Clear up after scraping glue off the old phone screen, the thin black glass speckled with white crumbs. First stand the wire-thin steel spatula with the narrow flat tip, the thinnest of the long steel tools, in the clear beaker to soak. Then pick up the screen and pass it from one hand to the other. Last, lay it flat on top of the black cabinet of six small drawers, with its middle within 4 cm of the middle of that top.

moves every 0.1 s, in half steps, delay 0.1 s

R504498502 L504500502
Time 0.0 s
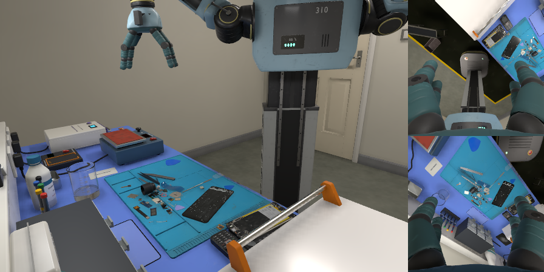C518 R464510431500600500599500486112t519434631i519566631m481566631r481434631e475442506 L563479374500600500401500514112t519566631i519434631m481434631r481566631e626438416

R502502501 L504504502
R502516501e499518497 L504516502e498518499
R502534501e498536499 L504534502e498536499
R503552504e498550499 L503552504e498552499
R503562504e498556499 L503562504e501558498
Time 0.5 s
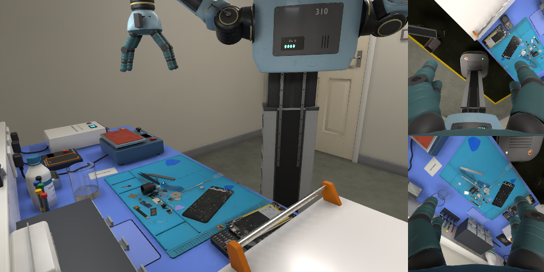C518 R464512431500600500599500486112t519434631i519566631m481566631r481434631e474444506 L563481374500600500401500514112t519566631i519434631m481434631r481566631e626440416

R503562504e498558499 L503564504e501558498
R504560502e497558496 L504560502e499558497
R504556502e499556497 L504556502e498558499
R502554501e499556497 L504554502e496558500
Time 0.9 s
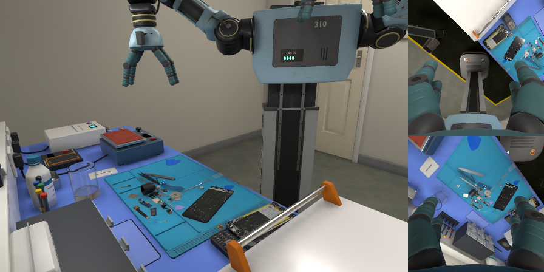C518 R464521431500600500599500486112t519434631i519566631m481566631r481434631e474453506 L563490375500600500401500514112t519566631i519434631m481434631r481566631e627449415

R502552501e498558499 L502552501e496558500
R502544501e500556500 L501544503e495556502
R504528502e500542500 L501530503e493544501
Le495526502
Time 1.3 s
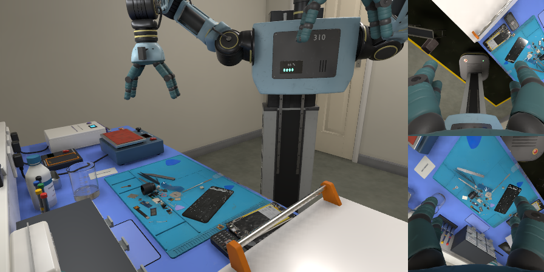C518 R464531431500600500599500486112t519434631i519566631m481566631r481434631e474462506 L563500374500600500401500514112t519566631i519434631m481434631r481566631e627458415

hold
hold
L504500502
hold
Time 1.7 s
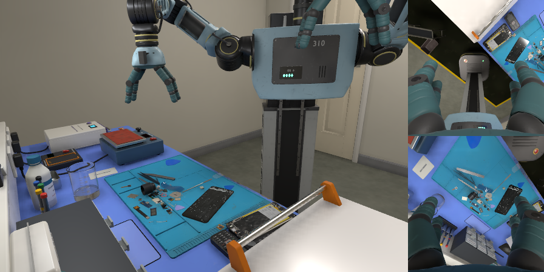C518 R464533431500600500599500486112t519434631i519566631m481566631r481434631e475465506 L563501375500600500401500514112t519566631i519434631m481434631r481566631e626461416

L504500502
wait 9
R502500501
R503506499502500501500
R508520493505498503500e481514481
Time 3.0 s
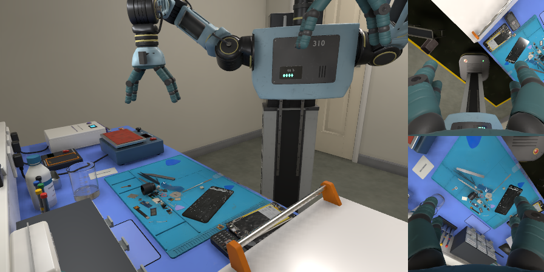C518 R464533431500600500599500486112t519434631i519566631m481566631r481434631e475465506 L563502375500600500401500514112t519566631i519434631m481434631r481566631e626461416

R516538483509496505500e463530467
R523560474512496507500e446552449
R532580465512496507500e434576433
R540596458510500507500e428600426
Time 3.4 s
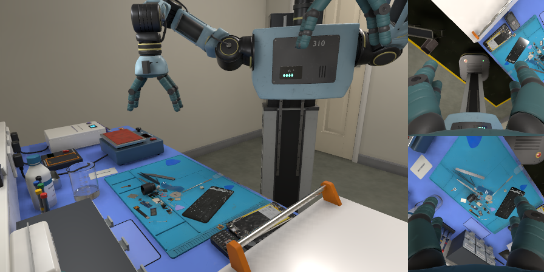C518 R466538429498600504599502487112t519434631i519566631m481566631r481434631e470469502 L563502375500600500401500514112t519566631i519434631m481434631r481566631e626461416

R550606452504504509500e429626424
R557612448495512509500e440650430
R560612450487524507500e455670444
R558608454482536504500e474684459
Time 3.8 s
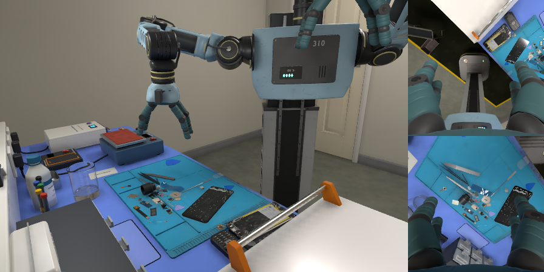C518 R473554421494599509599508487112t519434631i519566631m481566631r481434631e459487490 L563502374500600500401500514112t519566631i519434631m481434631r481566631e626461416

R554600463479548500500e494684477
R546590472478556499500e514676496
R533578486479562498500e529660513
R520566497481562497500e539636525
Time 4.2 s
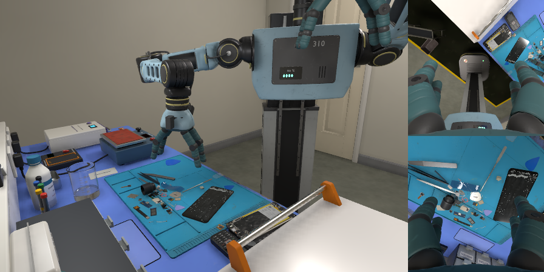C518 R482573414494600500592506460112t519434631i519566631m481566631r481434631e456515484 L563502374500600500401500514112t519566631i519434631m481434631r481566631e626461416

R511552506485558499500e539610529
R504540509489546499500e534580525
R503524508494532499500e525550518
R502512505e514526507
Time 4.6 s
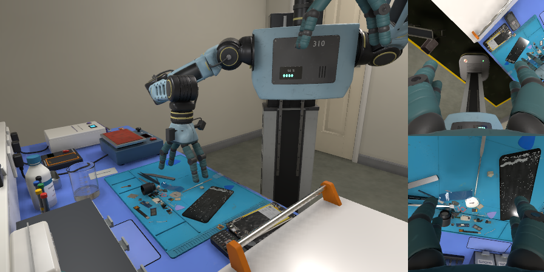C518 R483581414495600494576500434112t519434631i519566631m481566631r481434631e461535489 L563502375500600500401500514112t519566631i519434631m481434631r481566631e626461416

hold
hold
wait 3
R503498504
hold
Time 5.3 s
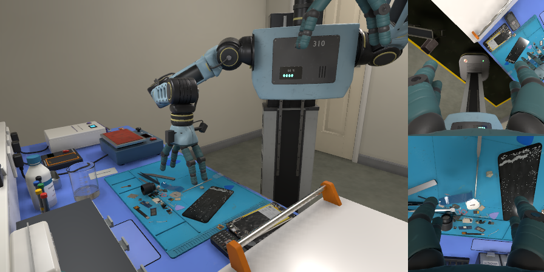C518 R483582414495600494572500431112t519434631i519566631m481566631r481434631e463538490 L563502375500600500401500514112t519566631i519434631m481434631r481566631e626461416

hold
R504498502
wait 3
R501500503t500507500i500493500m500493500r500507500
R501504503t500512500i500488500m500488500r500512500
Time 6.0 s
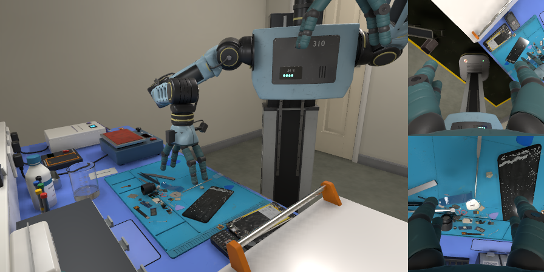C518 R484582414495600494572500431112t519434631i519566631m481566631r481434631e463538490 L563502374500600500401500514112t519566631i519434631m481434631r481566631e626461416

R501512503t500512500
R504520502t500511500i500489500m500489500r500511500
R504526502t500511500i500489500m500489500r500511500
R502530501t500511495i500489498m500489498r500511498
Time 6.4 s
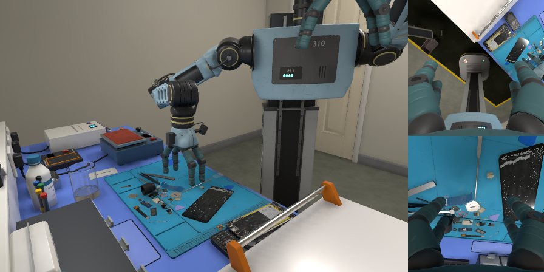C518 R484585414495600494572500431088t519449631i519553631m481553631r481447631e463538490 L563502375500600500401500514112t519566631i519434631m481434631r481566631e626461416

R501532503t500511490i500489493m500489493r500511493
R501534503t500516483i500488487m500488487r500512487
R502536501t500514485i500484483m500484483r500516483
R502534501499500502500t500511488i500487485m500487485r500513485
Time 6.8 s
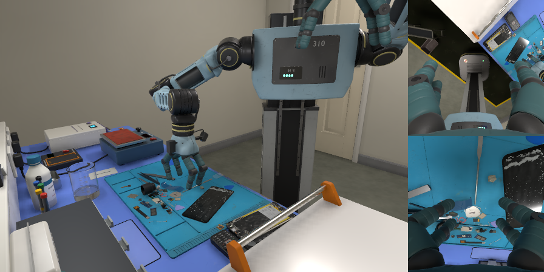C518 R483590415495600494572500431056t519466619i519538624m481538624r481462624e464540491 L563502375500600500401500514112t519566631i519434631m481434631r481566631e626461416

R502532501t500509493i500490489m500490489r500510489
R502528501t500508496i500492493m500492493r500508493
R504522502t500509498i500492496m500492496r500508496
R502514501i500491498m500491498r500509498
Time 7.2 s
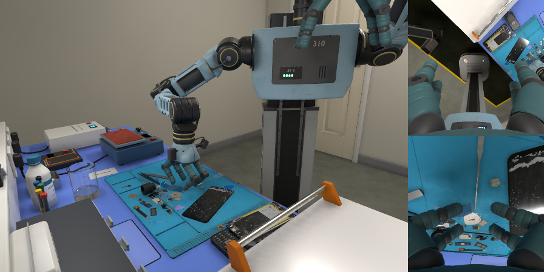C518 R484596414494600494572500431032t519478610i519525611m481525611r481475611e465541491 L563502374500600500401500514112t519566631i519434631m481434631r481566631e626461416

Rt500505500i500491499m500491499r500509499
R501502503t500505500i500494500m500494500r500506500
Rt500505500i500495500m500495500r500505500
Rt500502498i500497498m500497498r500503498
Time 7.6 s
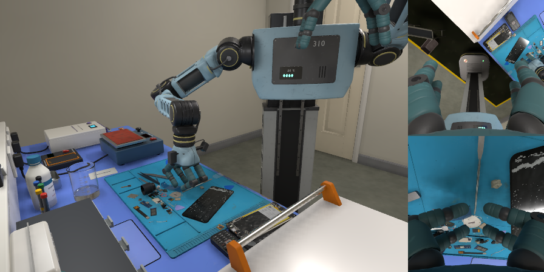C518 R483597414494600494572500431016t519485609i519517609m481517609r481483609e466542491 L563502374500600500401500514112t519566631i519434631m481434631r481566631e626461416

Rt500506495i500489493m500489493r500511493
Rt500503499i500496498m500496498r500504498
R502502501t500506497i500492495m500492495r500508495
R502508501t500498503i500503504m500503504r500497504
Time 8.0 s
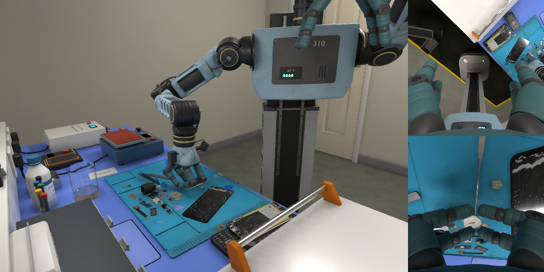C518 R483597414494600494572500431004t519490607i519510606m481510606r481490606e466542492 L563502375500600500401500514112t519566631i519434631m481434631r481566631e626461416

R502514501
R502518501t500496503i500505504m500505504r500495504
R502516501
R502512501
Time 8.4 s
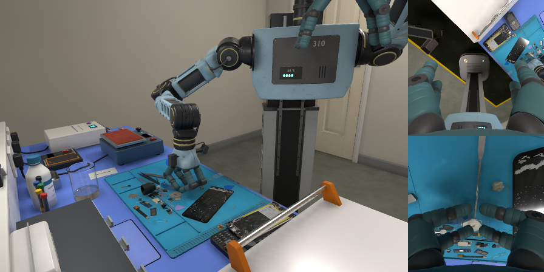C518 R483600414494600494572500431008t519488609i519512609m481512609r481488609e466542492 L563502375500600500401500514112t519566631i519434631m481434631r481566631e626461416

hold
hold
R501502503
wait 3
Rt500505500i500495500m500495500r500505500
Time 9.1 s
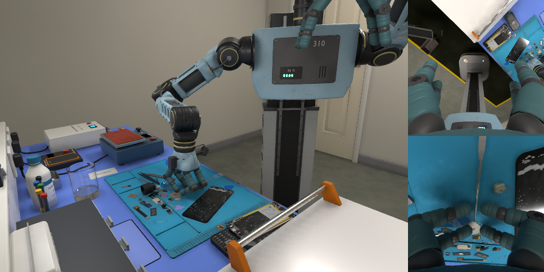C518 R483601414494600494572500431009t519487609i519513609m481513609r481487609e466543492 L563502375500600500401500514112t519566631i519434631m481434631r481566631e626461416

hold
Rm500495500r500505500
Rt500505500i500495500m500495500r500505500
Ri500496501m500495500r500505500
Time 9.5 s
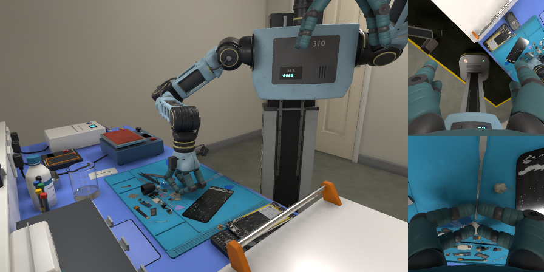C518 R483601414494600494572500431000t519492608i519509608m481508609r481492609e466543492 L563502375500600500401500514112t519566631i519434631m481434631r481566631e626461416

Rt500500501i500500501m500499500r500501500
Rt500503497i500494496m500494495r500506495
Rt500507494i500489491m500488490r500512490
Rt500510492i500485487m500485486r500515486
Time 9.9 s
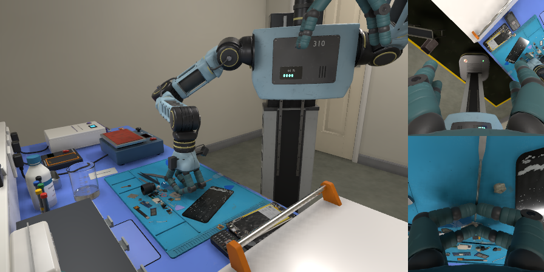C518 R483601414494600494572500431000t519494608i519506608m481506609r481494609e466543492 L563502374500600500401500514112t519566631i519434631m481434631r481566631e626461416

Ri500487489m500486488r500514488
hold
R502500501
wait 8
R502496501
R502490501
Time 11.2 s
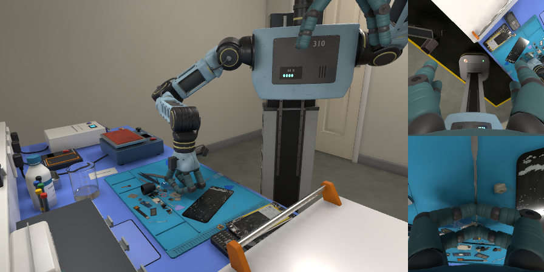C518 R483601414494600494572500431000t519495608i519505608m481505608r481495608e466543492 L563502375500600500401500514112t519566631i519434631m481434631r481566631e626461416

R502474501
R501458503
R494440503497498501500
R482428504494496503500
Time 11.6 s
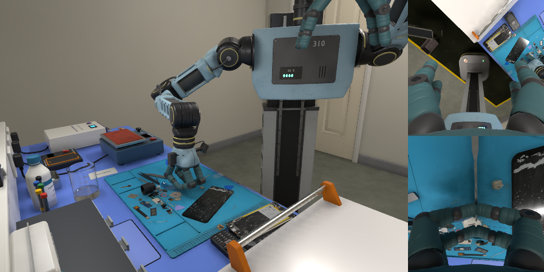C518 R483597414494600493572500431000t519495608i519506608m481505608r481495608e466542492 L563502374500600500401500514112t519566631i519434631m481434631r481566631e626461416

R460426506485492508500
R442430512475490509500
R416434517463486514500
R394436521454484519500
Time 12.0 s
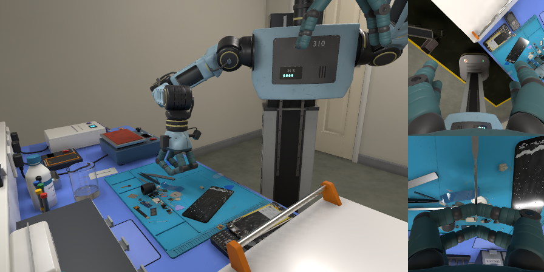C518 R477586415492598484575495434000t519495608i519506608m481505608r481495608e464538497 L563502374500600500401500514112t519566631i519434631m481434631r481566631e626461416

R376432525448482527500
R365428528444480534500
R363418527441480539500
R364412526437478542500
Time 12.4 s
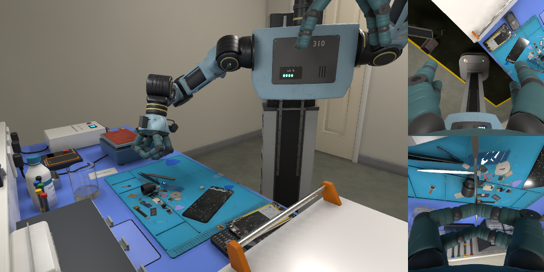C518 R458575417484588455583487446000t519495608i519506608m481505608r481495608e475543514 L563502375500600500401500514112t519566631i519434631m481434631r481566631e626462416

R366406522436478543500e571526549
R370402519434478544500e555524529
R372400516435480542500
R375404511436480541500
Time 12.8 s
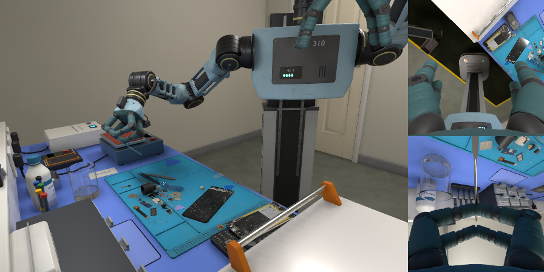C518 R437559419476563426592490462000t519495608i519506608m481505608r481495608e486547523 L563502375500600500401500514112t519566631i519434631m481434631r481566631e626461416

R382416496440484536500
R395432481447486531500
R415456464461490522500
R438476454474494516500
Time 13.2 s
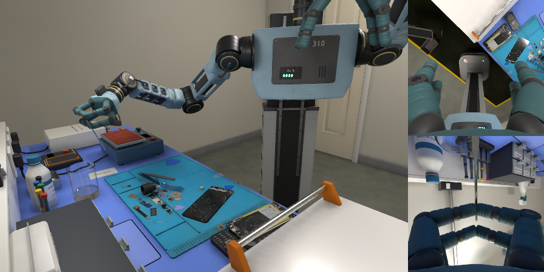C518 R418546418476532409596497473000t519495608i519506608m481505608r481495608e486551519 L563502375500600500401500514112t519566631i519434631m481434631r481566631e626462416

R462492453485496508500
R480500460
R492504473
hold
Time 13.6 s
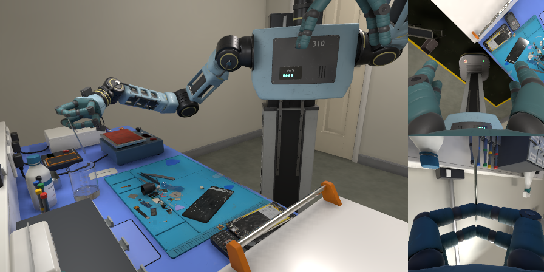C518 R412544411477523405597500476000t519495608i519506608m481505608r481495608e481553511 L563502374500600500401500514112t519566631i519434631m481434631r481566631e626461416

hold
R502498501
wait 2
R502512501
R502528501
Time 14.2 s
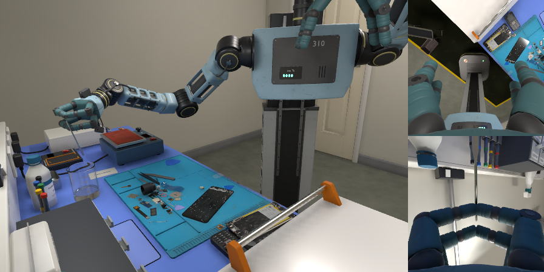C518 R411545409477523405597500476000t519495608i519506608m481505608r481495608e481553509 L563502375500600500401500514112t519566631i519434631m481434631r481566631e626461416

R502558501
R504582502
R504596502
R504600502
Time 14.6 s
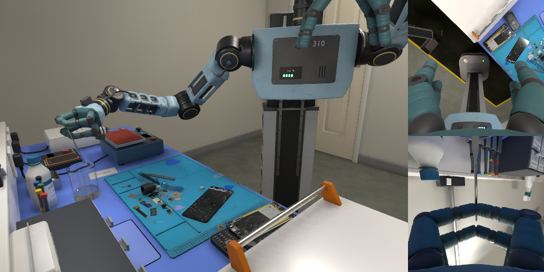C518 R411552409477523405597500476000t519495608i519506608m481505608r481495608e483555508 L563502375500600500401500514112t519566631i519434631m481434631r481566631e626461416

R504586502
R504568502
R504546502
R502528501
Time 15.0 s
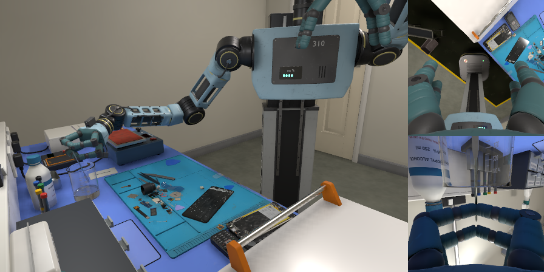C518 R411567409477522405597500476000t519495608i519506608m481505608r481495608e487560505 L563502374500600500401500514112t519566631i519434631m481434631r481566631e626461416

hold
hold
hold
hold
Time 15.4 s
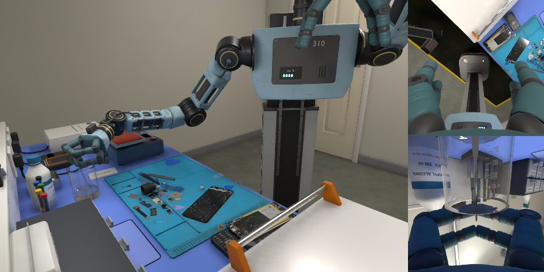C518 R411571409477523405597500476000t519495608i519506608m481505608r481495608e488561504 L563502375500600500401500514112t519566631i519434631m481434631r481566631e626461416

hold
hold
Rt500507495i500490492m500490492r500510492
Rt500502498i500496497m500496497r500504497
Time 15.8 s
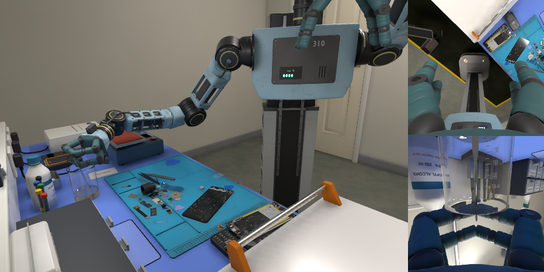C518 R411571409477523405597500476000t519495608i519506608m481505608r481495608e488561504 L563502375500600500401500514112t519566631i519434631m481434631r481566631e626461416

Rt500499500i500501500m500501500r500499500
Rt500496500i500503500m500503500r500497500
Rt500494500i500506500m500505500r500495500
Rt500490501i500509501m500509500r500491500
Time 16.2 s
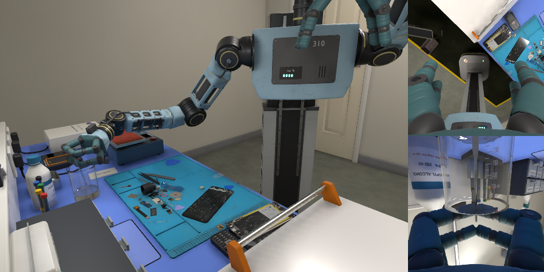C518 R411571409477523405597500476000t519494608i519506608m481507609r481493609e488561504 L563502375500600500401500514112t519566631i519434631m481434631r481566631e626461416

Ri500508501
hold
hold
hold
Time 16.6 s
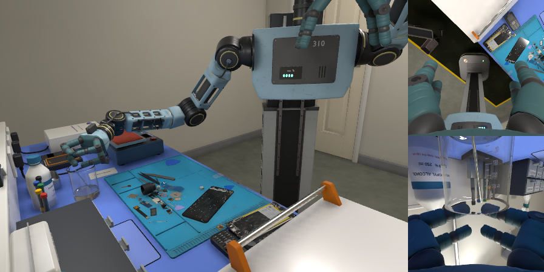C518 R411571409477523405597500476014t519485609i519515609m481515609r481485609e488561504 L563502375500600500401500514112t519566631i519434631m481434631r481566631e626461416

hold
hold
R504490509t500496500i500504500m500504500r500496500 L498512504500508504500t500488500i500512500m500512500r500488500
R508480520 L492528507502516510500
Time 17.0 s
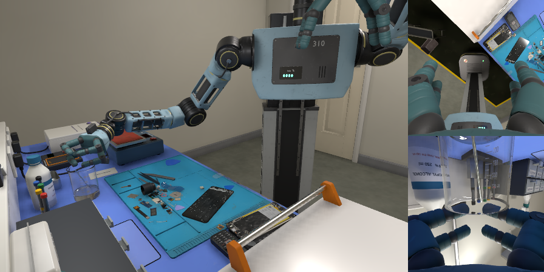C518 R411571409477523405597500476015t519484609i519516609m481516609r481484609e488561504 L563502375500600500401500514112t519566631i519434631m481434631r481566631e626461416

R514466534i500504500 L483556511503534520500t500489500i500511500m500511500r500489500
R521452545499498497500 L473582517505550530500t500494500i500507500m500507500r500493500
R531446548498494490500 L461608522502566539500t500490501i500514502m500514502r500486502
R539446546499490486500 L452626527497578548500t500496500i500503500m500503500r500497500e560560450
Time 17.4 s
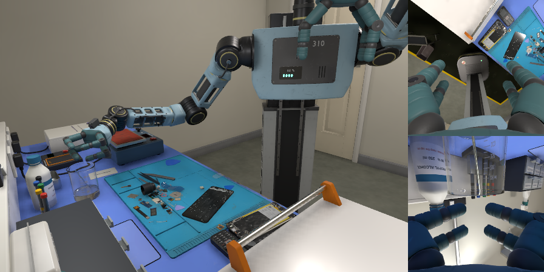C518 R413567414477523405597499476023t519480609i519520609m481519609r481481609e489560509 L560509376492600502405492529091t519553631i519446631m481446631r481554631e631464413

R541458533498488483500 L446634530487586554500t500499500
R537470520497488485500 L444632534477588556500t500486499i500521498m500521498r500479498
R527484510497490489500 L442626537466588559500t500500499i500500499m500500499r500500499
L441618539458584559500t500489499i500517499m500517499r500483499
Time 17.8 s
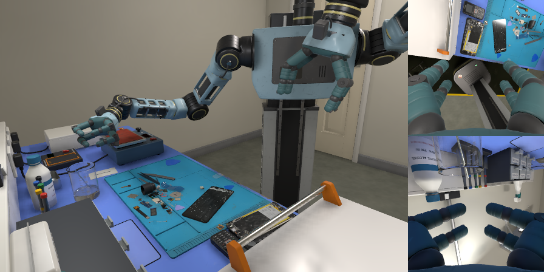C518 R419560419484524404598491481024t519480609i519520609m481520609r481480609e491557515 L551530380468595507432472567078t519547632i519453632m481453632r481547632e640474405

R507496504499498497500 L440612541449580559500t500508499i500490499m500490499r500510499
L436606543442576558500t500506500
L433600546440568554500e503576481
R502498501 L431596549439558551500
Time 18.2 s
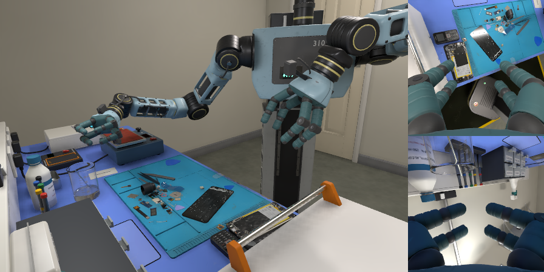C518 R421559420487524404598489483024t519480609i519520609m481520609r481480609e491557515 L542546384446584505472476593067t519543631i519460632m481460632r481540632e645488399

L432584548445544544500
L437574550454530535500e446532494
L442564551467514523500e454566494
Re497502501 L441558552479498514500e466610496
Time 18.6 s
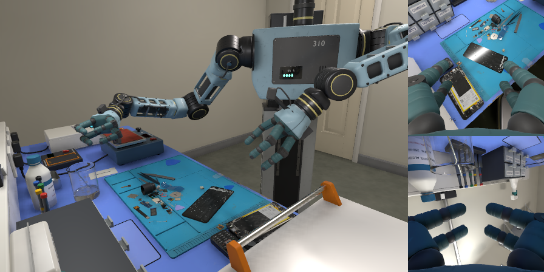C518 R420559420486524404598488483024t519480609i519520609m481520609r481480609e491557515 L529562392425567499506508600081t519549631i519452631m481452631r481548631e641496397

L437554550492476507500e460642504
L430548547503454499500
L426546547514432491500
L424546546523420487500
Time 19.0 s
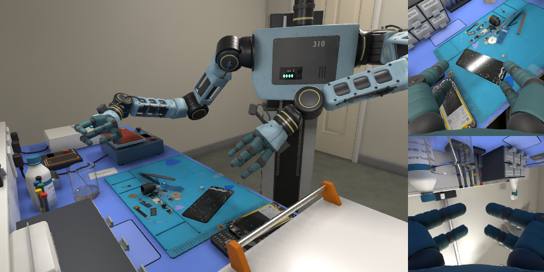C518 R421559420486524404598488483024t519480609i519520609m481520609r481480609e491557515 L519572400423563490499515599081t519549631i519451631m481451631r481549631e634514397

L430546538525422486500
L441550526525430486500
L457550509521448491500
L470550498514466494500
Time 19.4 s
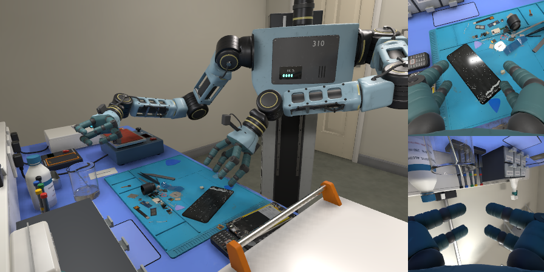C518 R420559420486524404598488483024t519480609i519520609m481520609r481480609e491557515 L507580405437571470461504592081t519549631i519451631m481451631r481549631e616529405

L481542490
L489532490
L495518493500496500500
hold
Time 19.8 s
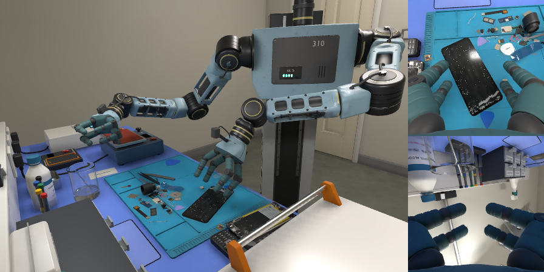C518 R420559420486524404598488483024t519480609i519520609m481520609r481480609e491557515 L503588404444575466448500585081t519549631i519451631m481451631r481549631e609533410

hold
hold
hold
hold
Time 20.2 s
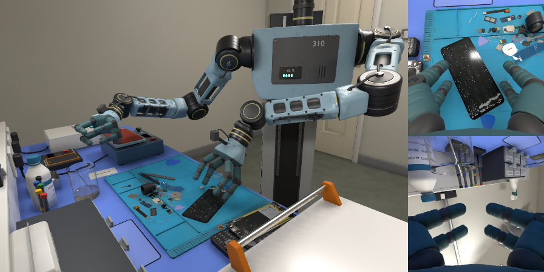C518 R420559420486524404598488483024t519480609i519520609m481520609r481480609e491557515 L503589404444575465447500585081t519549631i519451631m481451631r481549631e608533411

hold
L504498502
hold
hold
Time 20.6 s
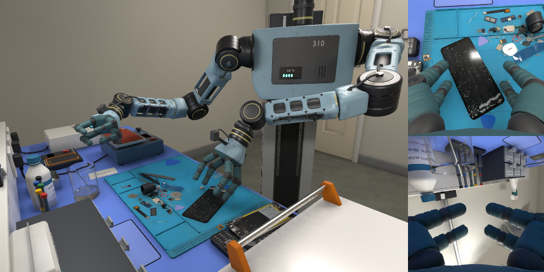C518 R420559420486524404598488483024t519480609i519520609m481520609r481480609e491557515 L503589404444575465447500585081t519549631i519451631m481451631r481549631e608533411

L504498502
hold
hold
hold
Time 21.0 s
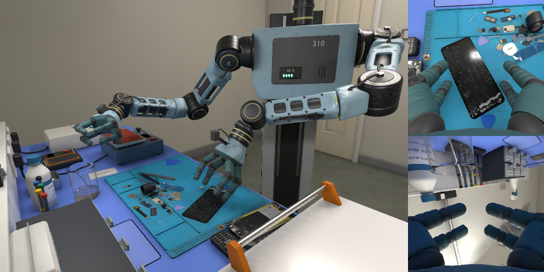C518 R420559420486524404598488483024t519480609i519520609m481520609r481480609e491557515 L503589404444575465447500585081t519549631i519451631m481451631r481549631e608533411

L502502501t500497500i500505500m500505500r500495500
L502506501t500491500i500514500m500514500r500486500
L501512498t500496500i500507500m500507500r500493500
L501516498t500501500i500498500m500498500r500502500
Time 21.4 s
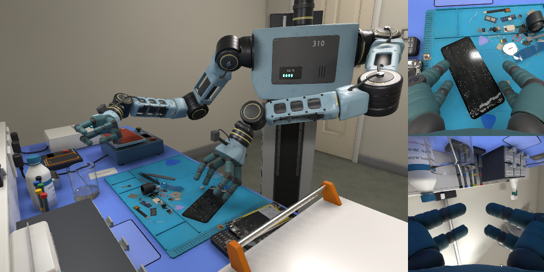C518 R420559420486524404598488483024t519480609i519520609m481520609r481480609e491557515 L503589404444575465447500585075t519546631i519455631m481455631r481545631e608533411

L501518498
L500516500
L502512501
L502508501
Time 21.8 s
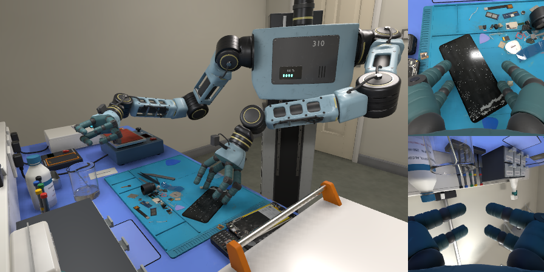C518 R420559420486524404598488483024t519480609i519520609m481520609r481480609e491557515 L503592403444575465447500585076t519547631i519455631m481455631r481545631e608534412

hold
L502502501
hold
Lm500499500r500501500
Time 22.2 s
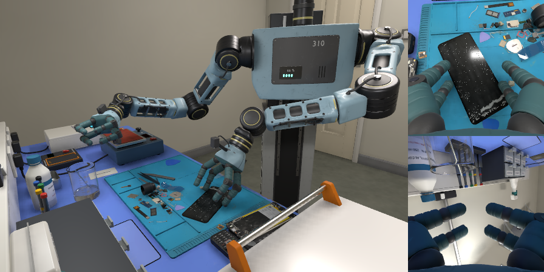C518 R421559420486524404598488483024t519480609i519520609m481520609r481480609e491557515 L503593403444575465447500585077t519547631i519454631m481454631r481546631e608535412

hold
hold
Lt500490500i500505500m500505500r500495500
hold
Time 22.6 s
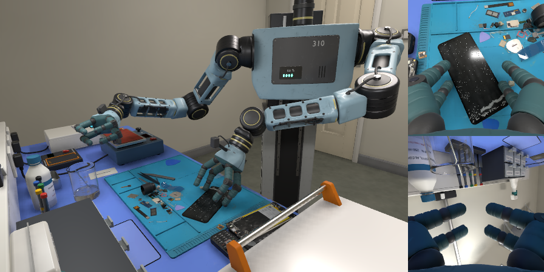C518 R421559420486524404598488483024t519480609i519520609m481520609r481480609e491557515 L503593403444575465447500585077t519547631i519454631m481454631r481546631e608535412

Lt500496500i500505500
Lt500497500i500505500m500505500r500495500
Li500505500m500506500r500494500
Lm500501500
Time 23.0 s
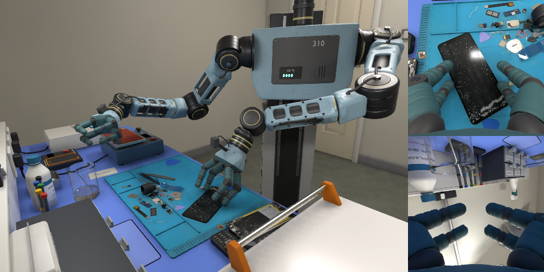C518 R421559420486524404598488483024t519480609i519520609m481520609r481480609e491557515 L503593403444575465447500585065t519539631i519459631m481455631r481544631e608535412

Li500503500r500494500
Lt500498500i500504500m500505501
Lt500489498i500516498m500518499r500483499
Lt500481496i500528494m500532495r500471495
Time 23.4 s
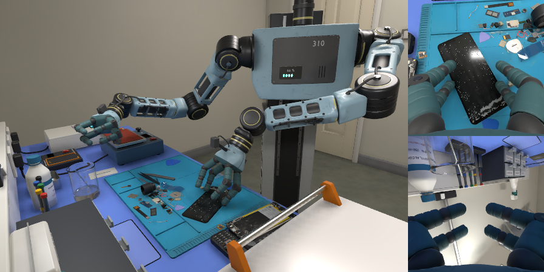C518 R420559420486524404598488483024t519480609i519520609m481520609r481480609e491557515 L503593403444575465447500585059t519537631i519462631m481456631r481541631e608535412

L504502500500502500500t500502500i500497500m500506500r500498500
L507502495500508500500i500489501m500504500
L514502487500516500500
L521502477500526500500m500504500
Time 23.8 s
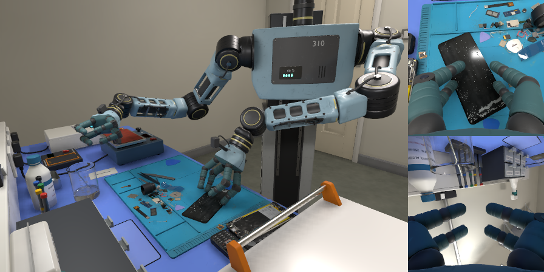C518 R420559420486524404598488483024t519480609i519520609m481520609r481480609e491557515 L503593403444575466448500585044t519532631i519472630m481461631r481538631e608535412

L527502471500534500500
L529502466500538500500t500501500r500496500
L528502469500536500500r500494500
L523502474500530500500m500500501r500493501
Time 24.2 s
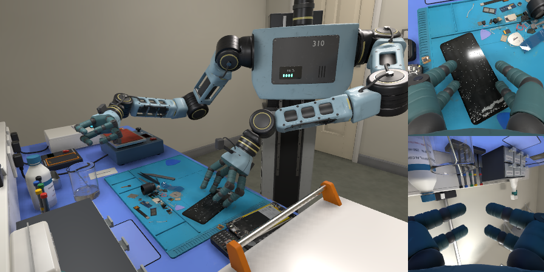C518 R421559420486523404598488483024t519480609i519520609m481520609r481480609e491557515 L505593401440575473459500591057t519536631i519464631m481465631r481541631e614532408

L517502480500520500500r500492500
L511502488500512500500m500499501r500491500
L506502492m500498501r500489500
hold
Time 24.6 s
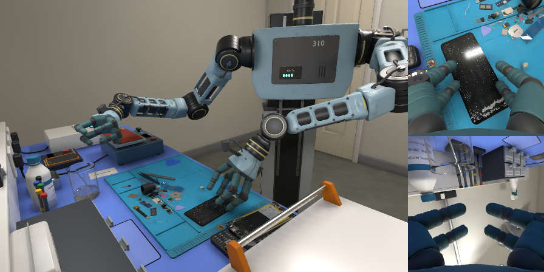C518 R421559420486523404598488483024t519480609i519520609m481520609r481480609e491557515 L509593397436575483474500597057t519537631i519463631m481465631r481542631e617530405

Lm500498500r500488499
Lm500498500r500488499
Lr500488499
hold
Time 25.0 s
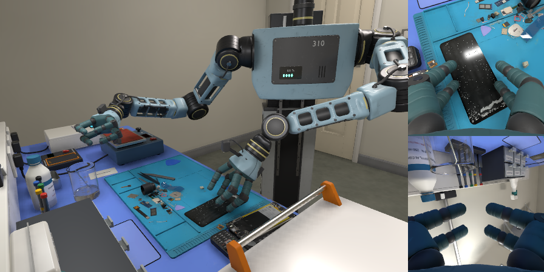C518 R421559420486523404598488483024t519480609i519520609m481520609r481480609e491557515 L509593397436575484476500597057t519537631i519463631m481463631r481539631e617529405

Lr500489499
hold
L502498501m500501500
hold
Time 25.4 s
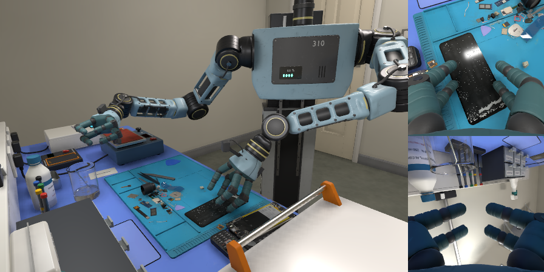C518 R421559420486523404598488483024t519480609i519520609m481520609r481480609e491557515 L509593397436575484476500597057t519537631i519463631m481461631r481537631e617529405

Lm500502500
Lm500504500
L502500501500498500500t500507500i500493500m500497500r500501500
L503502499500488500500r500503500
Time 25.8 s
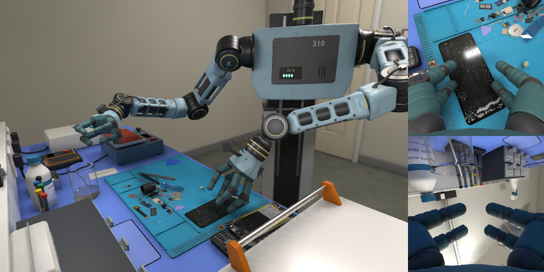C518 R420559419486524404598488483024t519480609i519520609m481520609r481480609e491557515 L509593396437576484475500597057t519537631i519463631m481459631r481534631e617529405

L503502499500474500500m500496500r500505500
L501502498500456500500r500507500
L500502500499442502500i500498500m500497500r500507500
L499502502499444502500m500497500r500508500
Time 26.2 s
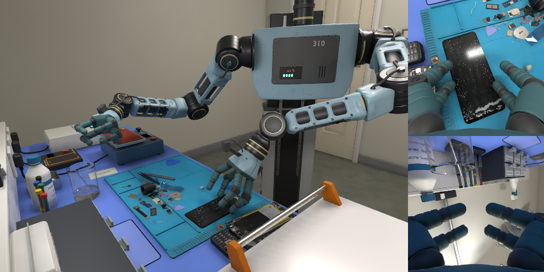C518 R421559420486524404598488483024t519480609i519520609m481520609r481480609e491557515 L509593396439576477465500594070t519543631i519457631m481457631r481537631e617531406

L501502503499452502500r500507500
L499500502499470502500r500506500
Lr500505500
hold
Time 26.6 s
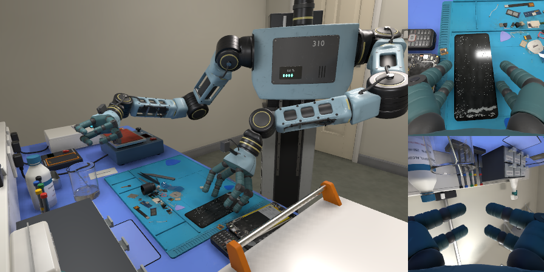C518 R420559420486524404598488483024t519480609i519520609m481520609r481480609e491557515 L509593395447575462442500581071t519544631i519456631m481455631r481544631e613534409

Lm500501500
L504500502500498500500
hold
Lm500502500
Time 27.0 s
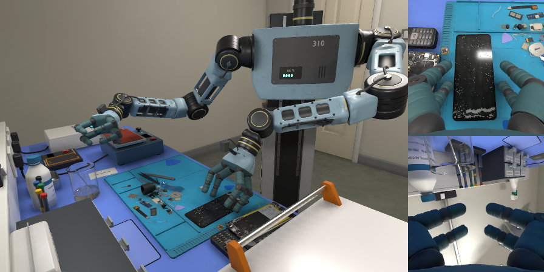C518 R420559420486524404598488483024t519480609i519520609m481520609r481480609e491557515 L509593395448575460439500580071t519544631i519456631m481454631r481546631e612535410

Lt500499500i500501500m500501500r500500501
Lt500488500i500512500m500512500r500488500
hold
Lt500488500i500512500m500512500
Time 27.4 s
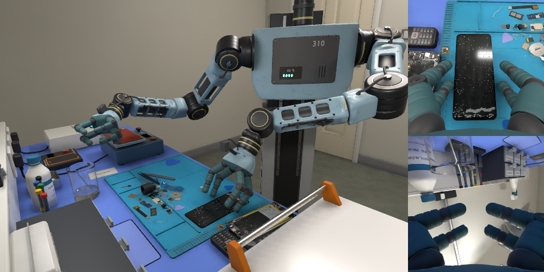C518 R421559420486524404598488483024t519480609i519520609m481520609r481480609e491557515 L509593396448575460439500579067t519541631i519458631m481456631r481546631e612535410

L502502501t500495500i500506500m500512500r500488500
Lt500495500i500505500m500511500r500489500
Li500505500m500505500r500495500
Lt500497500m500499500r500495500
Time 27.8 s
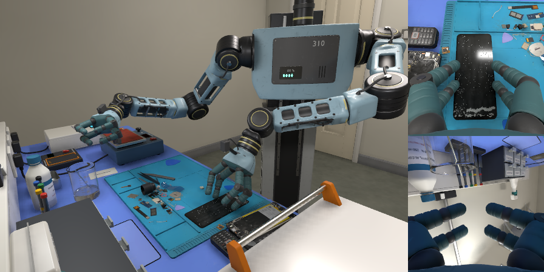C518 R421559420486524404598488483024t519480609i519520609m481520609r481480609e491557515 L509593396448575460439500579045t519530631i519469631m481465631r481535631e612535410

L502502501r500495500
hold
Lr500495500
L503500499t500499500i500501500m500501500r500499500
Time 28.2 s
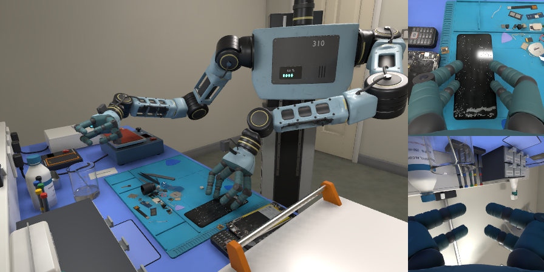C518 R420559420486524404598488483024t519480609i519520609m481520609r481480609e491557515 L509593396448575460439500579039t519527631i519473631m481464631r481532631e612535410

Lt500493498i500511497m500512498r500489498
L503502499t500485496i500523493m500524495r500476494
Lt500479492i500532487m500535489r500465488
Lt500506502i500492502m500509500r500494500
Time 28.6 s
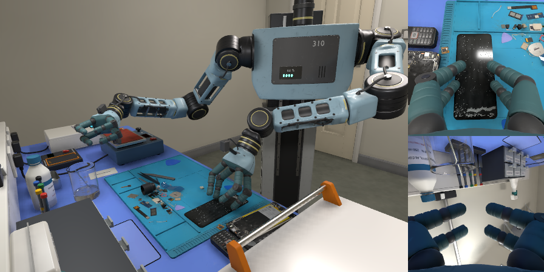C518 R421559420486524404598488483024t519480609i519520609m481520609r481480609e491557515 L509593396448575460439500579024t519521630i519481629m481465631r481532631e612535410

Lm500511500r500493500
Lt500516505m500512500r500492500
Lm500513499r500491499
Lt500502500m500514499r500489499
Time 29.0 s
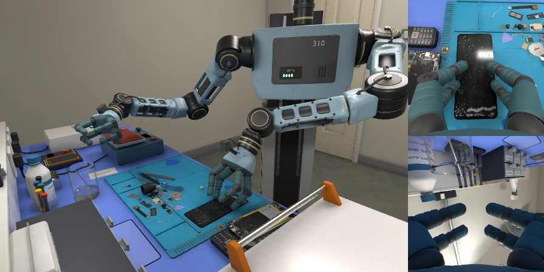C518 R421559420486524404598488483024t519480609i519520609m481520609r481480609e491557515 L509593396448575460439500579031t519525631i519478630m481466632r481533632e612535410

Lm500516498r500488498
Lm500517497r500487498
Lm500518497r500485498
L500502500m500519496r500484497
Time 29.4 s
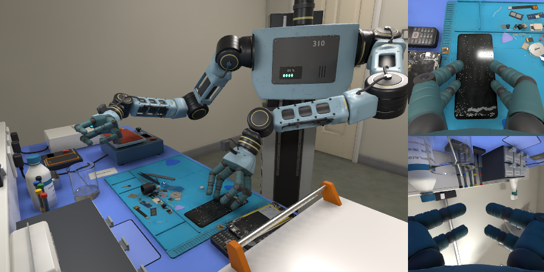C518 R421559420486524404598488483024t519480609i519520609m481520609r481480609e491557515 L509593396448575460439500579037t519527631i519473631m481466632r481533632e612534410

L500500500m500521496r500483497
R504498502499498497500 L500494500500498500500m500522495r500482496
R513498500499494493500 L500484500m500523495r500481496
R530494498499490484500 L500468500m500524494r500479495
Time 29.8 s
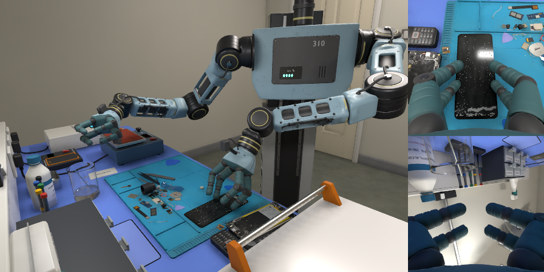C518 R421559420487524404598488484024t519480609i519520609m481520609r481480609e491557515 L509593396448576460439500579038t519527631i519473631m481466632r481533632e612534410

R557490494500480470500 L506450501501504503500m500525493r500478495
R583488492498470456500 L512436502502514501500m500526493r500477494
R608486489500460441500 L521426500500528500500m500527492r500476494
R625486487501454430500 L527420501500542500500m500528492r500474493
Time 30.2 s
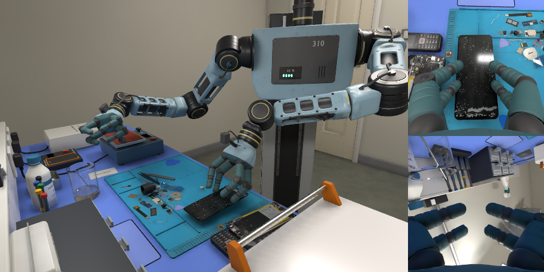C518 R428558419498524403596475492024t519480609i519520609m481520609r481480609e490556517 L509586395447576461440500580038t519527631i519473631m481467632r481534632e613532407

R635484485504448428500 L533418502500554500500m500529491r500473493
R638482483507444427500 L538416502500562500500m500530491r500472492
R641482482511442427500 L540416501500566500500m500531490r500470491
R641482482518440428500 L539414503499566502500m500532489r500469491
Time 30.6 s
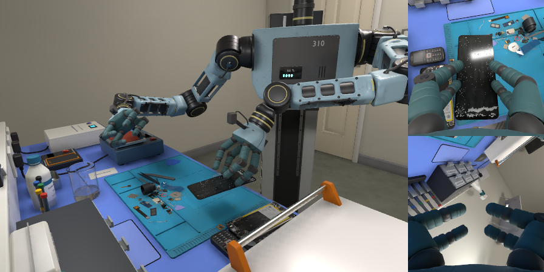C518 R449556416532519407579440515024t519480609i519520609m481520609r481480609e488554517 L514574396440576476463500593038t519527631i519473631m481467632r481534632e623524401

R641482482525440432500 L539414503501566503500m500533489r500468490
R641484482532438435500e461488466 L538414502501566503500m500534488r500467489
R642484480539438439500 L538414502502568501500m500535488r500466489
R642484480543440444500 L538414502502568501500m500536487r500465488
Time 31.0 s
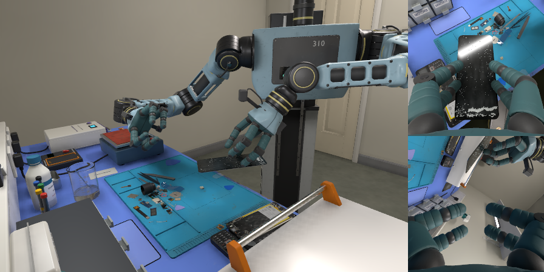C518 R469553413561511422548416526024t519480609i519520609m481520609r481480609e483552514 L519562396435576495493500600038t519527631i519473631m481467632r481534632e632516398

R633484480547444450500 L535420503501562503500m500537486r500464487
R618486483545452458500 L530430502501556503500m500537485r500462486
R590490489536462470500 L525446504501542503500m500538485
R563492492526474480500 L518462505502530501500m500539485r500460485
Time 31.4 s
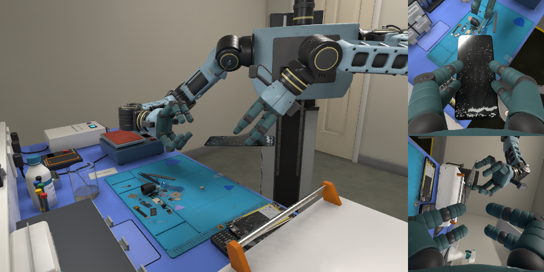C518 R493551409587503450510401511024t519480609i519520609m481520609r481480609e477550507 L525548397438576521532500595038t519527631i519473631m481467632r481534632e635514397

R538494497516484491500 L511478506500518500500
Lm500540484r500459484
Lm500541484r500458484
hold
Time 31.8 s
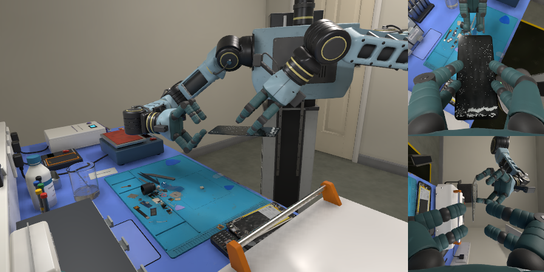C518 R501550408592500461500400500024t519480609i519520609m481520609r481480609e473548503 L527544397441575529544500590038t519527631i519473631m481467632r481534632e634513397

Lm500542483r500457483
Rt500501500i500499500m500499500r500501500 Lr500456483
R507500499t500505500i500495500m500495500r500505500 Lm500543483r500455482
R515502497498502499500 Lm500544482
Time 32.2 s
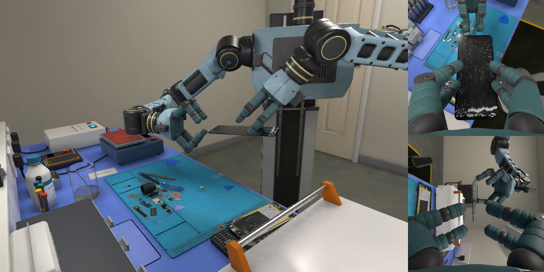C518 R501550408592500461500400500024t519480609i519520609m481520609r481480609e473548503 L527543397441575529545500590038t519527631i519473631m481467632r481534632e634513397

R530504491498504499500t500501500i500499500m500499500r500501500
R544506485t500503498i500495497m500495497r500505497
R550506483500506500500t500501500i500499500m500499500r500501500
R543504487t500504498i500493497m500494497r500506497
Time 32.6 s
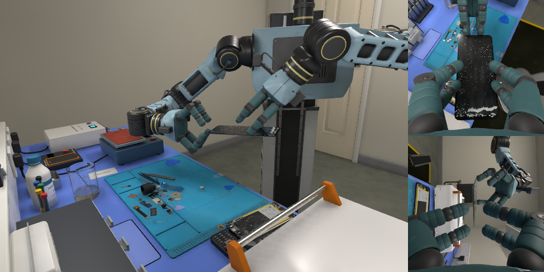C518 R505550407592500460500400500016t519484609i519516609m481516609r481484609e474549503 L527544397441575529544500590038t519527631i519473631m481467632r481534632e634513397

R531502492t500507496i500490494m500490494r500510494
R518500496500502500500t500500501i500500501m500501501r500499501
hold
Rt500496503i500506504r500493504
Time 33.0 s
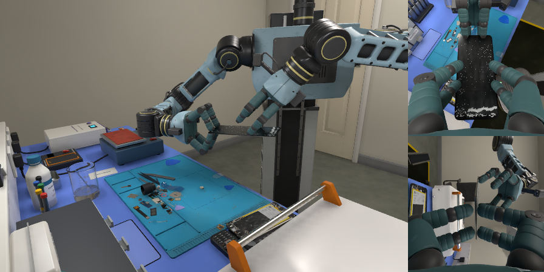C518 R511551405591500458500400500003t519490606i519509605m481509605r481491605e475550503 L527544397441575529544500590038t519527631i519473631m481467632r481534632e634513397

Rr500497502
Rr500499501
Rt500505501i500496501m500496501r500504501
Rt500505500
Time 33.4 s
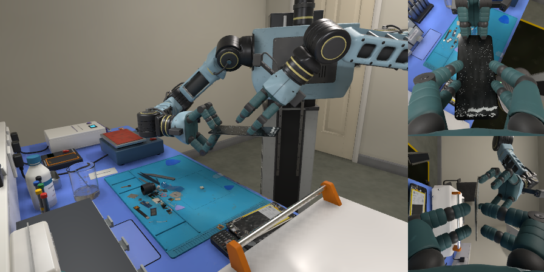C518 R511551405591500458500400500012t519486609i519514609m481514608r481485609e475550503 L527544397441575529544500590038t519527631i519473631m481467632r481534632e634513397

Rt500505500i500495500m500495500r500505500
Rt500505500i500495500m500495500r500505500
Rt500505500i500495500m500495500r500505500
Ri500495500m500495500r500505500
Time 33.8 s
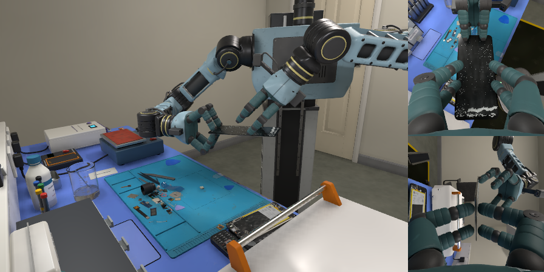C518 R511551405591500458500400500003t519491609i519510609m481510609r481490609e475550503 L527544397441575529544500590038t519527631i519473631m481467632r481534632e634513397

Rt500502498i500498498m500498498r500502498
Rt500504495i500493493m500494494r500506494 L502498501
Rt500507493i500489490m500490490r500510491
Ri500488490m500489490r500510491
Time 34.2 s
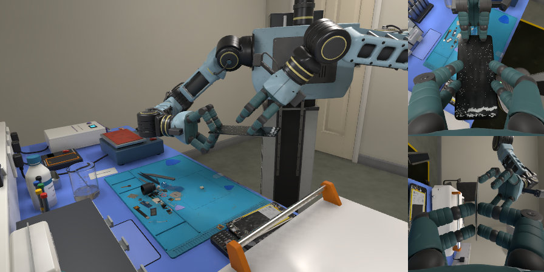C518 R511551405591500458500400500000t519493609i519508609m481508609r481493609e475550503 L527543397441575529544500590038t519527631i519473631m481467632r481534632e634513397

Ri500489492m500490492
Ri500490492r500509493
hold
hold
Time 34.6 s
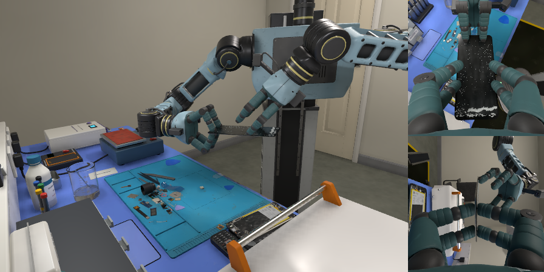C518 R511551404591500458500400500000t519494608i519506608m481507608r481494608e475550503 L527544397441575529545500589038t519527631i519473631m481467632r481534632e634513397

Lt500509500i500491500m500537486r500462486
Lt500521500i500479500m500526493r500473493
Lt500527500i500472500m500516499r500483499
Lm500511500r500487500
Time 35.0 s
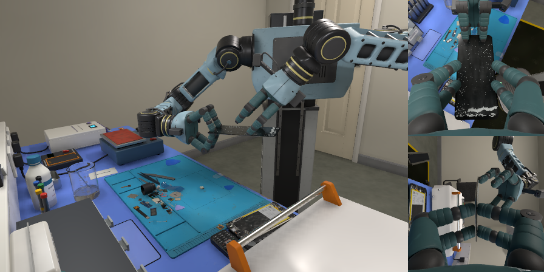C518 R511551404591500458500400500000t519494608i519506608m481507608r481494608e475550503 L527544397441575529545500589052t519535632i519467631m481467632r481534632e634513397

Lm500507500r500491500
Lm500503500r500495500
Lm500498500r500500501
Lm500494500r500504500
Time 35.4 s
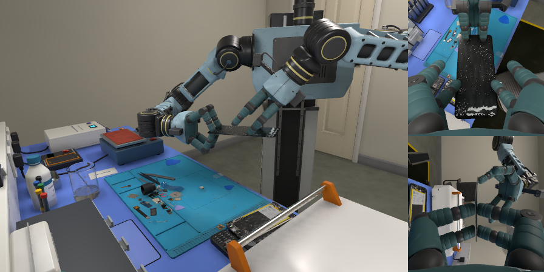C518 R511551404591500458500400500000t519494608i519506608m481507608r481494608e475550503 L527543397441575529545500590094t519555631i519445631m481467633r481534633e634513397

Lm500490500r500509500
Lm500483499r500517499
Lm500483498r500518498
Lm500486498r500514498
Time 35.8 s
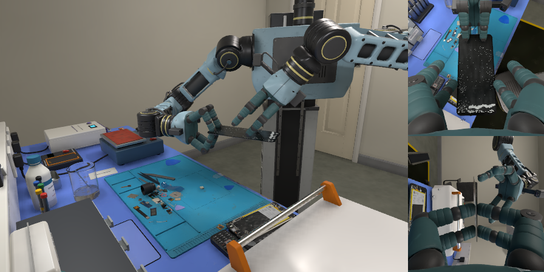C518 R511551405591500458500400500000t519494608i519506608m481507608r481494607e475550503 L527543397441575529544500590094t519555631i519445631m481461633r481538634e634513397

hold
Lr500504499
hold
hold
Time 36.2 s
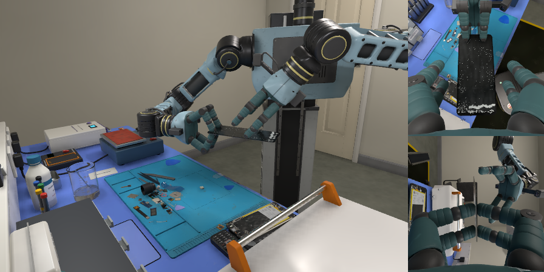C518 R511551405591500458500400500000t519494608i519506608m481507608r481494607e475550503 L527543397441575529544500590094t519555631i519445631m481445631r481554632e634513397

R498498504 L507492499t500508500i500492500m500492500r500509500
R493496505 L514486496t500511500i500489500m500489500r500511500
R486496506 L525474491
R478494504 L537464486
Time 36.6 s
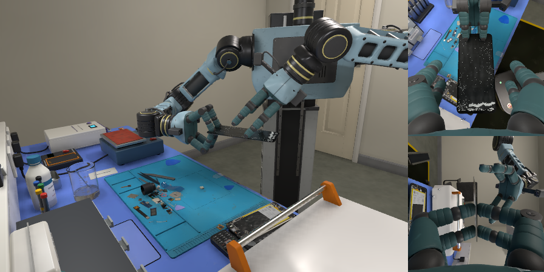C518 R510551405591500458500400500000t519494608i519506608m481507608r481494607e475550503 L528543397441575529544500590107t519562632i519439631m481439631r481561632e634513397

R466500491498506499500 L553458481
R456506472495516497500 L567460472
R446518444493530496500e516528479 L576466468
R439530423491544495500 L582474464
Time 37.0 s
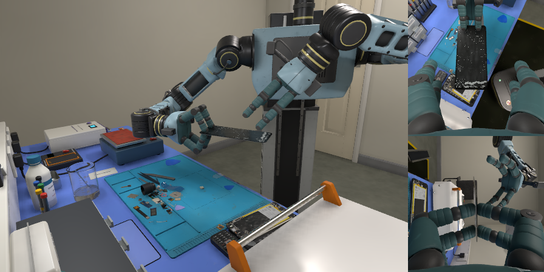C518 R506551404590499456500400500000t519494608i519506608m481507608r481494607e474550503 L534538394441575529544500590112t519566631i519434631m481434631r481566631e640511397

R431536405489552494500 L580480465
R425538395489558494500 L572484470
R422534395491560495500 L557488478
R423530401496564495500 L541492486
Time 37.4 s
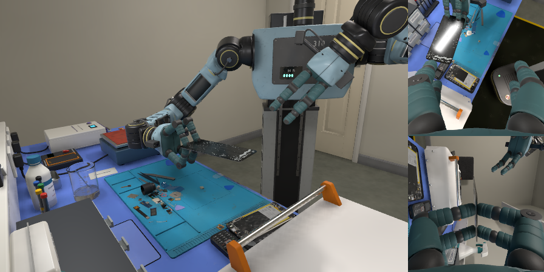C518 R494556389576493435497400507000t519494608i519506608m481507608r481494607e478556497 L547533388441575529544500590112t519566631i519433631m481434631r481566631e650511397

R433522413498566495500 L524494492
R443514424500568496500i500489491
R455508435503568495500
R466502444505568496500
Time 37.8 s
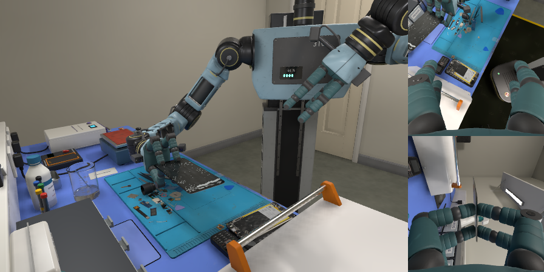C518 R483560375553490416497401510000t519494608i519506608m481507608r481494607e483561492 L552532386441575529544500590112t519566631i519433631m481434631r481566631e653511398

R473498452505570496500 L504500502
R479496457504570497500
R484494462504570497500
R488490462504568497500
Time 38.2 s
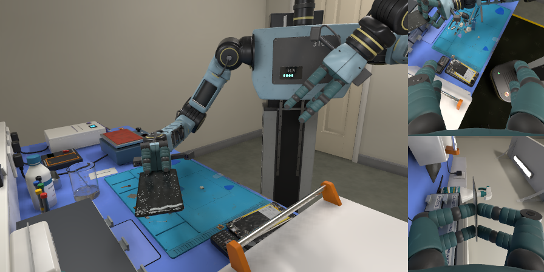C518 R476561364514491401498400509000t519494608i519506608m481507608r481494607e488564493 L552532386441575529544500590112t519566631i519433631m481434631r481566631e653511398

R489488465505568496500e466482462
R491490466505568496500e477492445
R492492469506568497500e508508429
R494494469507568499500e542526416
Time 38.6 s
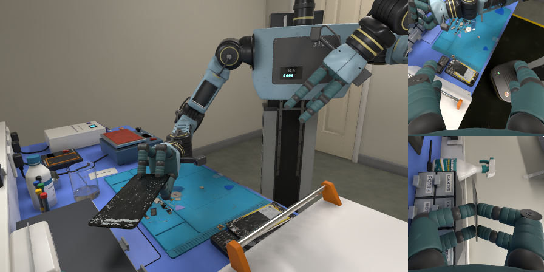C518 R472560358477494403499400507000t519494608i519506608m481507608r481494607e485563488 L552532386441575529544500590112t519566631i519433631m481434631r481566631e653511398

R496492469508568497500e568534402
R499492468508566497500e584530393
R498494465506564497500e586520389
R495500466505558498500
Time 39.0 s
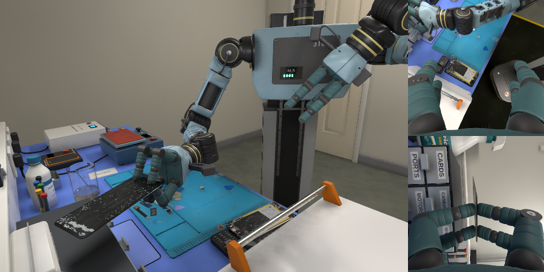C518 R470559352443497418500400503000t519494608i519506608m481507608r481494607e493568474 L552532386441575529544500590112t519566631i519433631m481434631r481566631e653511398

R490512468505548498500
R486524470503536499500
R480536474503522499500
R477544479500512500500
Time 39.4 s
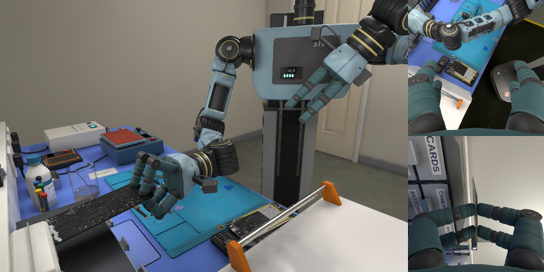C518 R467561347422500437500400500000t519494608i519506608m481507608r481494607e504568458 L552532385441575529544500590112t519566631i519433631m481434631r481566631e653511398

R477544483
R481540488
R488530493t500506496i500489490r500508494
R495522497
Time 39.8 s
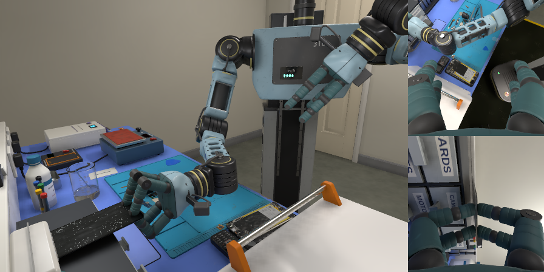C518 R464568344419500441500400500000t519494608i519506608m481507608r481494607e505566453 L552532386441575529544500590112t519566631i519433631m481434631r481566631e653511398

R498514499
R500510500
hold
hold
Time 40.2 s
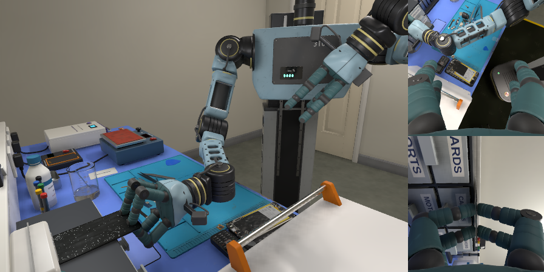C518 R463571343419500441500400500000t519494608i519506608m481507608r481494607e505566452 L552532386441575529544500590112t519566631i519433631m481434631r481566631e653511398

hold
R501498503
hold
hold
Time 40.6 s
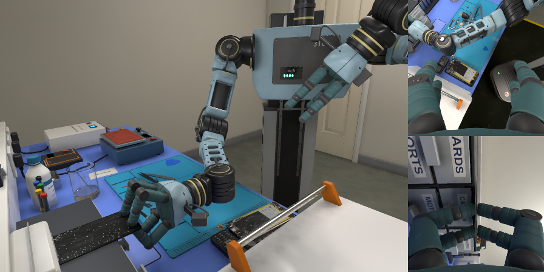C518 R463572343419500441500400500000t519494608i519506608m481507608r481494607e505566452 L552532386441575529544500590112t519566631i519433631m481434631r481566631e653511398

Rt500503498i500494495m500495496r500504497
Rt500500501i500500501m500499500r500500499
Rt500498500i500502500m500502500r500498500
Rt500496500i500504500m500504500r500496500
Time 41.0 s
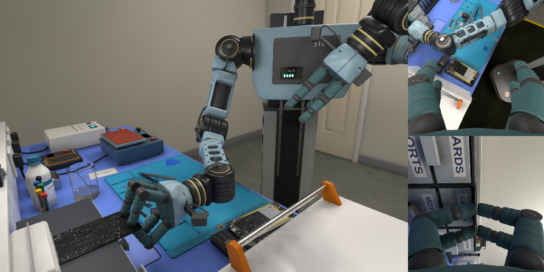C518 R463572343419500441500400500000t519494608i519507608m481507608r481494608e505566452 L552532386441575529544500590112t519566631i519433631m481434631r481566631e653511398

Rt500492499i500508499m500508500r500492500
Rt500491500i500509500m500509500r500491501
Rt500494501i500506501m500506501r500494501
hold
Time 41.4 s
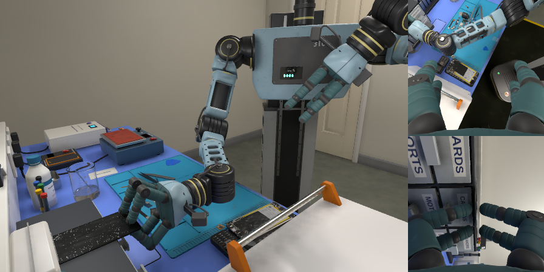C518 R463572343419500441500400500011t519486608i519514608m481514608r481487608e505566452 L552532385441575529544500590112t519566631i519433631m481434631r481566631e653511398

hold
hold
hold
hold
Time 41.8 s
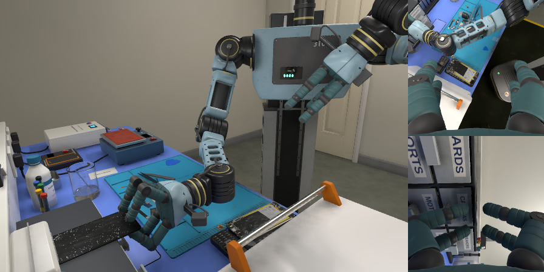C518 R463572343419500441500400500017t519483609i519516609m481516609r481484609e505566452 L552532386441575529544500590112t519566631i519433631m481434631r481566631e653511398

R508498506
R518498514
R537498529
R556498543
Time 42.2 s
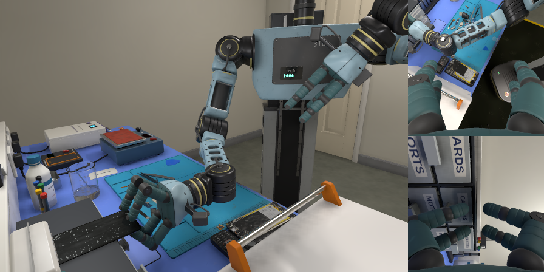C518 R464572344419500441500400500017t519483609i519516609m481516609r481484609e506566453 L552532385441575529544500590112t519566631i519433631m481434631r481566631e653511398

R562498549
R558498544
R542498531
hold
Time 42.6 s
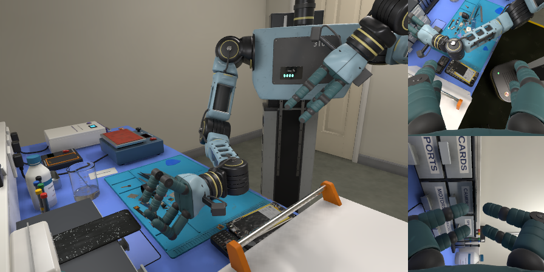C518 R472572350419500441499400500017t519483609i519516609m481516609r481484609e508570459 L552532386441575529544500590112t519566631i519433631m481434631r481566631e653511398

hold
hold
hold
R509486509t500494500i500506500m500506500r500494500
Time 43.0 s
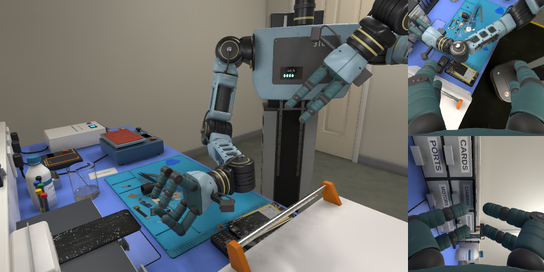C518 R475572352419500441500400500017t519483609i519516609m481516609r481484609e509570461 L552532385441575529544500590112t519566631i519433631m481434631r481566631e653511398

R517470516t500485506i500516506m500516507r500484507
R528448524t500476517i500527521m500527521r500472521
R537430529t500466521i500534521m500534521r500465521
R537432529t500466516i500534516m500534516r500465516
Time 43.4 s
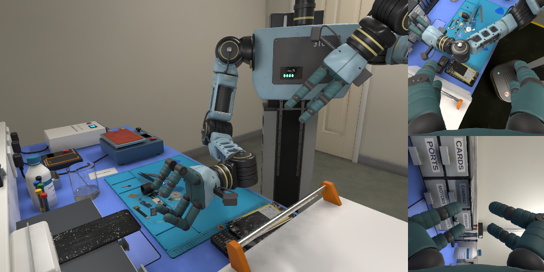C518 R477568354419500441500400500042t519470616i519529616m481529616r481472616e510571462 L552532385441575529544500590112t519566631i519433631m481434631r481566631e653511398

R533442524m500524506
R520464517t500487501i500516501m500516501r500485501
Rt500495499i500508499
hold
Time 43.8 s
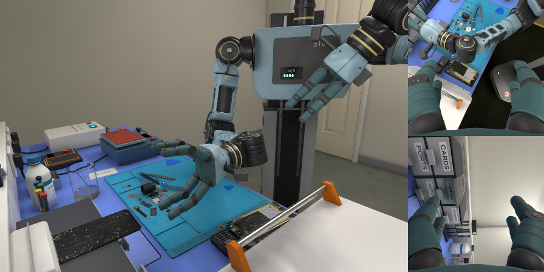C518 R483559358419500441499400500109t519436632i519562632m481562632r481438632e512572464 L553532386441575529544500590112t519566631i519433631m481434631r481566631e653511398

R501496503
Rr500499500
hold
hold
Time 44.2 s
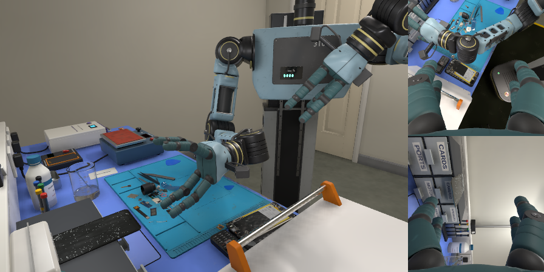C518 R483558358419500441500400500112t519434631i519566631m481566631r481434631e512572464 L552532385441575529544500590112t519566631i519433631m481434631r481566631e653511398

hold
hold
hold
hold
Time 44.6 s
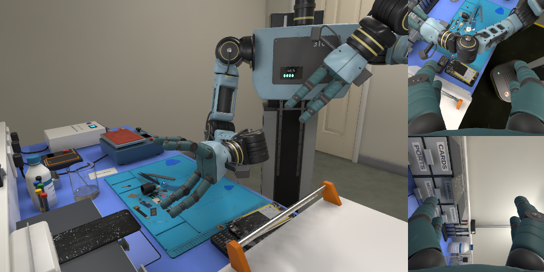C518 R483558358419500441500400500112t519434631i519566631m481566631r481434631e512572464 L552532386441575529544500590112t519566631i519433631m481434631r481566631e653511398

hold
hold
hold
hold
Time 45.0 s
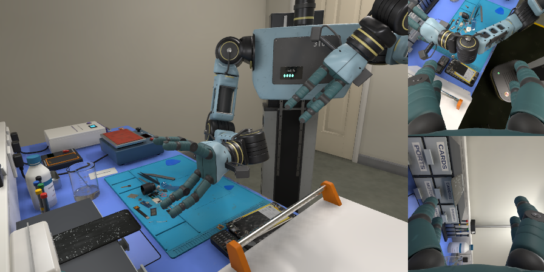C518 R483558358419500441500400500112t519434631i519566631m481566631r481434631e512572464 L552532385441575529544500590112t519566631i519433631m481434631r481566631e653511398

hold
hold
hold
hold
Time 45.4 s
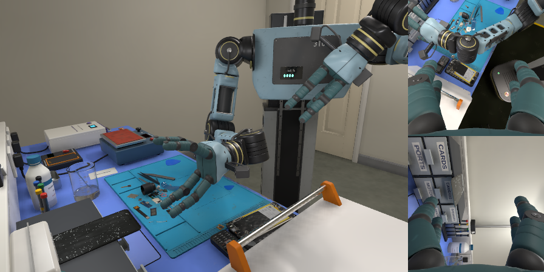C518 R483558358419500441500400500112t519434631i519566631m481566631r481434631e512572464 L552532385441575529544500590112t519566631i519433631m481434631r481566631e653511398

done
